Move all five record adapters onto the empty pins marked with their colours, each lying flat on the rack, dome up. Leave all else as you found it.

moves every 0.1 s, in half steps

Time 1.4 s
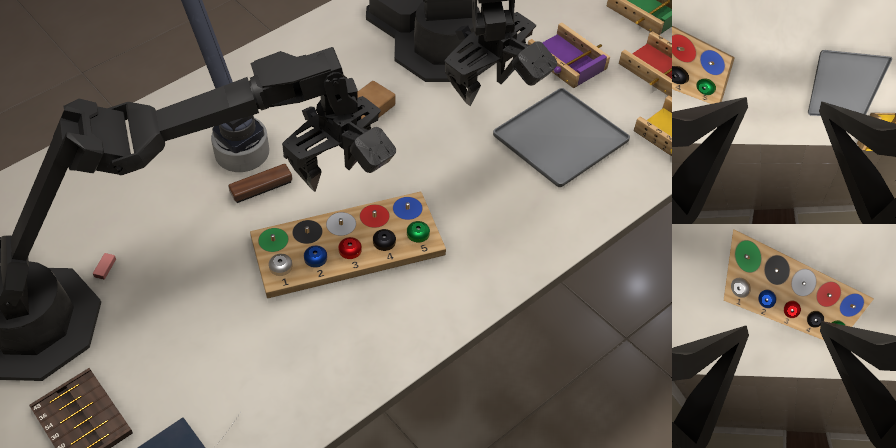C551 R491758476498600499574502567066 L550752512500600502575499566066

R500478500502500493500 L500486497494500500500
R497470489 L497488491494504500500
R490460473502500490500 L492488483492510500500
R481452446502500487500 L483490471490520498500
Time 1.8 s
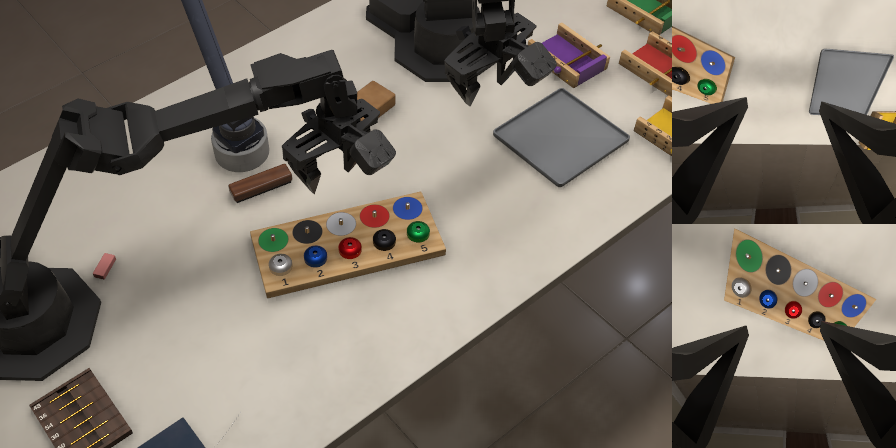C551 R490758475498600499574502567066 L550752511500600501577499564066

R473448415 L469494460489530500500
R463456391500502489500 L461498451486538500500
R457466375 L457500447484544501500
R452472368 L457502444484546501500
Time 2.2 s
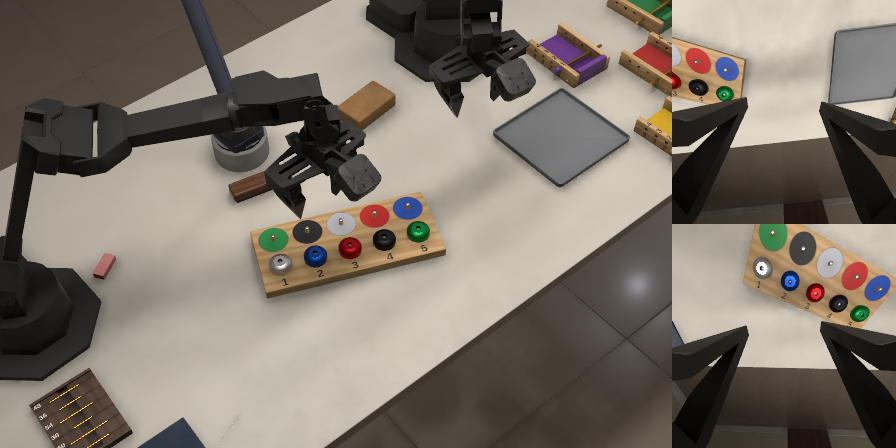C551 R485756460500600499574501567066 L545754505500600497588502547066

R450474365 L458502443483546500500
R448476363499500493500 L457504441483546500500
R447476365 L456504443483546500500
R447478368 L456506443483548500500
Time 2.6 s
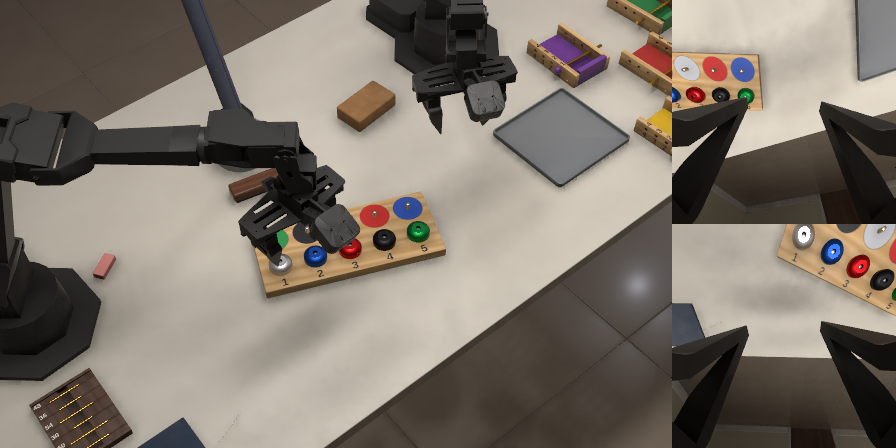C551 R477756439500600499574501567066 L539757498498600491597504524066

R450480368497502494500 L457506444483548500500
R448480366 L457508444483548500500
R448480366 L458508446483546503500
R452482371499502496500 L458510446483546503500
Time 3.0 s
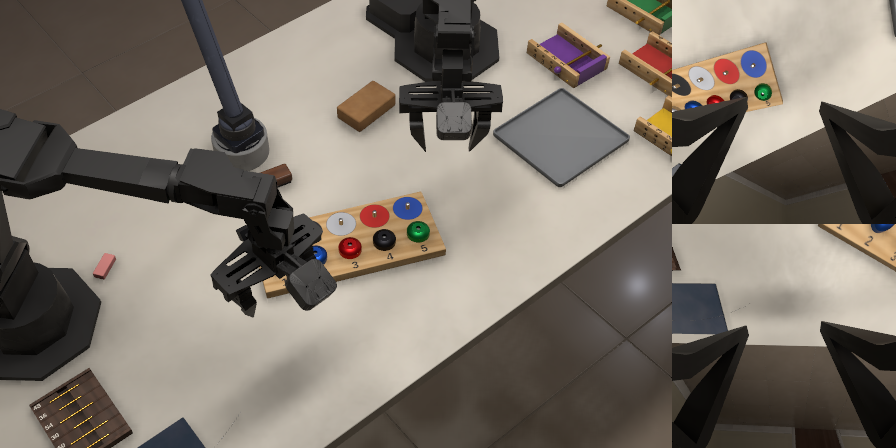C551 R470757418499600499574501567066 L533761490495599486600504497066

R462484378497502497500 L460514447483546503500
R472486399 L460518447483546500500
R481488426497500497500 L461520449483548500495
R491488453 L462526456483548500500
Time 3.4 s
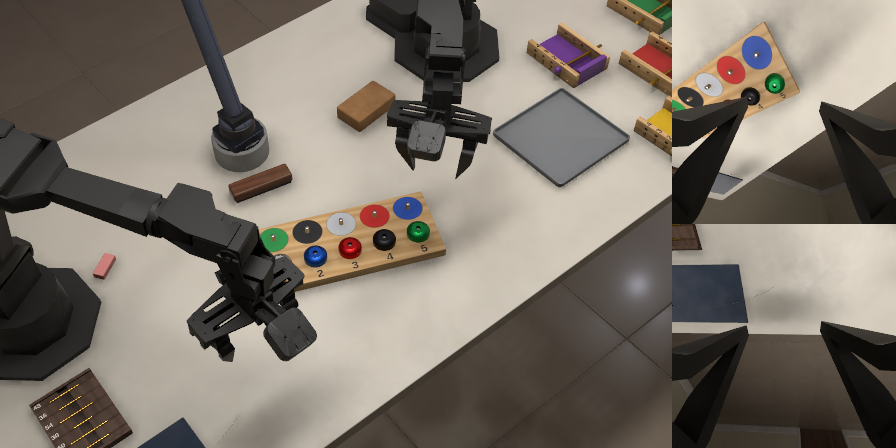C551 R464757403498600499575502566066 L528767484492598482596503471062

L468536464484546501490
L478540471487544501500
L486544480490540501495
L493538487492532500500
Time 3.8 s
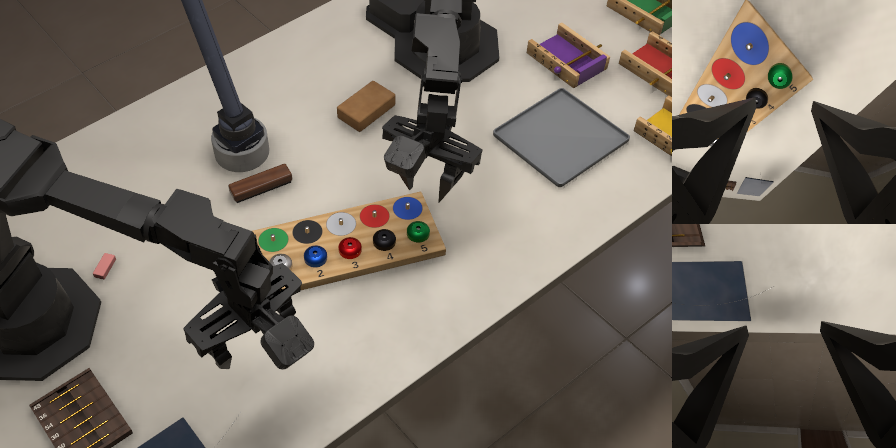C551 R464757401498600499575502567066 L524775480487597480585501448051

L499526490493522501500
L503516492493512501500
L504510493
L504504496
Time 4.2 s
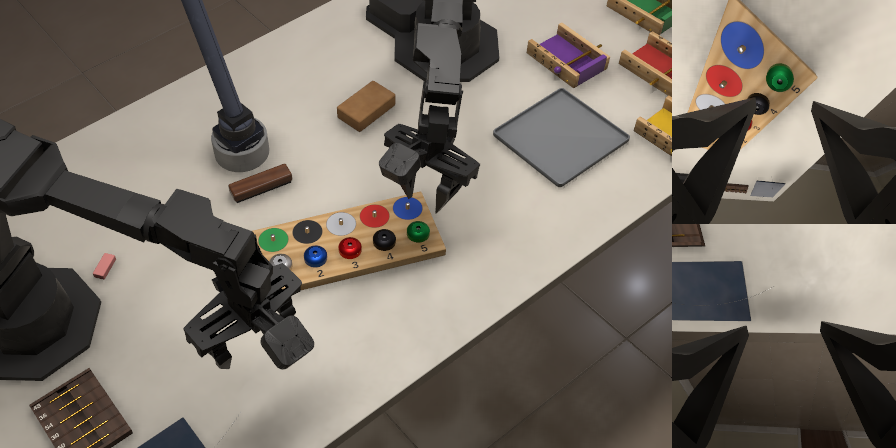C551 R464757401498600499575502567066 L524779479485597479581500442051

L503500497
hold
hold
L501496496
L496512496497496503500
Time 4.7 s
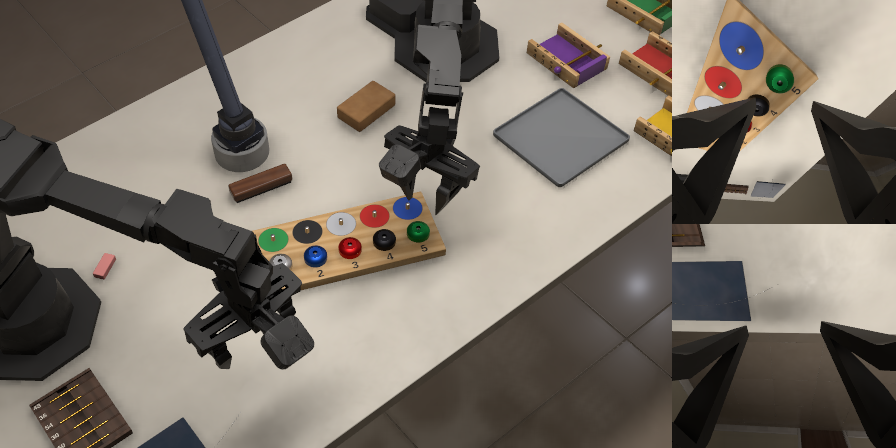C551 R464757401498600499575502567066 L524780479485596478581500442051

L489532494496492507500
L489544494496486510500
L494546494494486508500
L499534496
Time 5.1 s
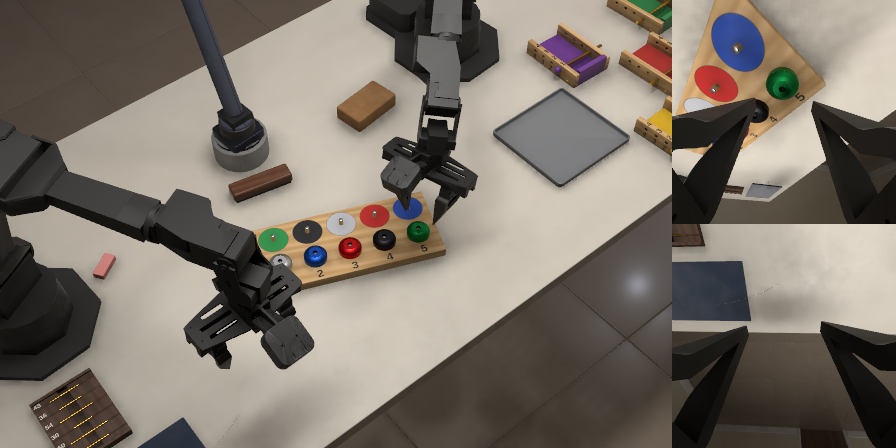C551 R464757401498600499575502567066 L523786478483596477584502446051

L500520494
L501508496
hold
hold
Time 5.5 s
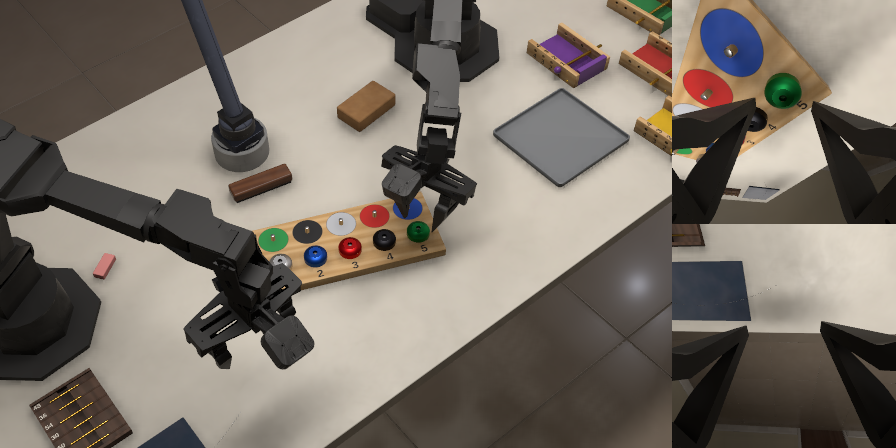C551 R464757401498600499575502567066 L523790478483595476585502447051

hold
L500502497499500501500
L499512499
L499520499
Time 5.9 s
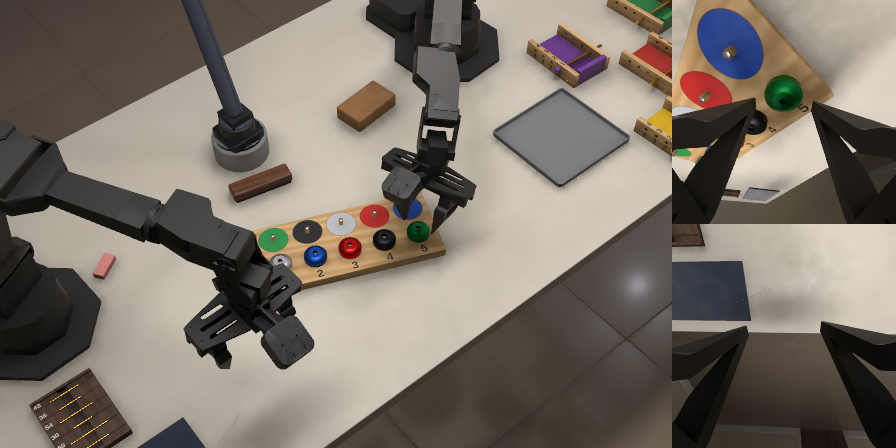C551 R464757401498600499575502567066 L523792478482595476585502447051

L499522499
L499516496
L499510496
hold
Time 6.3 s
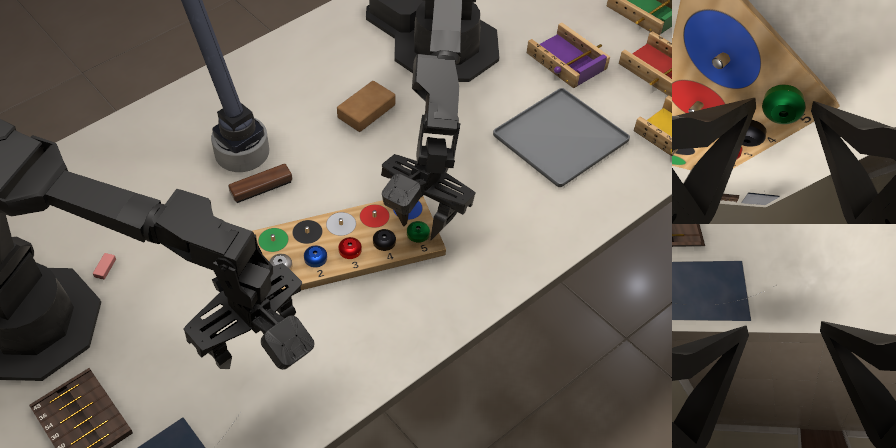C551 R464757401498600499575502567066 L523796478482596476585503447051

hold
hold
L500492497496502501473
hold
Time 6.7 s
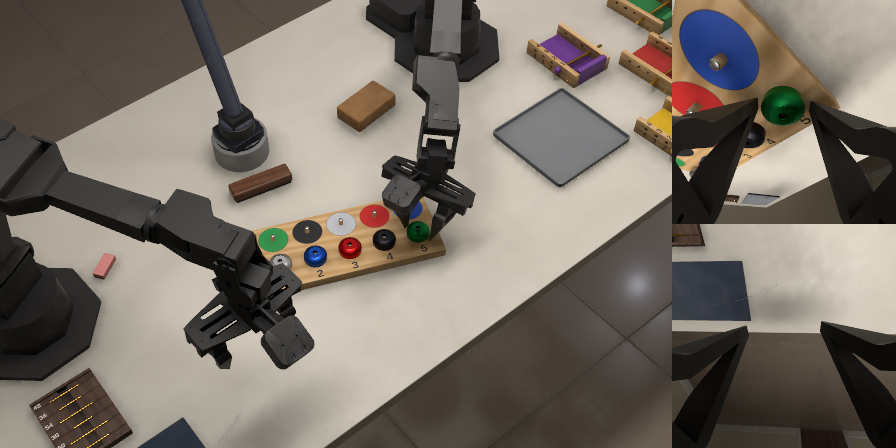C551 R464757401498600499575502567066 L523796478482595476585502447043

hold
L497492500
L497486500
L494462494494500500500
L493434490490500501500
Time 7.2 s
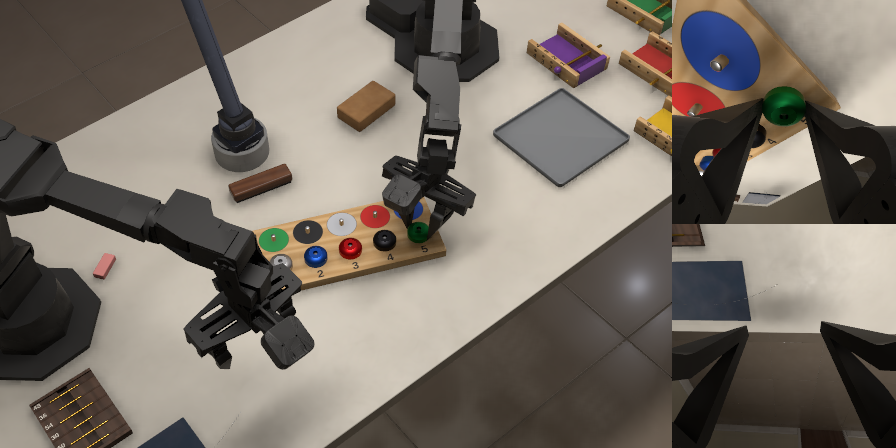C551 R464757401498600499575502567066 L523796478482595476585502447037

L490412487
L482396484
L452414485490500501500
L418442490494502503500
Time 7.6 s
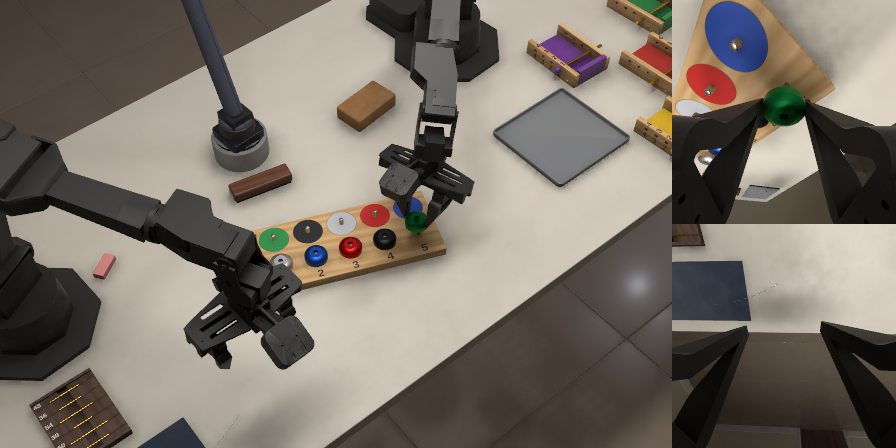C551 R464757401498600499575502567066 L521789478483596476585502448037

L381462493
L356470492496504504500
L345480492
L340480491
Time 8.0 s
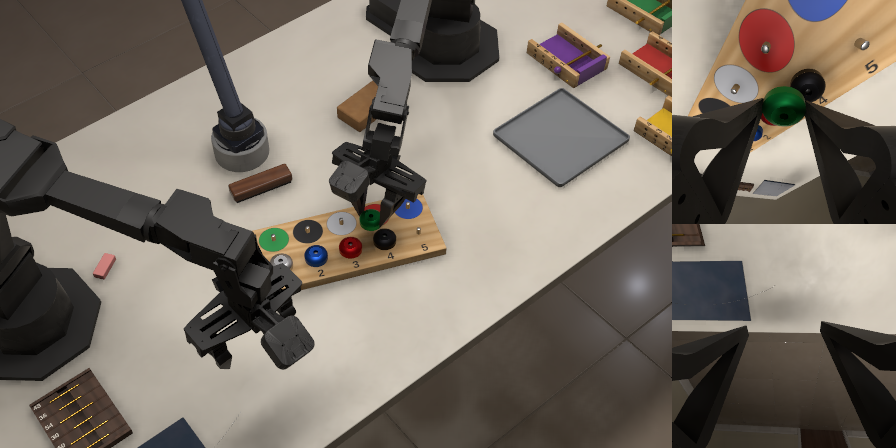C551 R464757401498600499575502567066 L500787479481595477585504447037

L340480491
L342478492494502503500
L350476492496502504500
L364476492
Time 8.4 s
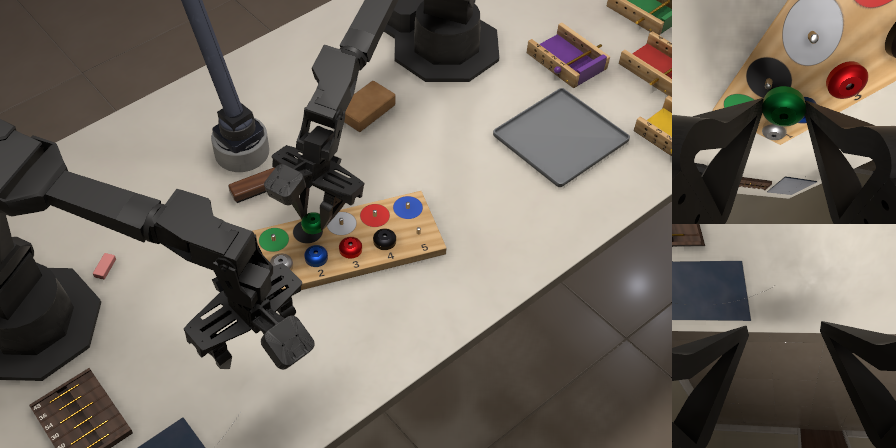C551 R464757401498600499575502567066 L477787479481596478585505447037

L387478493
L410482490
L434488489
L455494488
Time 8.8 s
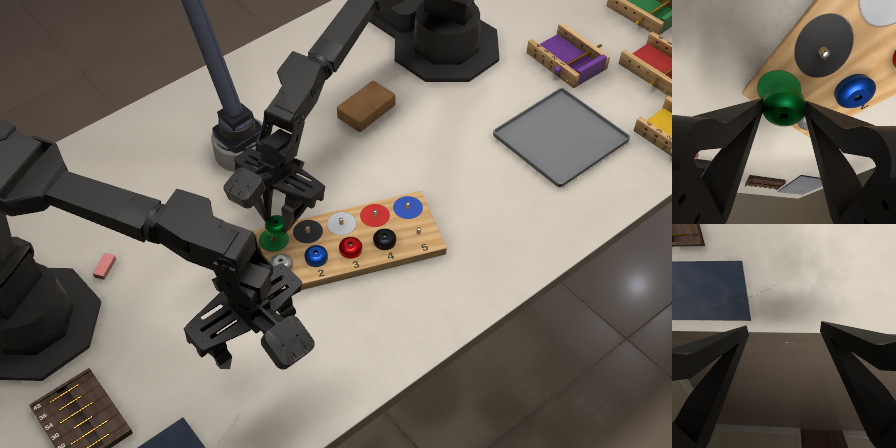C551 R464757401498600499575502567066 L463789479481596478584505447037

L475498491
L487500496497500503500
L492494497
hold
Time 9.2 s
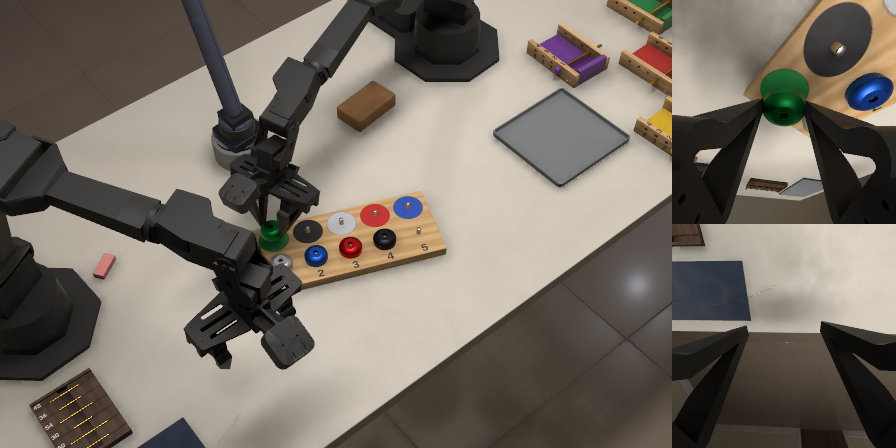C551 R464757401498600499575502567066 L462791479481596478584505447037

hold
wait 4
L497490497
L500492497499498501500
L500494497
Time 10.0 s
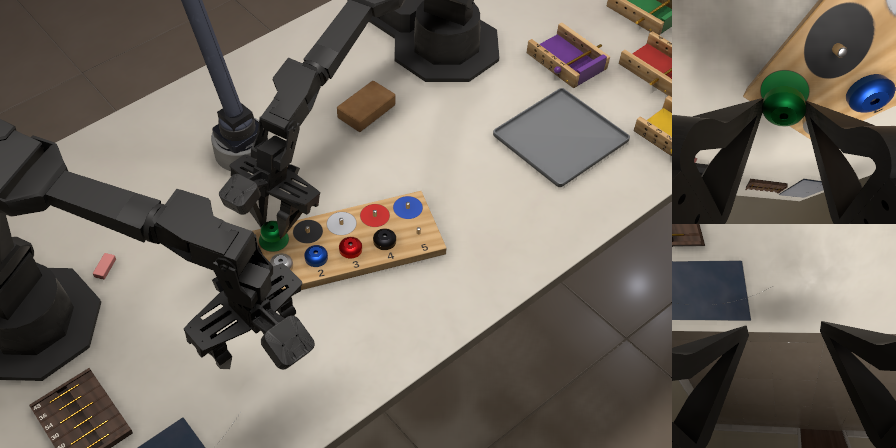C551 R464757401498600499575502567066 L462792479481596478585505447037

L500496497
L500496497
L500496497
L501498499
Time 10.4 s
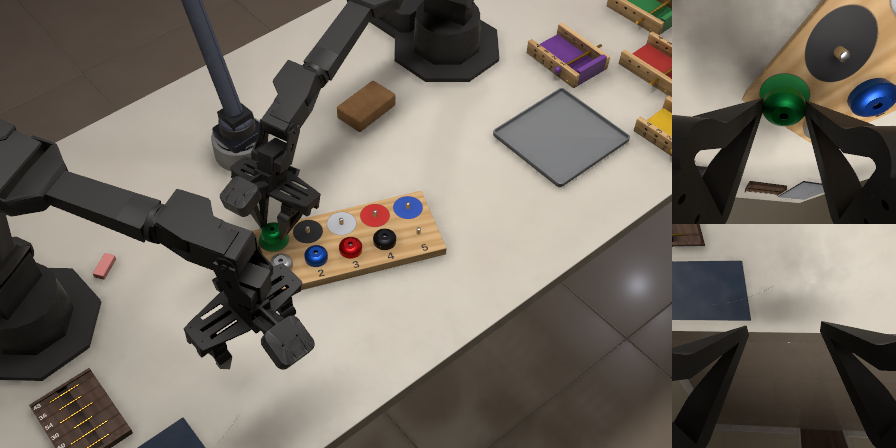C551 R464757401498600499575502567066 L462793479481596478585505447037

L501504499
L501508499
L500506497
L500502497
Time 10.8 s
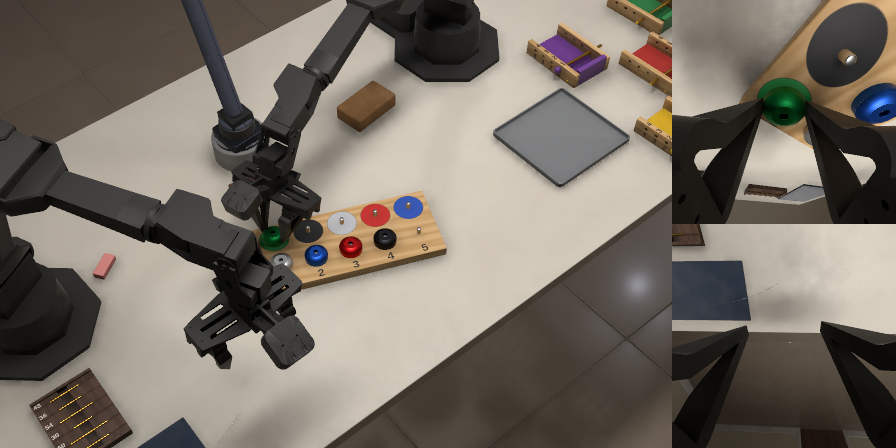C551 R464757401498600499575502567066 L462795479481596478585505447037

hold
hold
L497480494497500503510
L493470493496500504514
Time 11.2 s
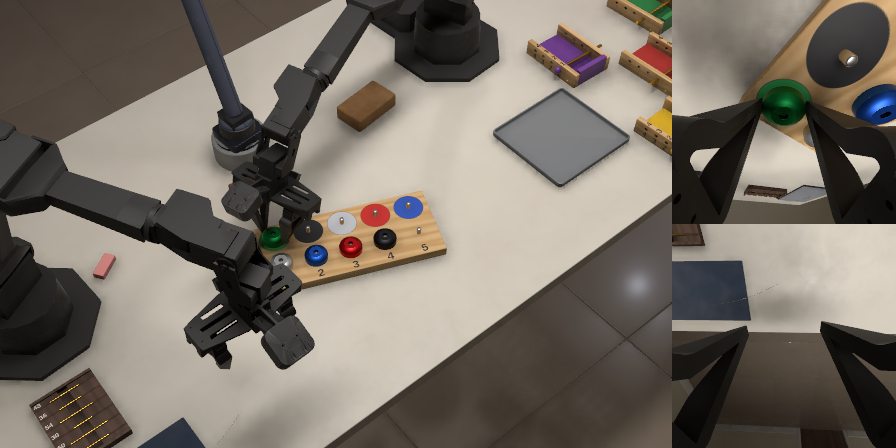C551 R464757401498600499575502567066 L463796479481596478585505447043

L493468493
hold
hold
L486464494
L485448493491502506500
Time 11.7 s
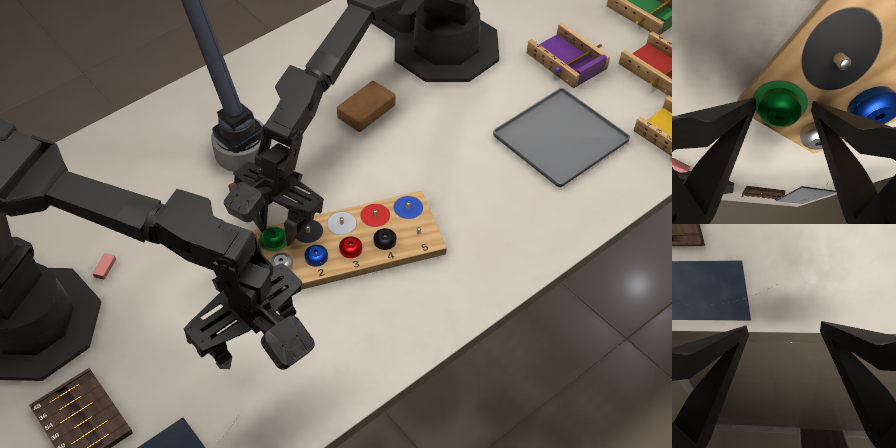C551 R464757401498600499575502567066 L463796479481596479585505448051

L485430490490502507500
L487412487489502508500
L490400479486502511500
L499408456480502514500
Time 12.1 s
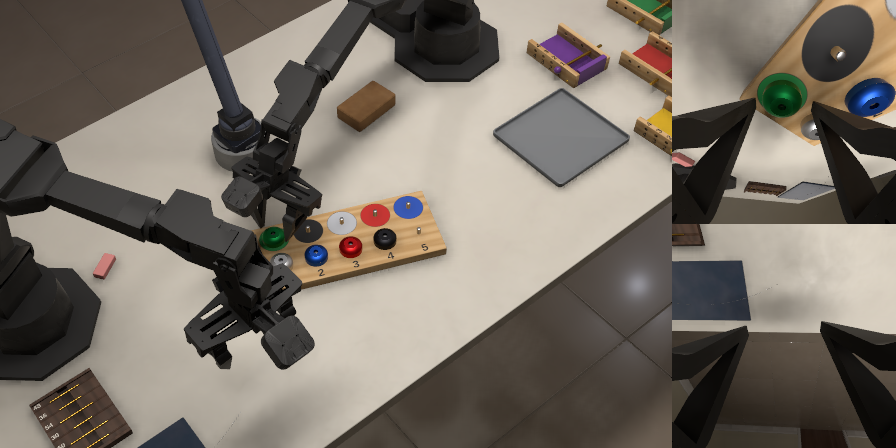C551 R464757401498600499575502567066 L463791479480596478585505447051

L508428431474500517500
L520444417473498518500
L524454415473496518500
L519474434479496515500
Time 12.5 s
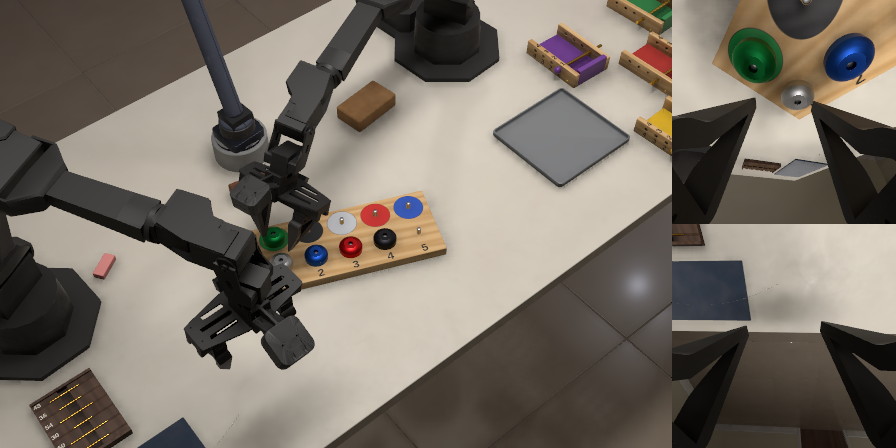C551 R464757401498600499575502567066 L466787469474591468584505446051

L512492455
L503498472490500507500
L499500484
hold
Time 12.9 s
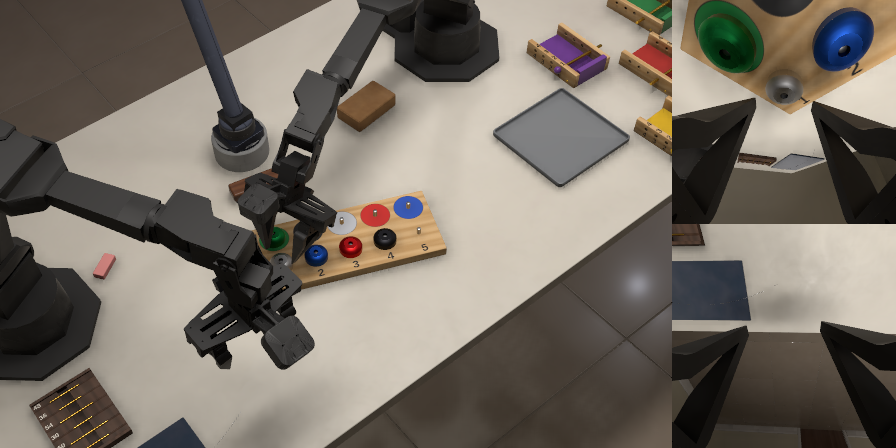C551 R464757401498600499575502567066 L466789465472589465584506447051

hold
L502486493
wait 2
L501496496
L500508497496502501500
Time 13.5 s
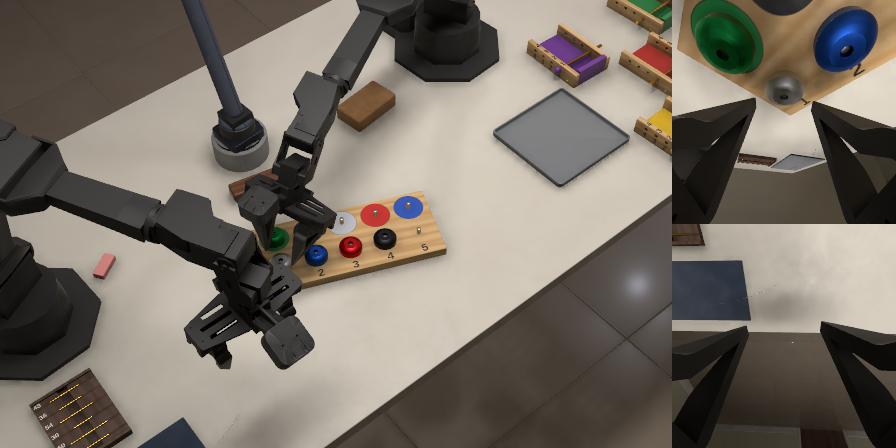C551 R464757401498600499575502567066 L466790465471589464584506446051

L500516497
L500514497
L499508496
L499502496
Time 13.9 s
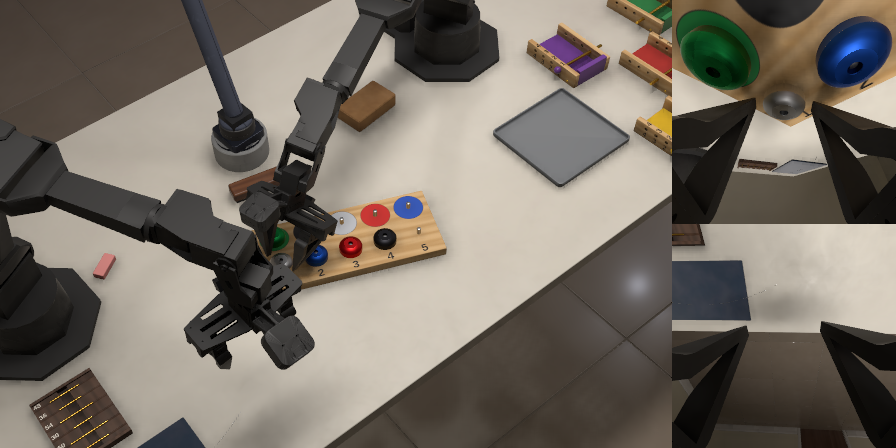C551 R464757401498600499575502567066 L466794465471589464584505446051

hold
hold
hold
L499486496497500503473
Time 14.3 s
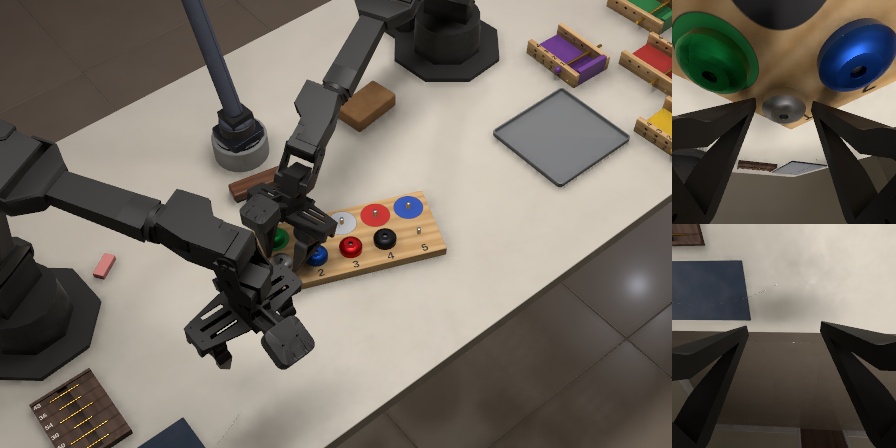C551 R464757401498600499575502567066 L466795465471589464584505446050

hold
hold
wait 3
L496470496496500501500
L493440493493500504500
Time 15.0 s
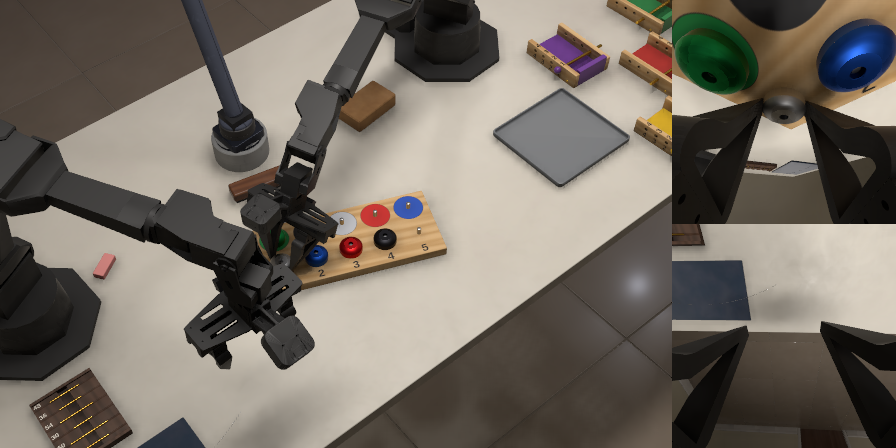C551 R464757401498600499575502567066 L466795465471589464584505446037

L494412491490498504500
L496390490489498505500
L509378497
L528384515
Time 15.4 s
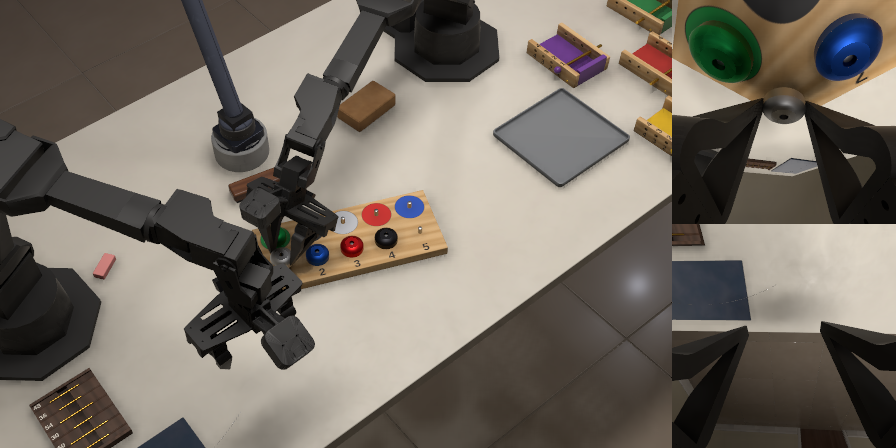C551 R464757401498600499575502567066 L467790465472589464584505446037

L555408539
L583438559
L597452568491496506500
L598458569
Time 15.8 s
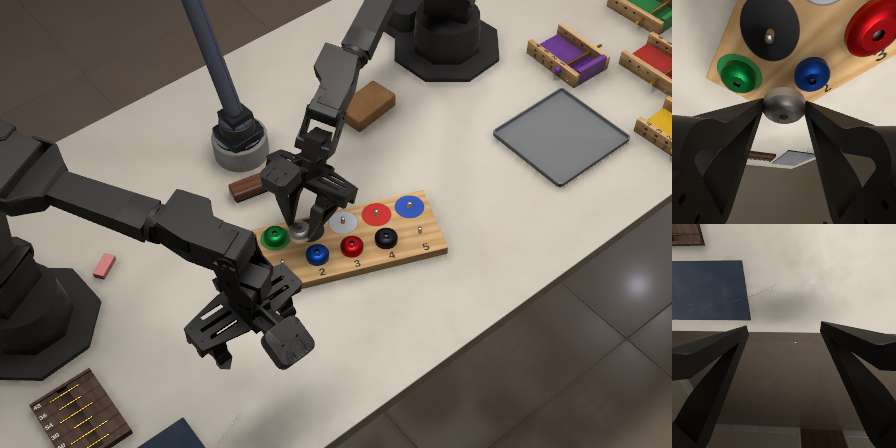C551 R464757401498600499575502567066 L477784474471588463584505446037

L588464562491496503500
L571472551
L550490538494498503500
L532514525499498501500
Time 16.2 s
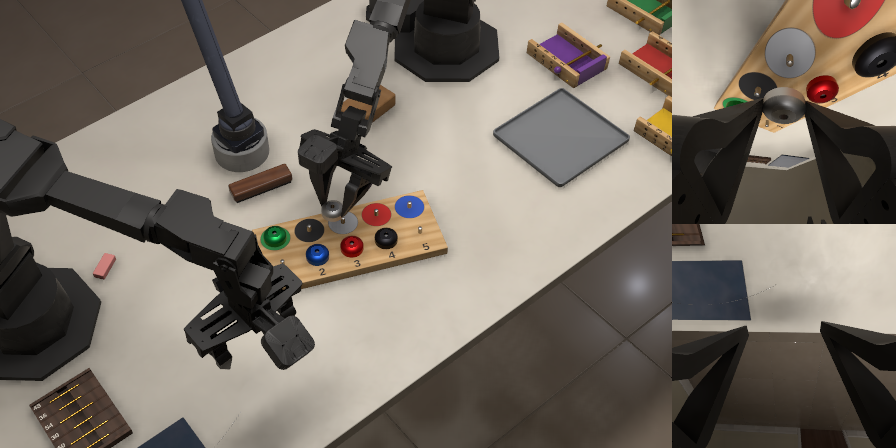C551 R464757401498600499575502567066 L489785483472588462585504447037

L520522512500498500500
L511514503
L506506497
hold
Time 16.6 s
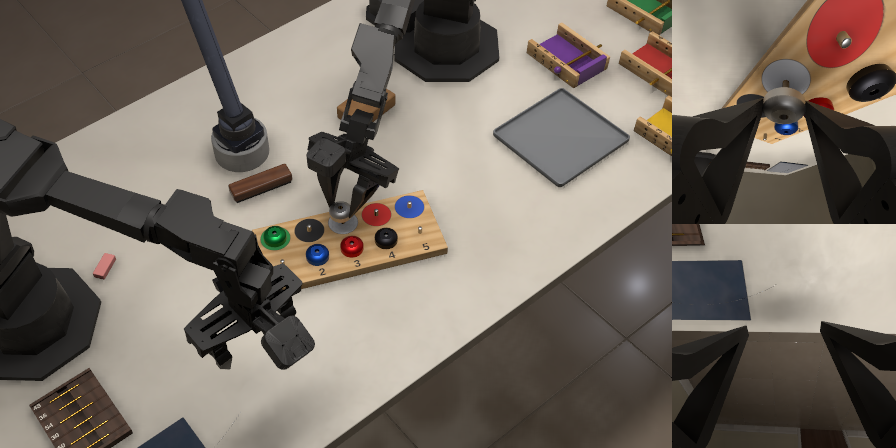C551 R464757401498600499575502567066 L491789486473589463585504447037

hold
hold
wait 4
L501490499
L501492499496498501500
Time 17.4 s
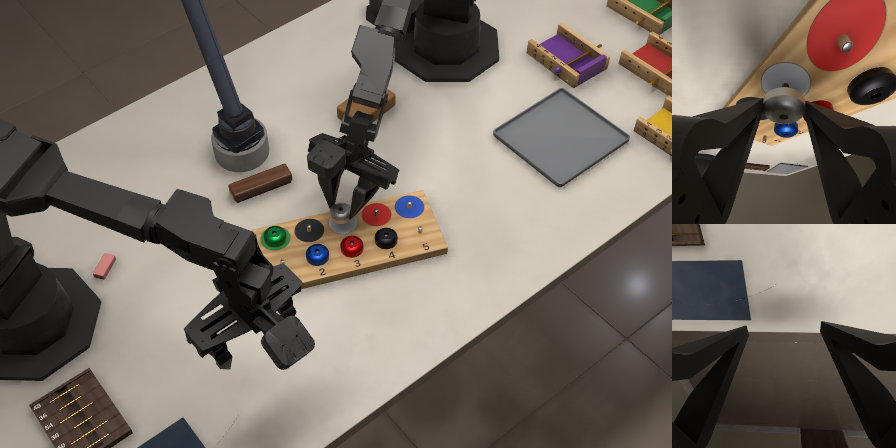C551 R464757401498600499575502567066 L491790486473589463585504447037

L501496501497498500500
L500500500
L499502499
L496502499
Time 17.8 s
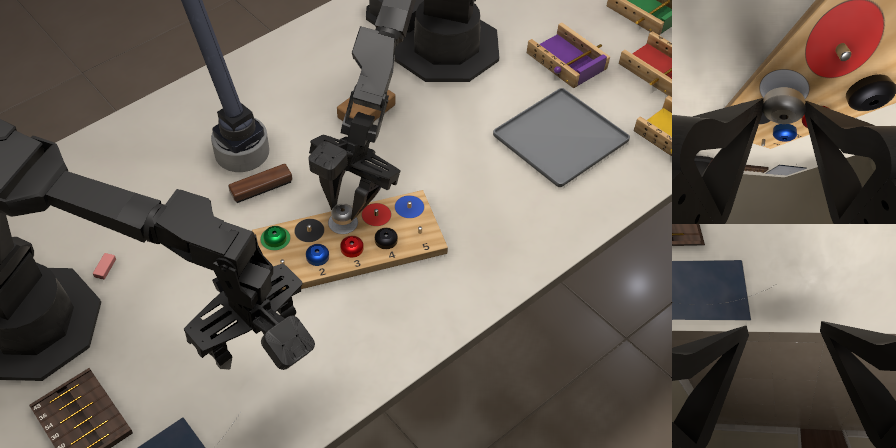C551 R464757401498600499575502567066 L492791486474589463585504448037

L497502500499500501500
L497500500
L499504501
L499510501499500501500
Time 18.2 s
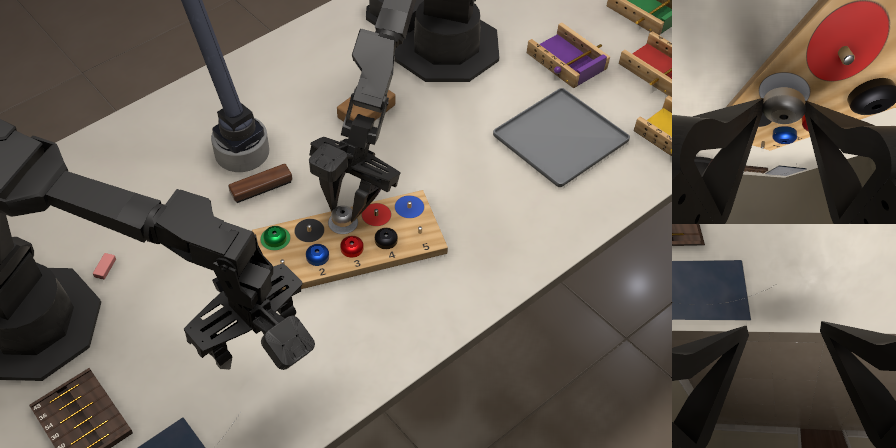C551 R464757401498600499575502567066 L492792486473589463585504448037

L499514501
L497516500
hold
hold
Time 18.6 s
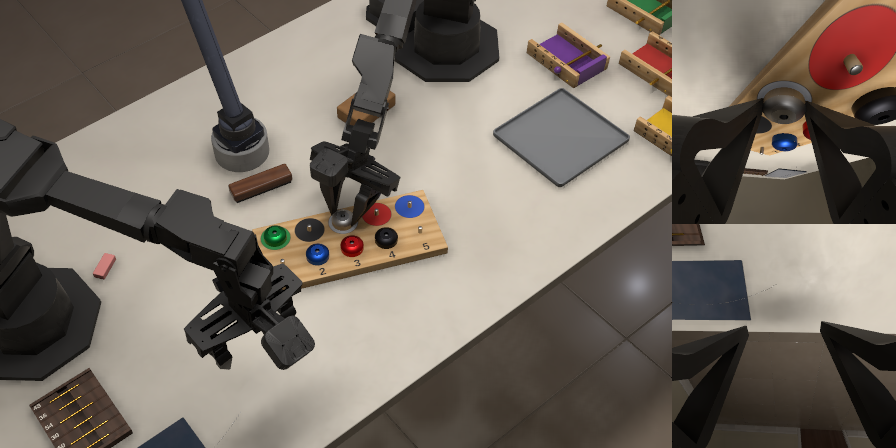C551 R464757401498600499575502567066 L492795486473589463586504449037

hold
L497490494496500501510
L497482491496500501514
L499480490
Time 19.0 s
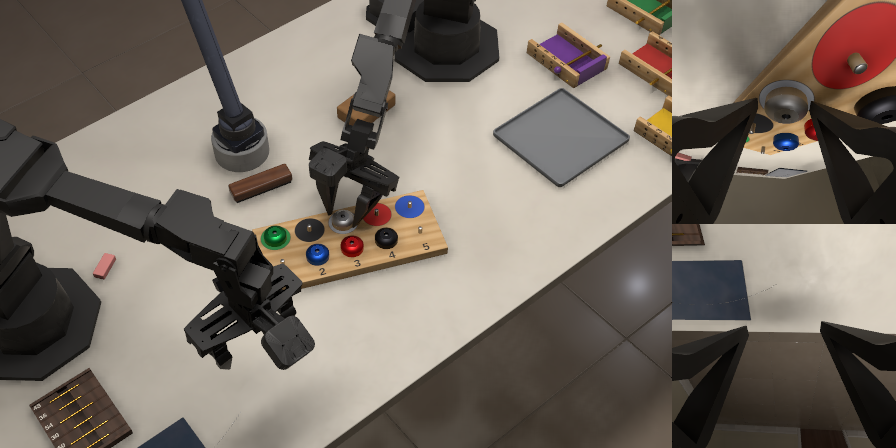C551 R464757401498600499575502567066 L491795486473589462586504448051

L502476490
L499460487493498504500
L499442484
L500426480493498504500
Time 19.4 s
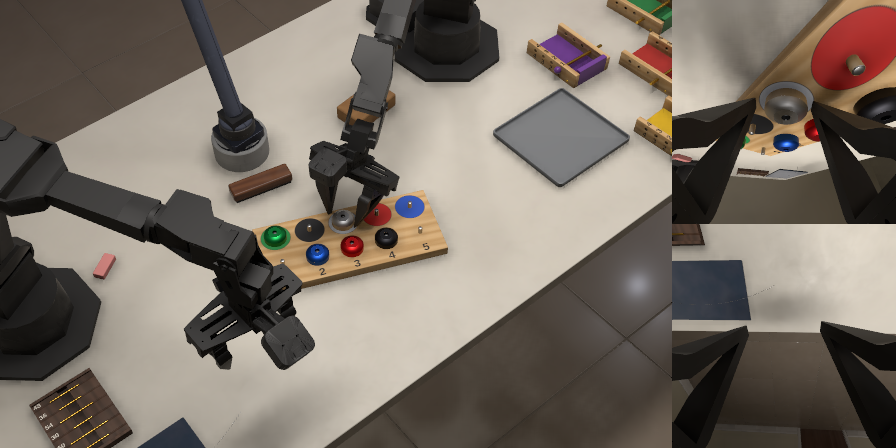C551 R464757401498600499575502567066 L492795487473589463585504448051

L502414470496498501500
L505428456506500494500
L508450445516500487500
L511472437524502482500
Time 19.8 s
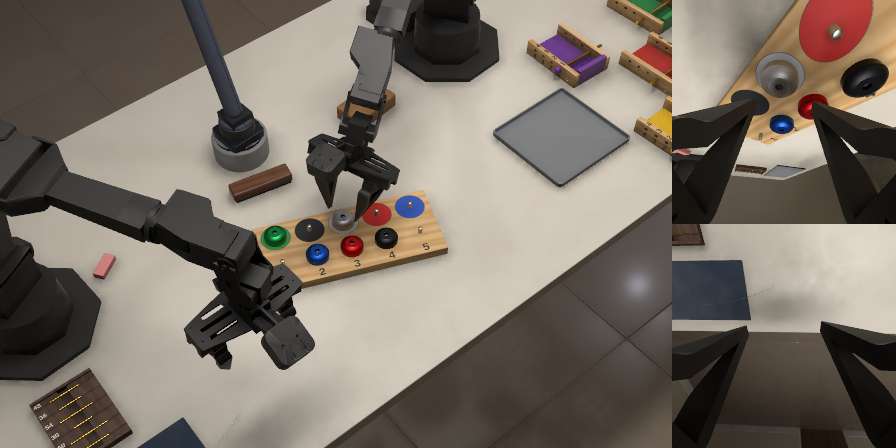C551 R464757401498600499575502567066 L492787483476592468585504448051

L514488437529502481500
L512486441524502482500
L512486449519502485500
L508488459513502487500
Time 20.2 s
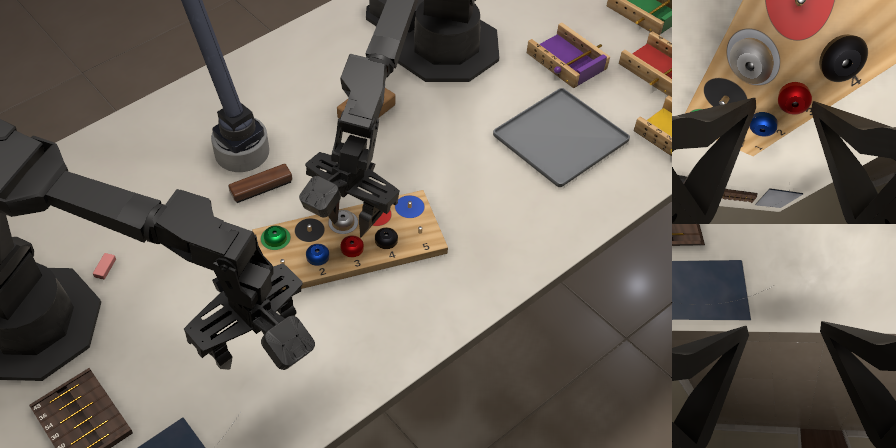C551 R464757401498600499575502567066 L494789475486598484585504447051

L505490468509502492500
L502490473
L502488479
L502484482
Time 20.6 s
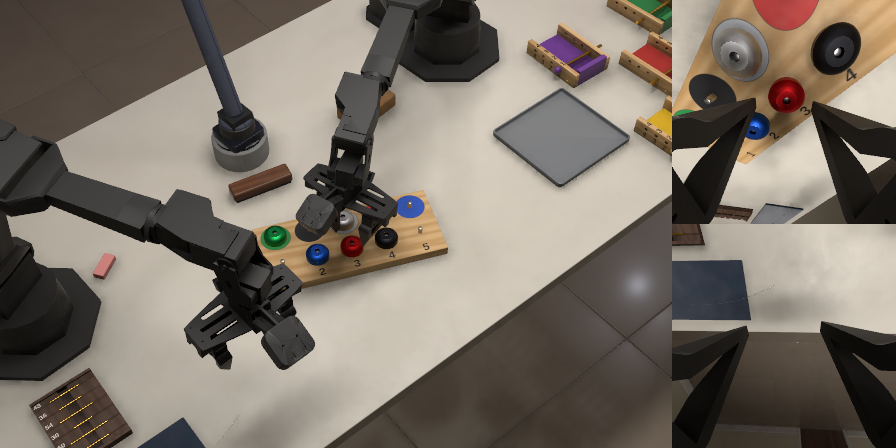C551 R464757401498600499575502567066 L494791473490599490584503446051

hold
hold
hold
L503494489497498500500
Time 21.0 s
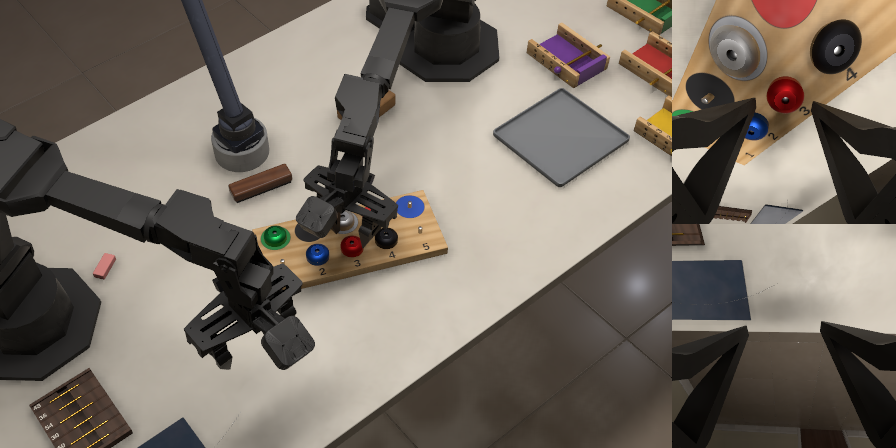C551 R464757401498600499575502567066 L494791472490599490584503446051

L503508492
L502516493
L500514492
L501510496
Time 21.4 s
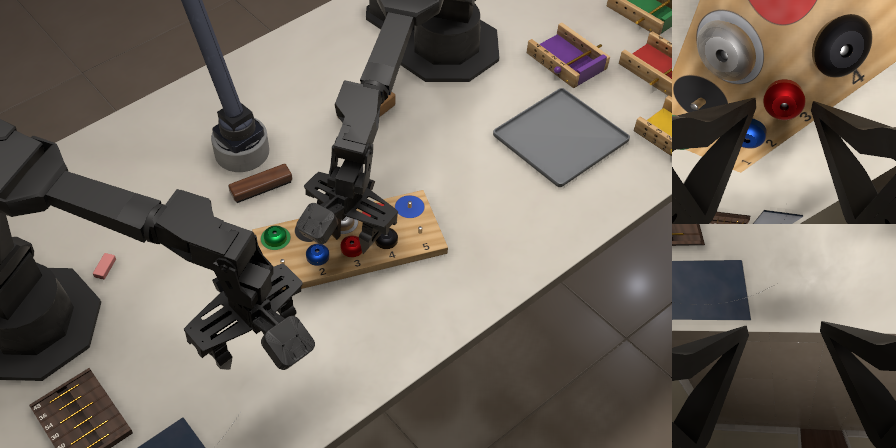C551 R464757401498600499575502567066 L494795472490599490584503447051

L501506496
hold
hold
hold
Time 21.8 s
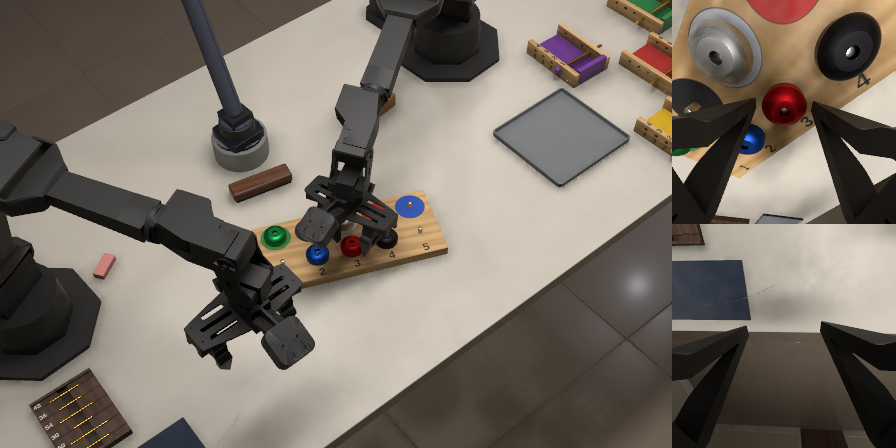C551 R464757401498600499575502567066 L494796472490599490585503447051

L501490496497500500473
hold
hold
hold
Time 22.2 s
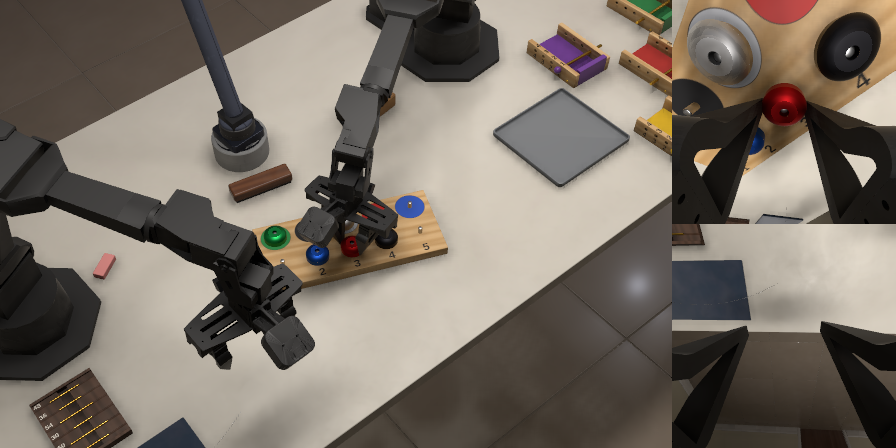C551 R464757401498600499575502567066 L494796472491599490584503447037

L500484494
L497462491494498503500
L496434487491498503500
L497414486490498504500
L502398490
L514398512
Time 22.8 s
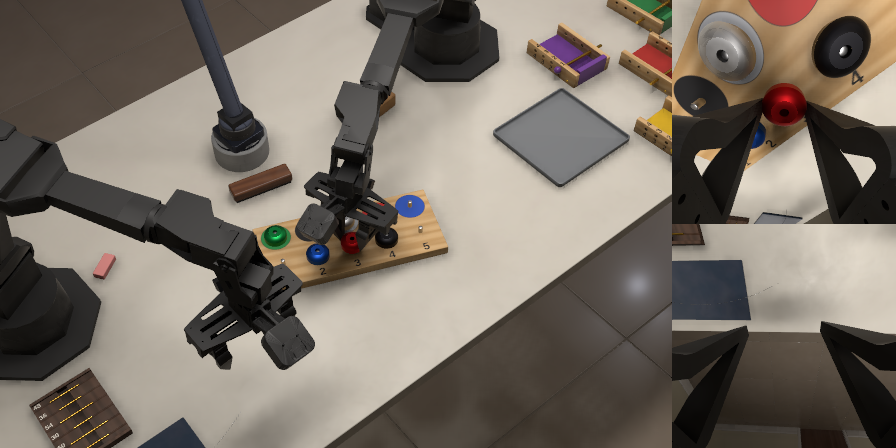C551 R464757401498600499575502567066 L495793473491599491585503447037

L526408536
L542430560
L550452571490500504500
L549466567
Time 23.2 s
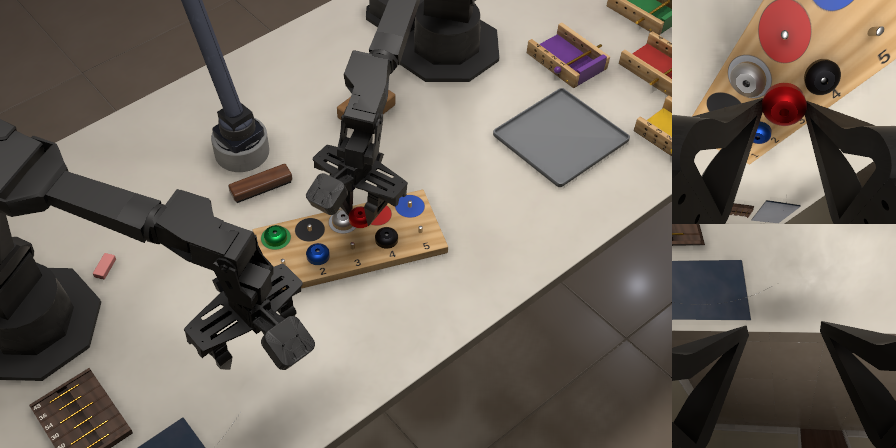C551 R464757401498600499575502567066 L499786481490599489585503447037

L542478554
L529502539496498501500
L519522526500498500500
L510522513
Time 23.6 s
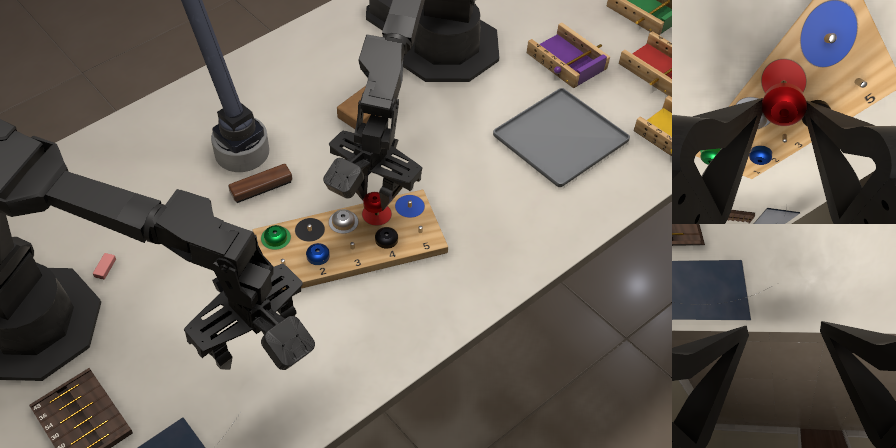C551 R464757401498600499575502567066 L505789489491599490585503447037

L506510503
hold
hold
hold
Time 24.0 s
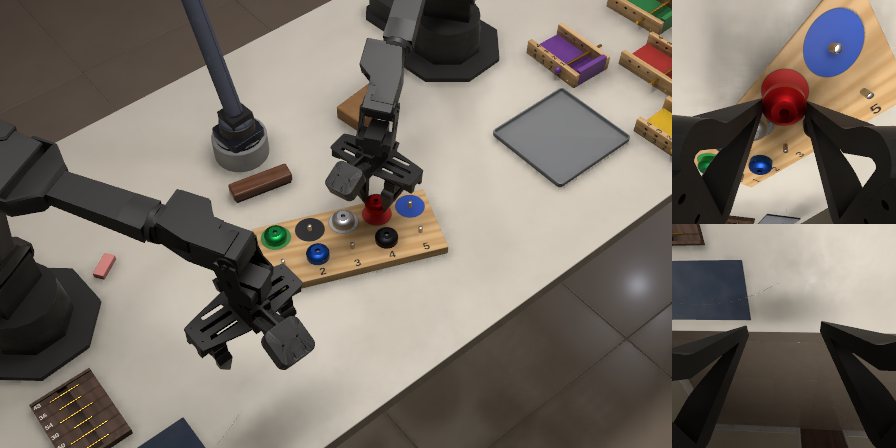C551 R464757401498600499575502567066 L505792490491599490585503447037

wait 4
L504494499499500499500
L503496500
L501498499
L499500499
L497502497499500501500
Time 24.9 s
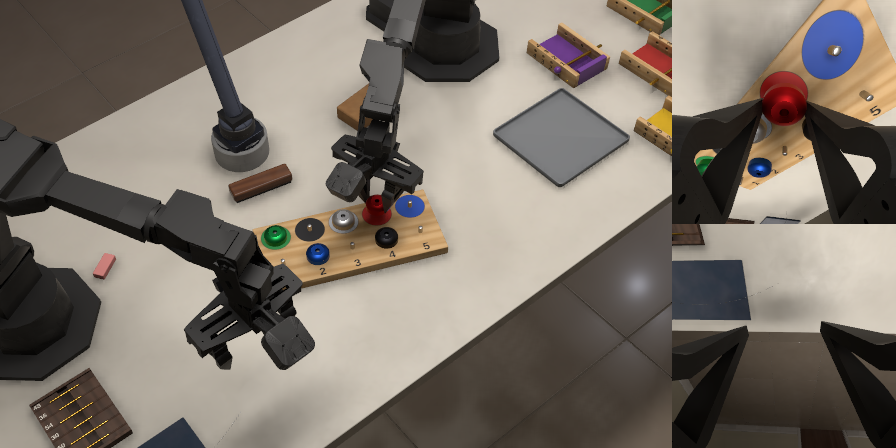C551 R464757401498600499575502567066 L505792490491599490585502447037

L497502497
L499502499
L497502500
L500506500
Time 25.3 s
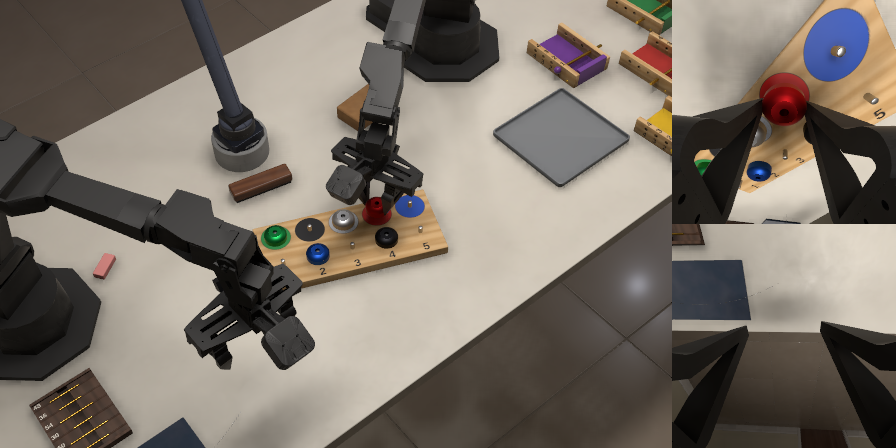C551 R464757401498600499575502567066 L505794490491599490585502447037

L500510500
L501514501
L500512500
L500508500
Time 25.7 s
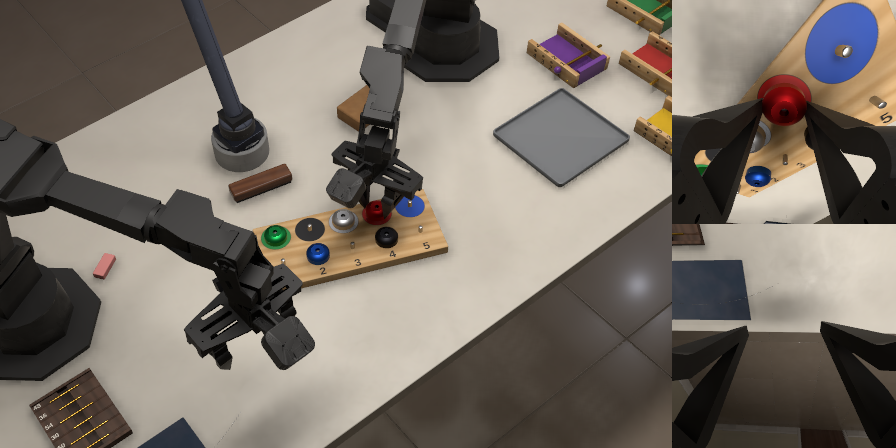C551 R464757401498600499575502567066 L505796490491599490585502447037

hold
hold
L499490496496500501510
L497484491496500501514
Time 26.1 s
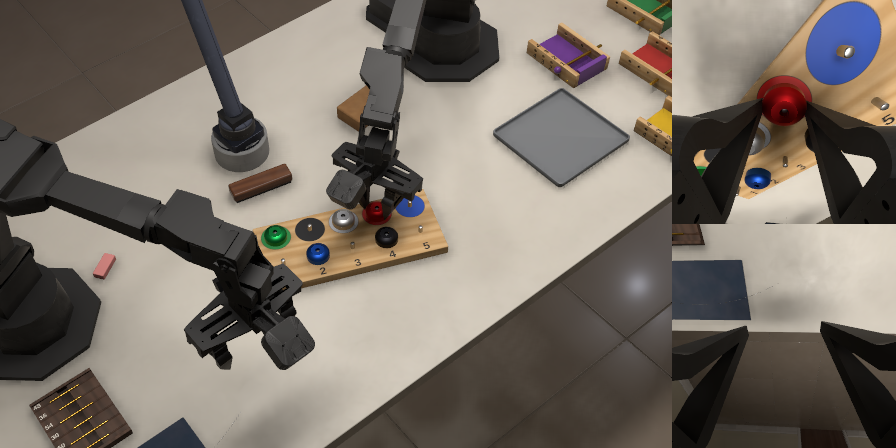C551 R464757401498600499575502567066 L505797490491599490585502447041

L494482491494500503500
L487482496
hold
L489478494
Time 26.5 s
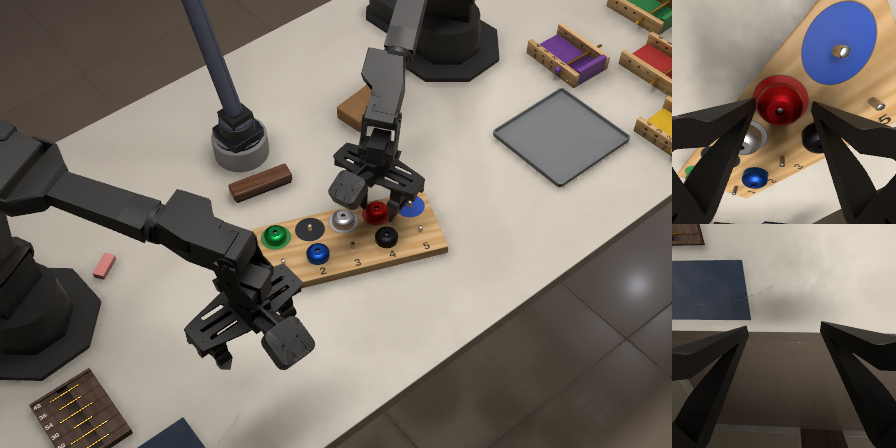C551 R464757401498600499575502567066 L506797489491599489585502448051

L493466490494500503500
L495448486491500503500
L496430482
L496416473489502503500
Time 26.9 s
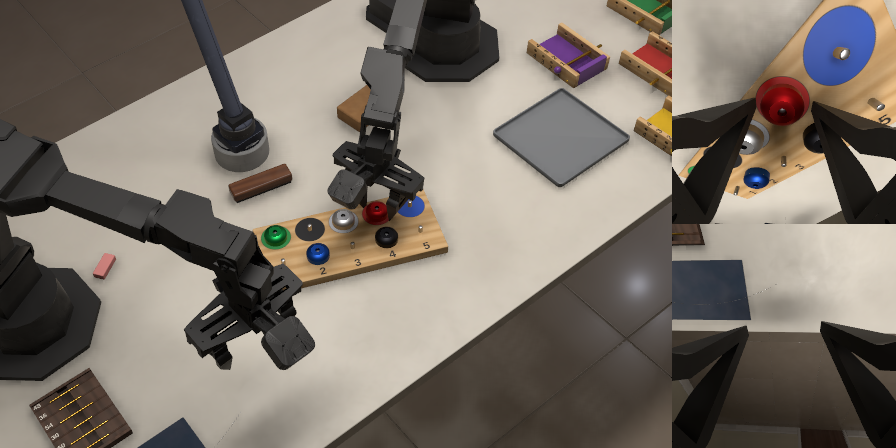C551 R464757401498600499575502567066 L506795490491599491585503448051

L502424453491502503500
L511444434494502503500
L520464422
L524484424
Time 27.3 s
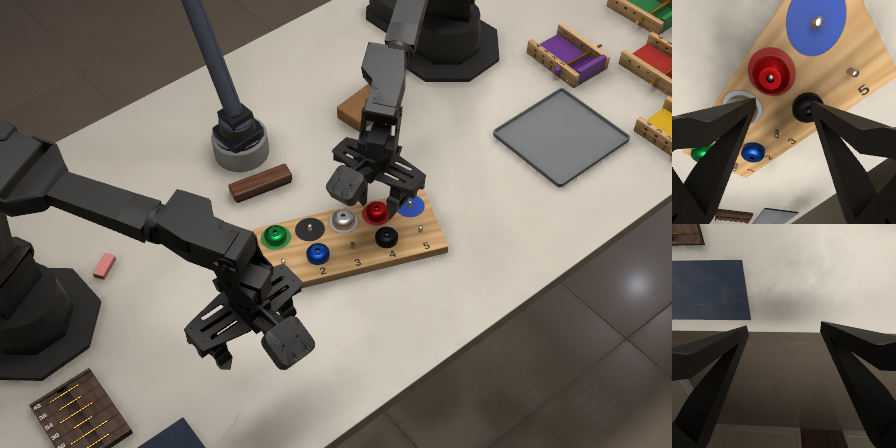C551 R464757401498600499575502567066 L506789483491599490584502446051

L518490438
L511492453
L503496472
L500498483496500501500
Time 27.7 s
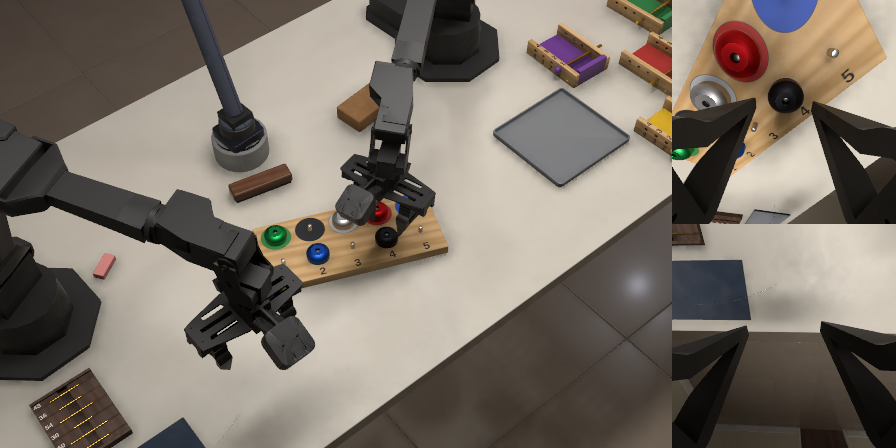C551 R464757401498600499575502567066 L509790477491599491585503447051

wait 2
L500484489
hold
L500486489
L500496492496498501500
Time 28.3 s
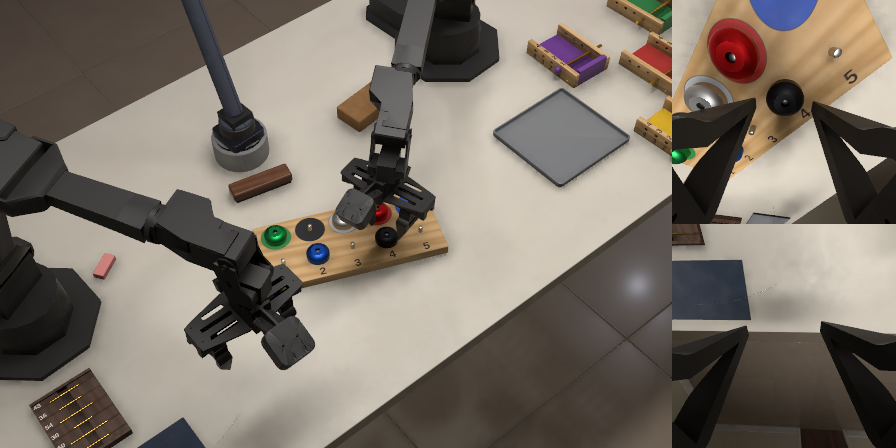C551 R464757401498600499575502567066 L509792477491599491585503447051

L499506493
L500512494
L499516496
L499510496
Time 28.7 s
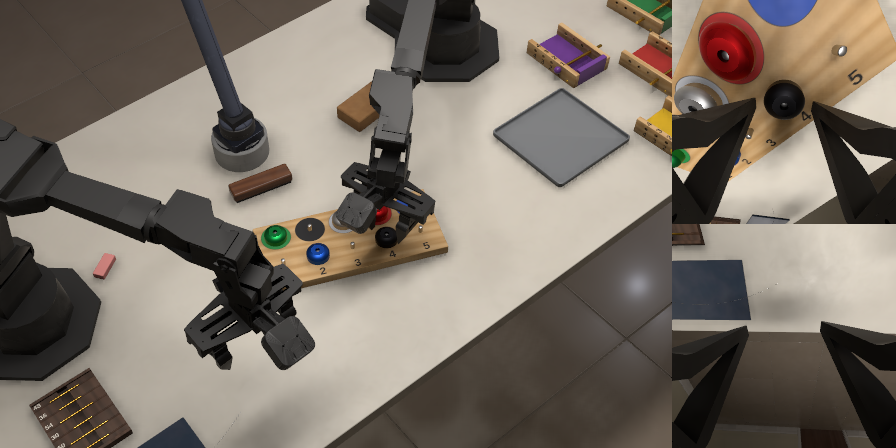C551 R464757401498600499575502567066 L509794476491599490585503447051

L499506496497500500500
hold
hold
hold
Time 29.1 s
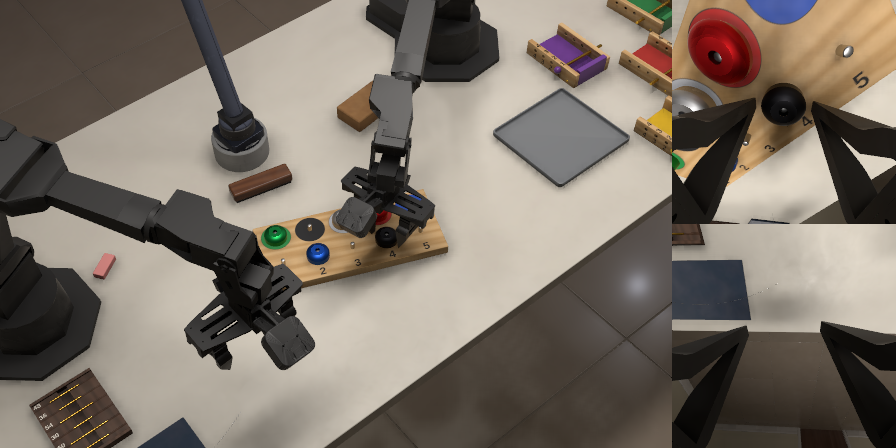C551 R464757401498600499575502567066 L509796476491599490585502447051

L499490499497500500473
hold
hold
hold
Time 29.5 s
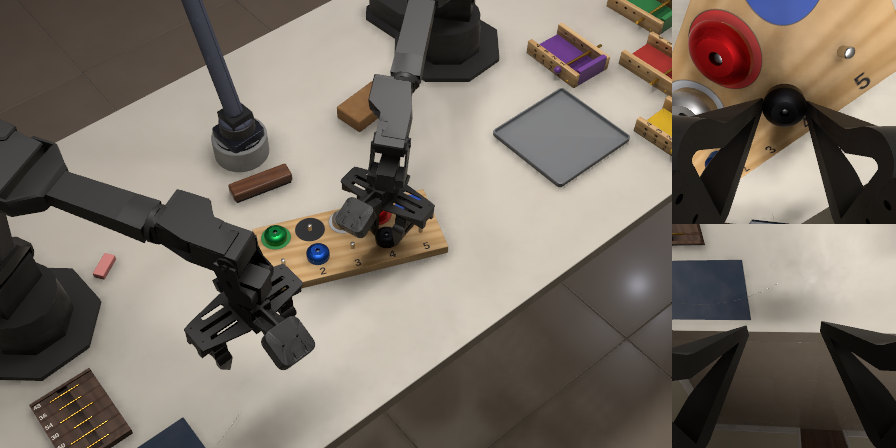C551 R464757401498600499575502567066 L509797476491599490585502447037

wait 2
L499484496
L499462490493498501500
L496436484491498503500
L493414484489500503500
L485398487
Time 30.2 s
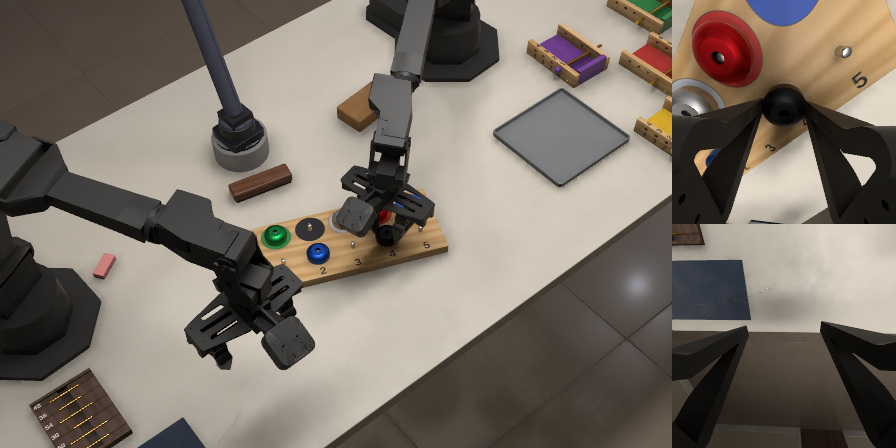C551 R464757401498600499575502567066 L509795476492599491585503447037

L460408494490500504500
L431432503494502503500
L395450513
L371462519494504503500
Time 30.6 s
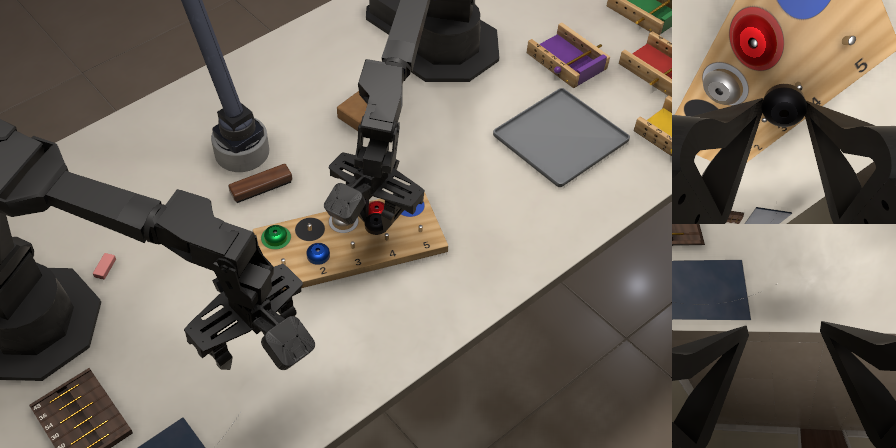C551 R464757401498600499575502567066 L503788477491599491585503448037

L368474522
L378480521
L398484515
L421488507
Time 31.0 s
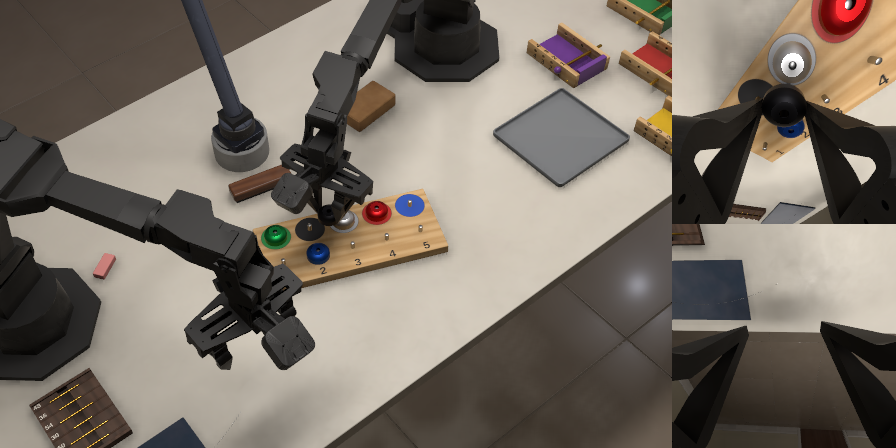C551 R464757401498600499575502567066 L484787482491599491585503447037

L446498502496500504500
L467506498497500503500
L482504495
L487498493496500504500
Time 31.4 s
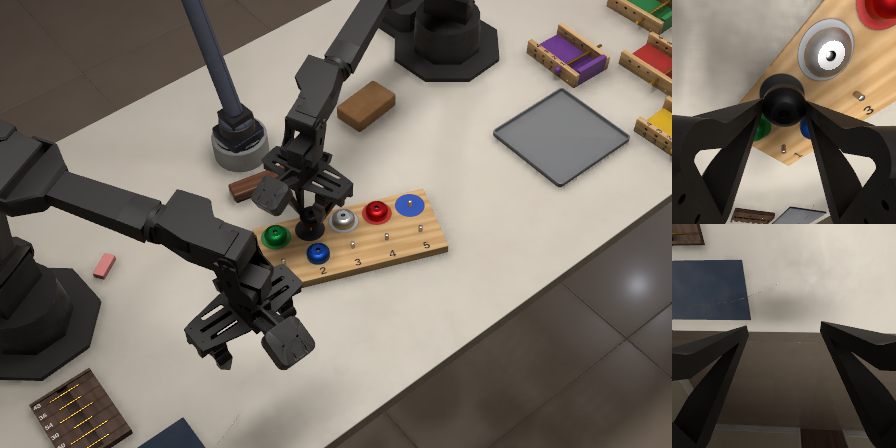C551 R464757401498600499575502567066 L478791484491599492585503447037

L487492493
L489488494
hold
hold
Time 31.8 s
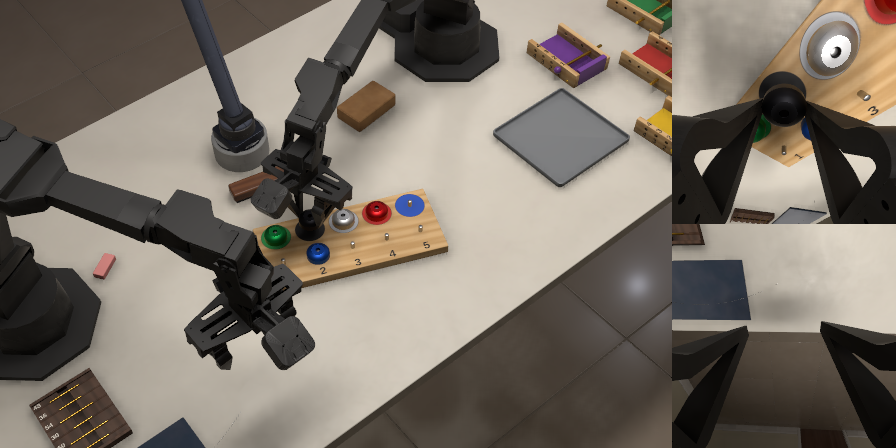C551 R464757401498600499575502567066 L477792483491599492585503447037

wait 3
L493490496497502503500
L493494496499504504500
L493496496
L494496494
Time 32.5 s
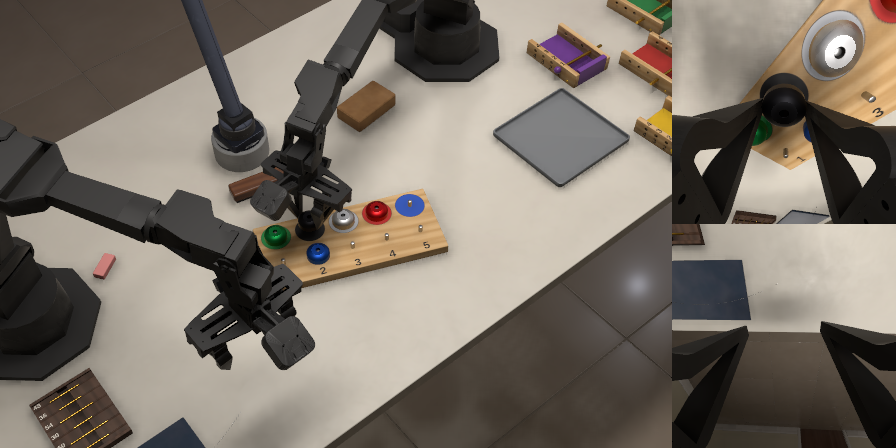C551 R464757401498600499575502567066 L477793483490599493584504446037

L496494493
L499496496
L500500497
L499504499
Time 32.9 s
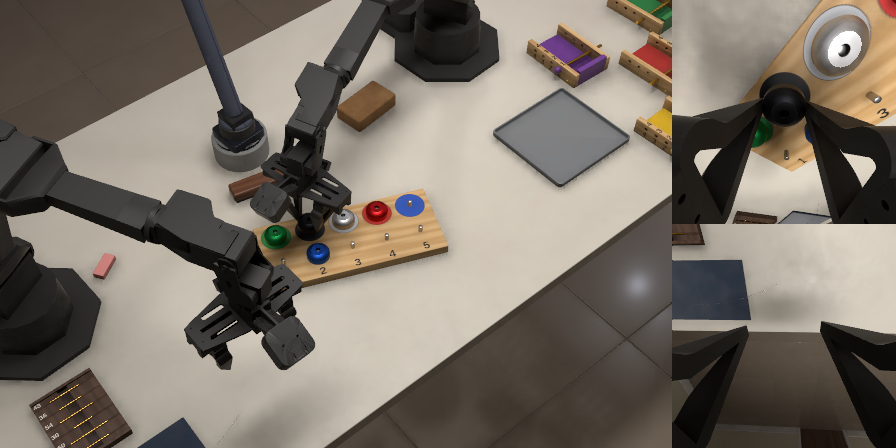C551 R464757401498600499575502567066 L477794483490599492584504446037

L499506499
L497508497
L497504497
hold
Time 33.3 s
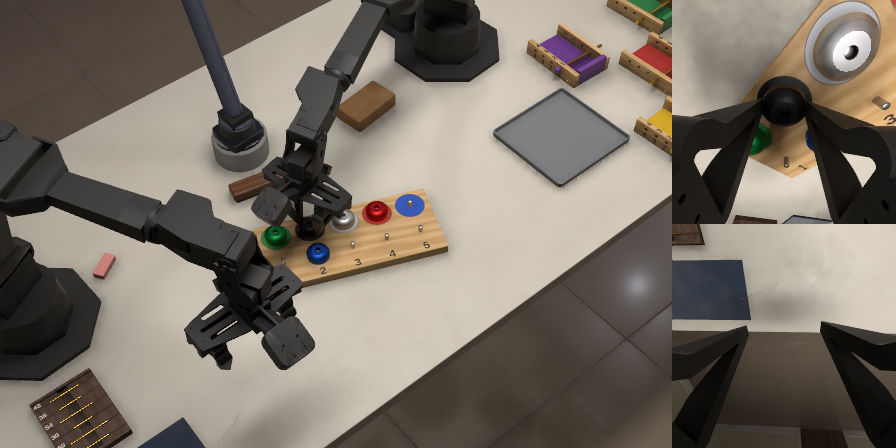C551 R464757401498600499575502567066 L477796483489599492584504446037

hold
L496482493496500501510
L494472491494500503514
L499470487
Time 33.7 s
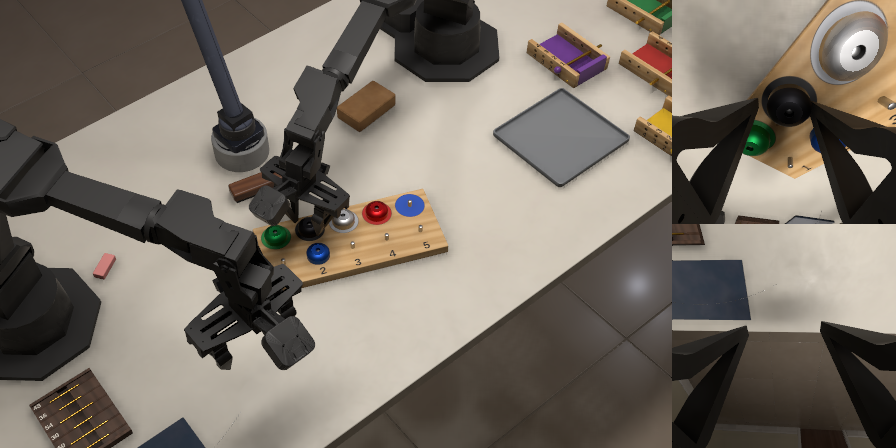C551 R464757401498600499575502567066 L476796484489599492583505445050

L503468483493498504500
L502452479491498506500
L500434477489498505500
L498416477
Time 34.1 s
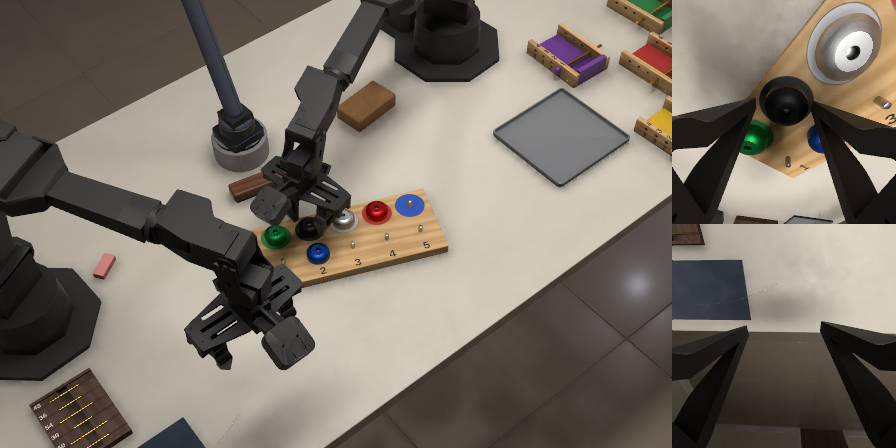C551 R464757401498600499575502567066 L477796483490599492584505445051

L496406473486500508500
L504414452481498512500
L512432429476496515500
L522448417473494518500
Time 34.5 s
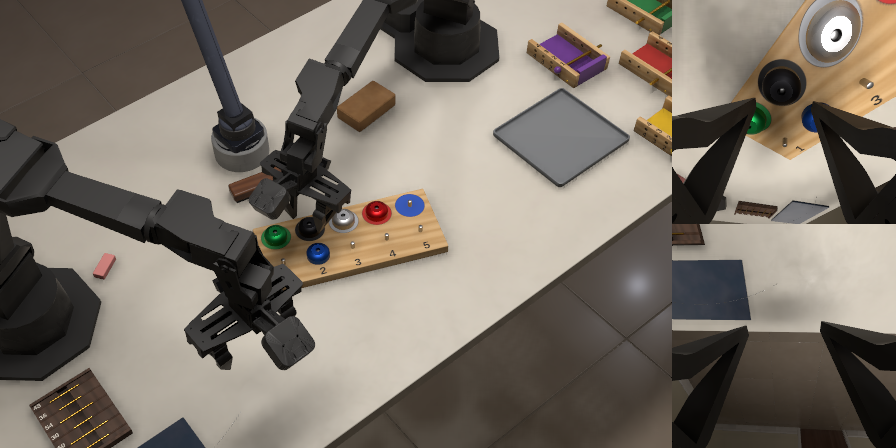C551 R464757401498600499575502567066 L477790480487599489583505445051

L525460417471494517500
L519478437479496512500
L512492458
L503498475490500507500
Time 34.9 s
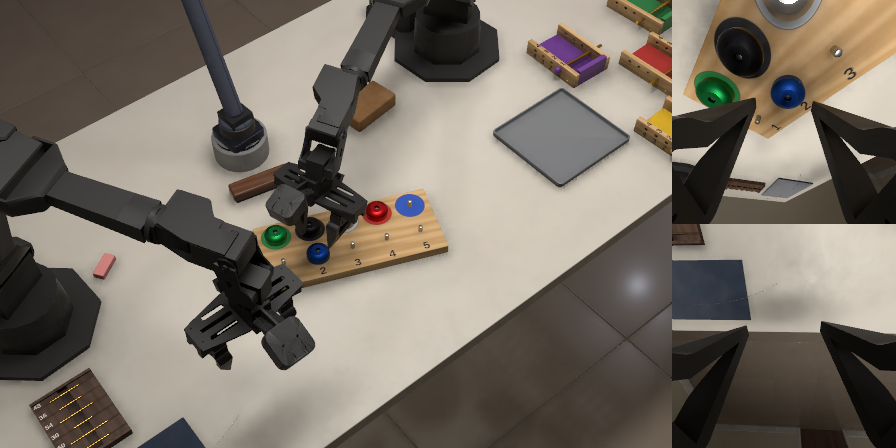C551 R464757401498600499575502567066 L481789470482596479585504447051

L500496483
hold
hold
hold
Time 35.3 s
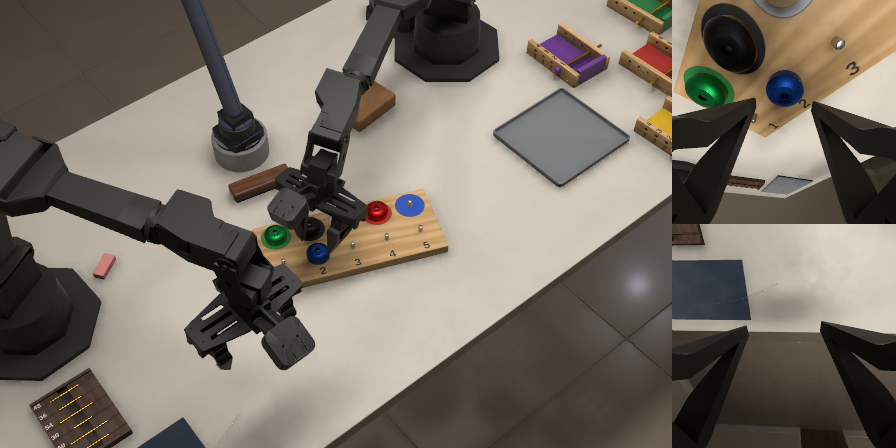C551 R464757401498600499575502567066 L481790469480595477584505447051

hold
L503498497497500500500
L501508499
L501516499
L497516497
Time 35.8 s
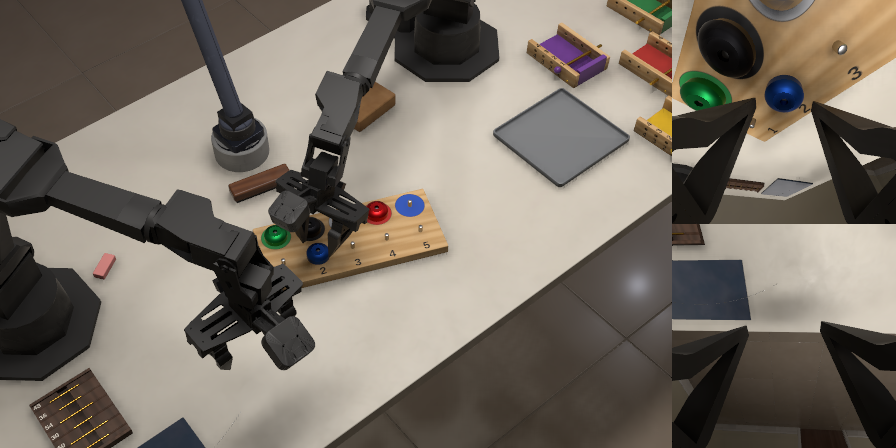C551 R464757401498600499575502567066 L481792469481595477585504447051

L497512497
L499506496
hold
hold
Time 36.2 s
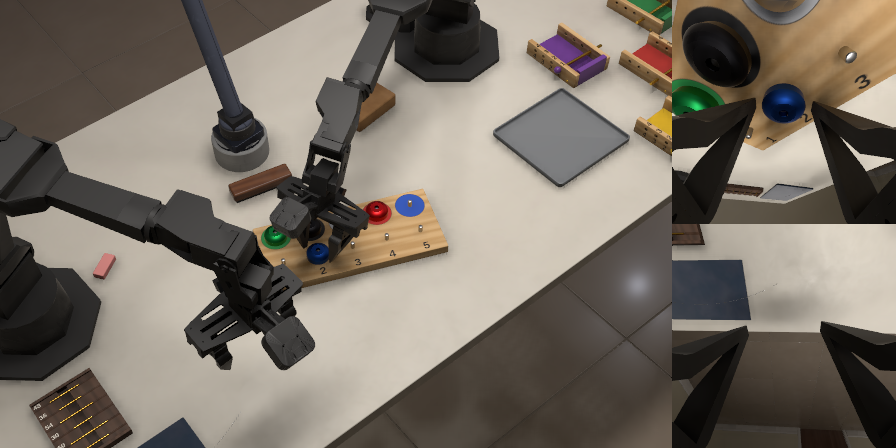C551 R464757401498600499575502567066 L481795469481595477585504447051

hold
L497488497496500501473
hold
hold
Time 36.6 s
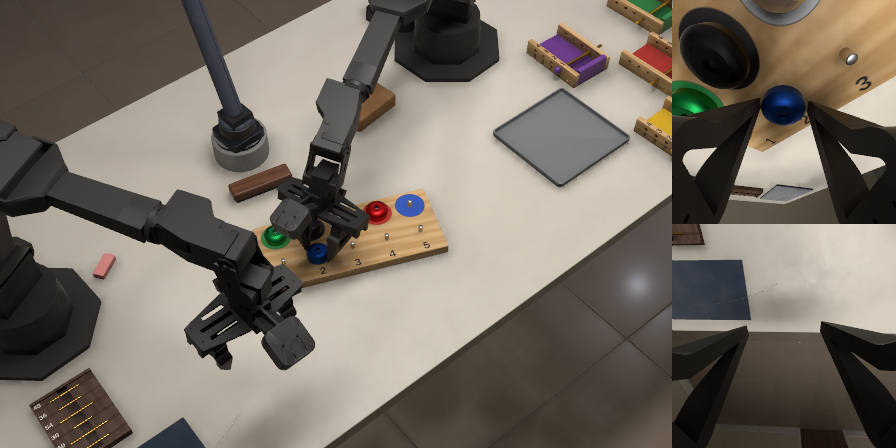C551 R464757401498600499575502567066 L481796469481595477585504447039

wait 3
L499482496
L499456490494500503500
L499428484490498504500
L502404484
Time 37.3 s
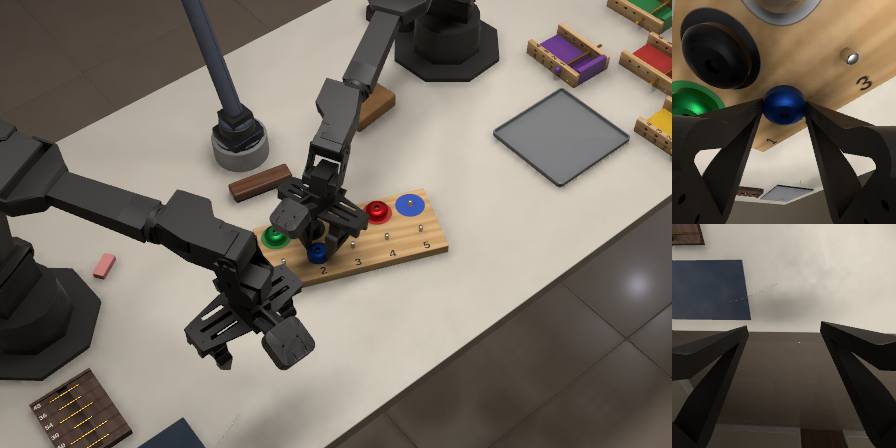C551 R464757401498600499575502567066 L481795469481596477585504447037

L506386489
L530388505486500505500
L559404523
L591432545
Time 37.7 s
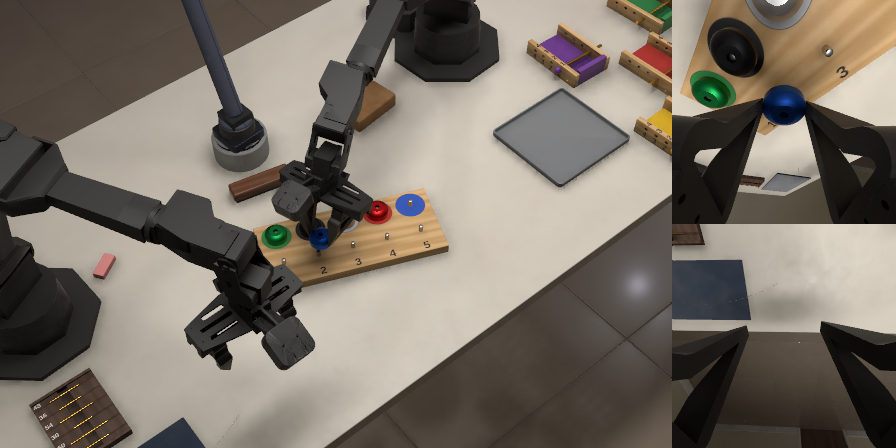C551 R464757401498600499575502567066 L484786471481595476584503446037

L614454560491496503500
L624464564
L622468565
L615470564491498503500
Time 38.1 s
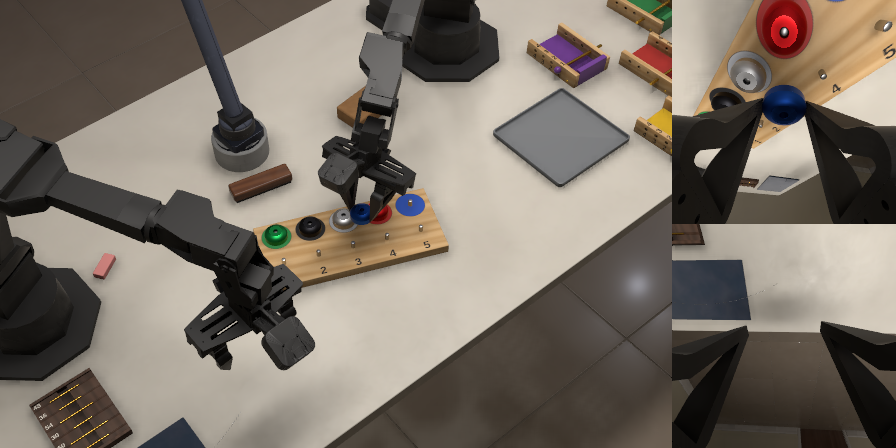C551 R464757401498600499575502567066 L502785481481595475585503447037

L605474560490496501500
L587480549492496500500
L569490539
L546508528497498500500
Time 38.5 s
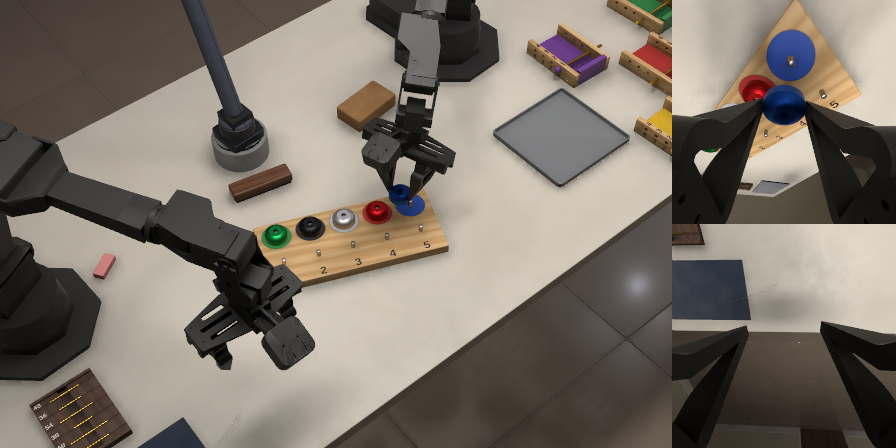C551 R464757401498600499575502567066 L517786491482595474585502448037

L529522519500500500500
L515520510
L506512503499500501500
hold
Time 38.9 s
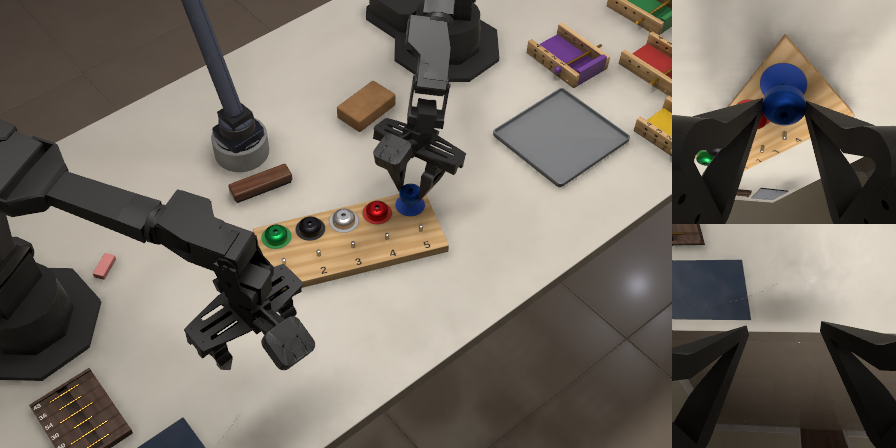C551 R464757401498600499575502567066 L520790493482595475585502448037

hold
hold
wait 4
L501498499497500500500
L500502500499502499500
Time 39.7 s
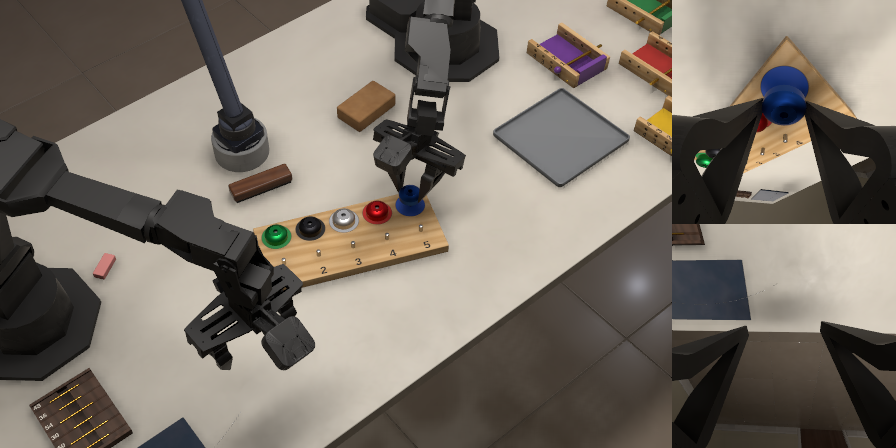C551 R464757401498600499575502567066 L520791494482595476585503448037

L500504500
L499504499
L497502497
L497502497
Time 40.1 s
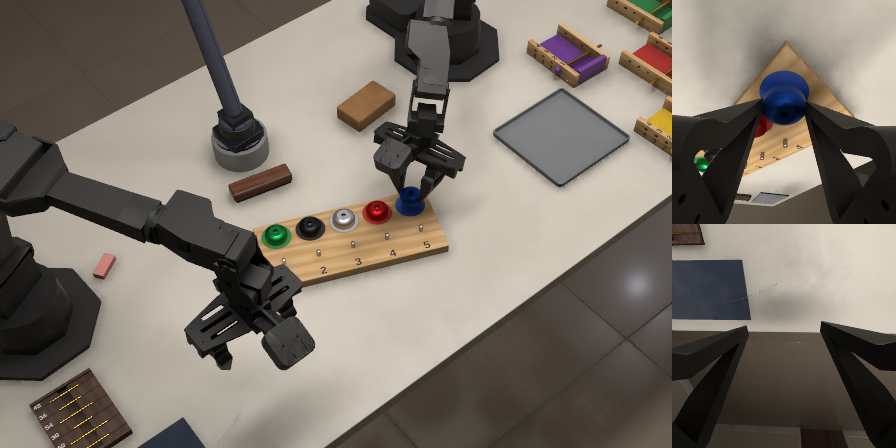C551 R464757401498600499575502567066 L520792494483596476585502448037

L497502497
L499502499
L499504501
L500510503
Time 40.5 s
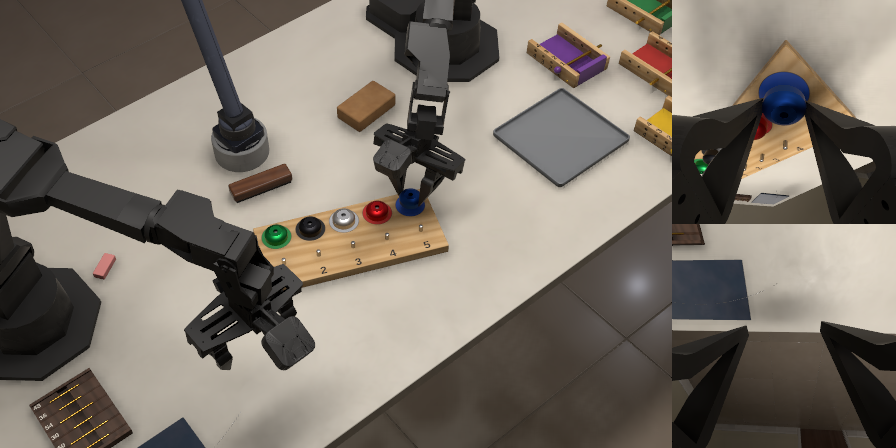C551 R464757401498600499575502567066 L520793494483595476585502448037

L501516501
L500516500
hold
L500504497
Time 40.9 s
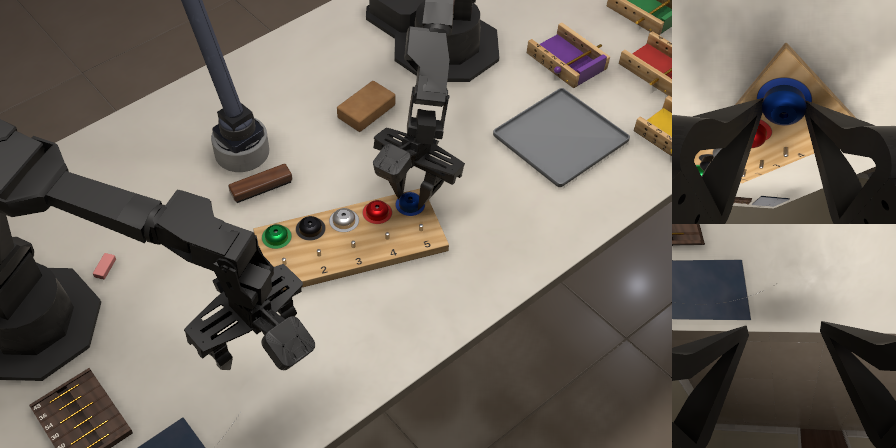C551 R464757401498600499575502567066 L520796494483595476585502447037

hold
hold
L499490496497500500510
L497482491496500501514
hold
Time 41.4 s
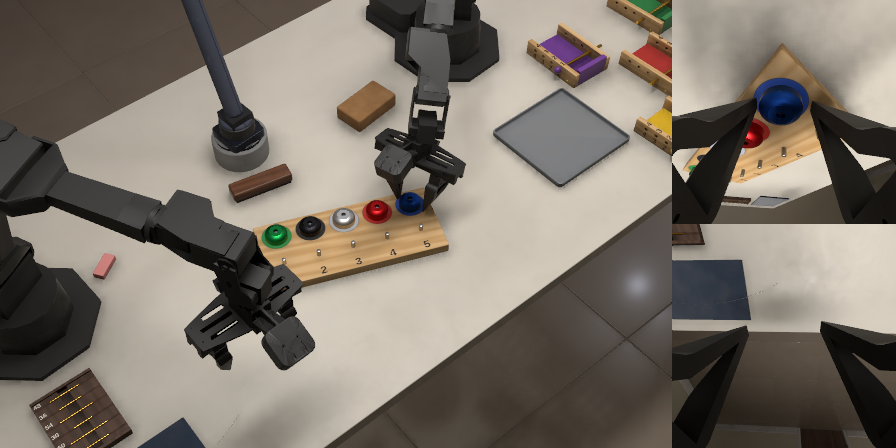C551 R464757401498600499575502567066 L521796494483595476585502448050

L493482493496500501500
hold
L493478490
L493462487493500501500
L490444484490500501500
L490430484
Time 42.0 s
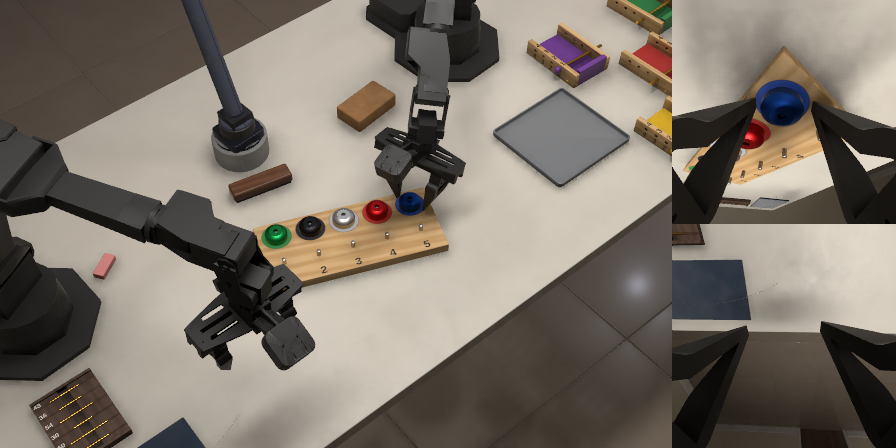C551 R464757401498600499575502567066 L521796494483596477585502448051

L490418484490502501500
L492402494
L494386506494502500500
L498380527497502497500
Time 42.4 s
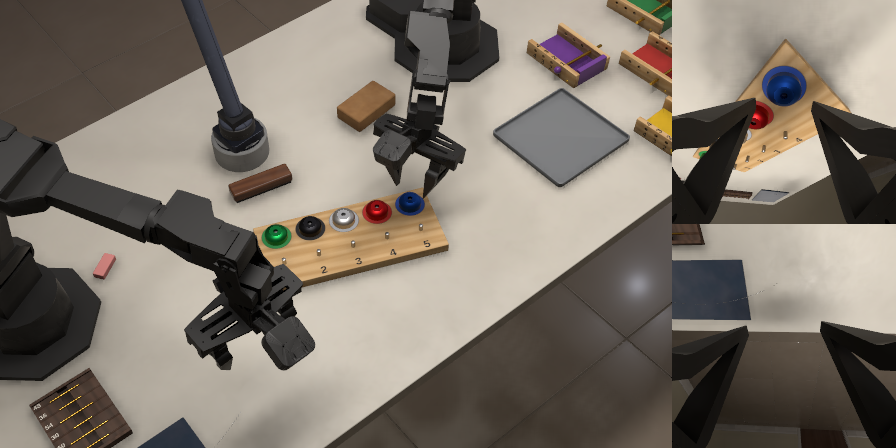C551 R464757401498600499575502567066 L520786495484596477585502448051

L504386550500502497500
L509396569501502496500
L513408582501502496500
L516428588503502494500
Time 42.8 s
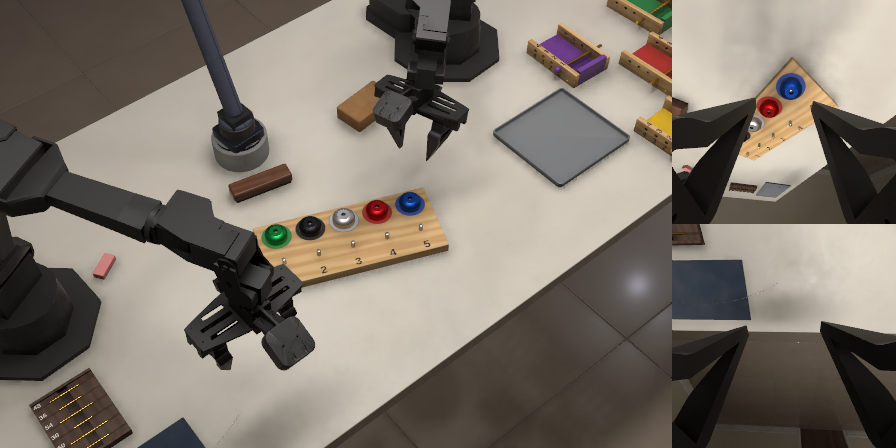C551 R464757401498600499575502567066 L522772504486597480585502447051

L516444585503502494500
L513464568503502497500
L509478550503500497500
L505486528501500499500
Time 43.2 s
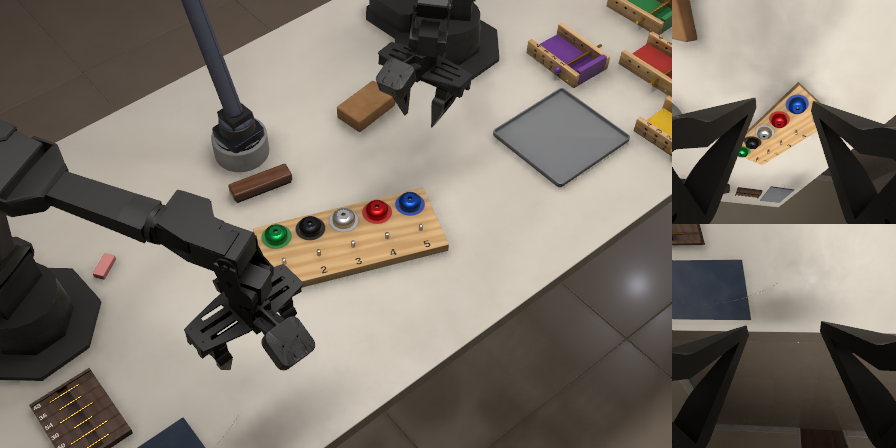C551 R464757401498600499575502567066 L524767516488598484584502446051

hold
hold
hold
L499486501
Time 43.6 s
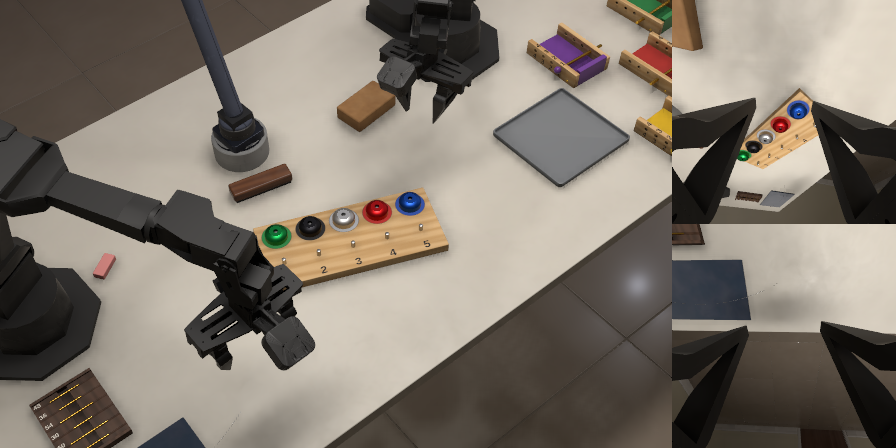C551 R464757401498600499575502567066 L525768517489598486585502447051

hold
hold
hold
hold
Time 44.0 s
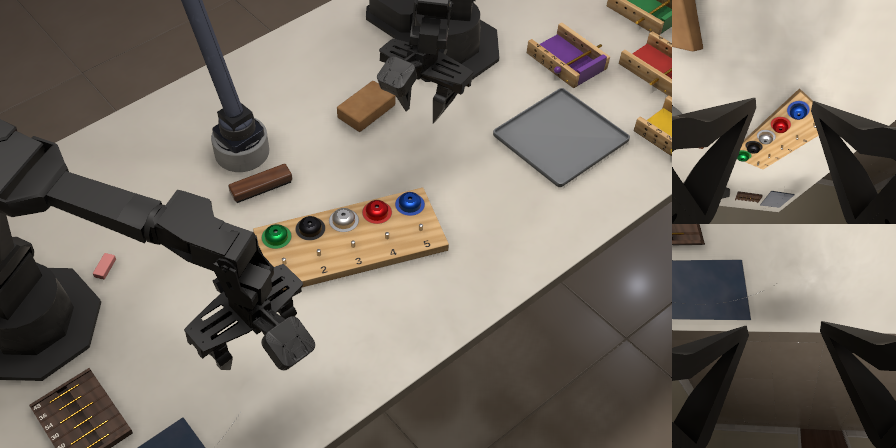C551 R464757401498600499575502567066 L525768518489598486585502447051

hold
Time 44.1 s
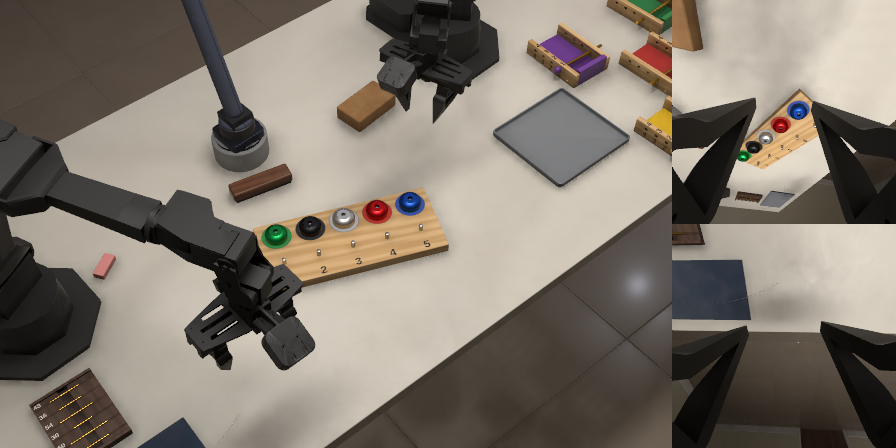C551 R464757401498600499575502567066 L525768518489598486585502447051

hold
hold
hold
hold
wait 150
done
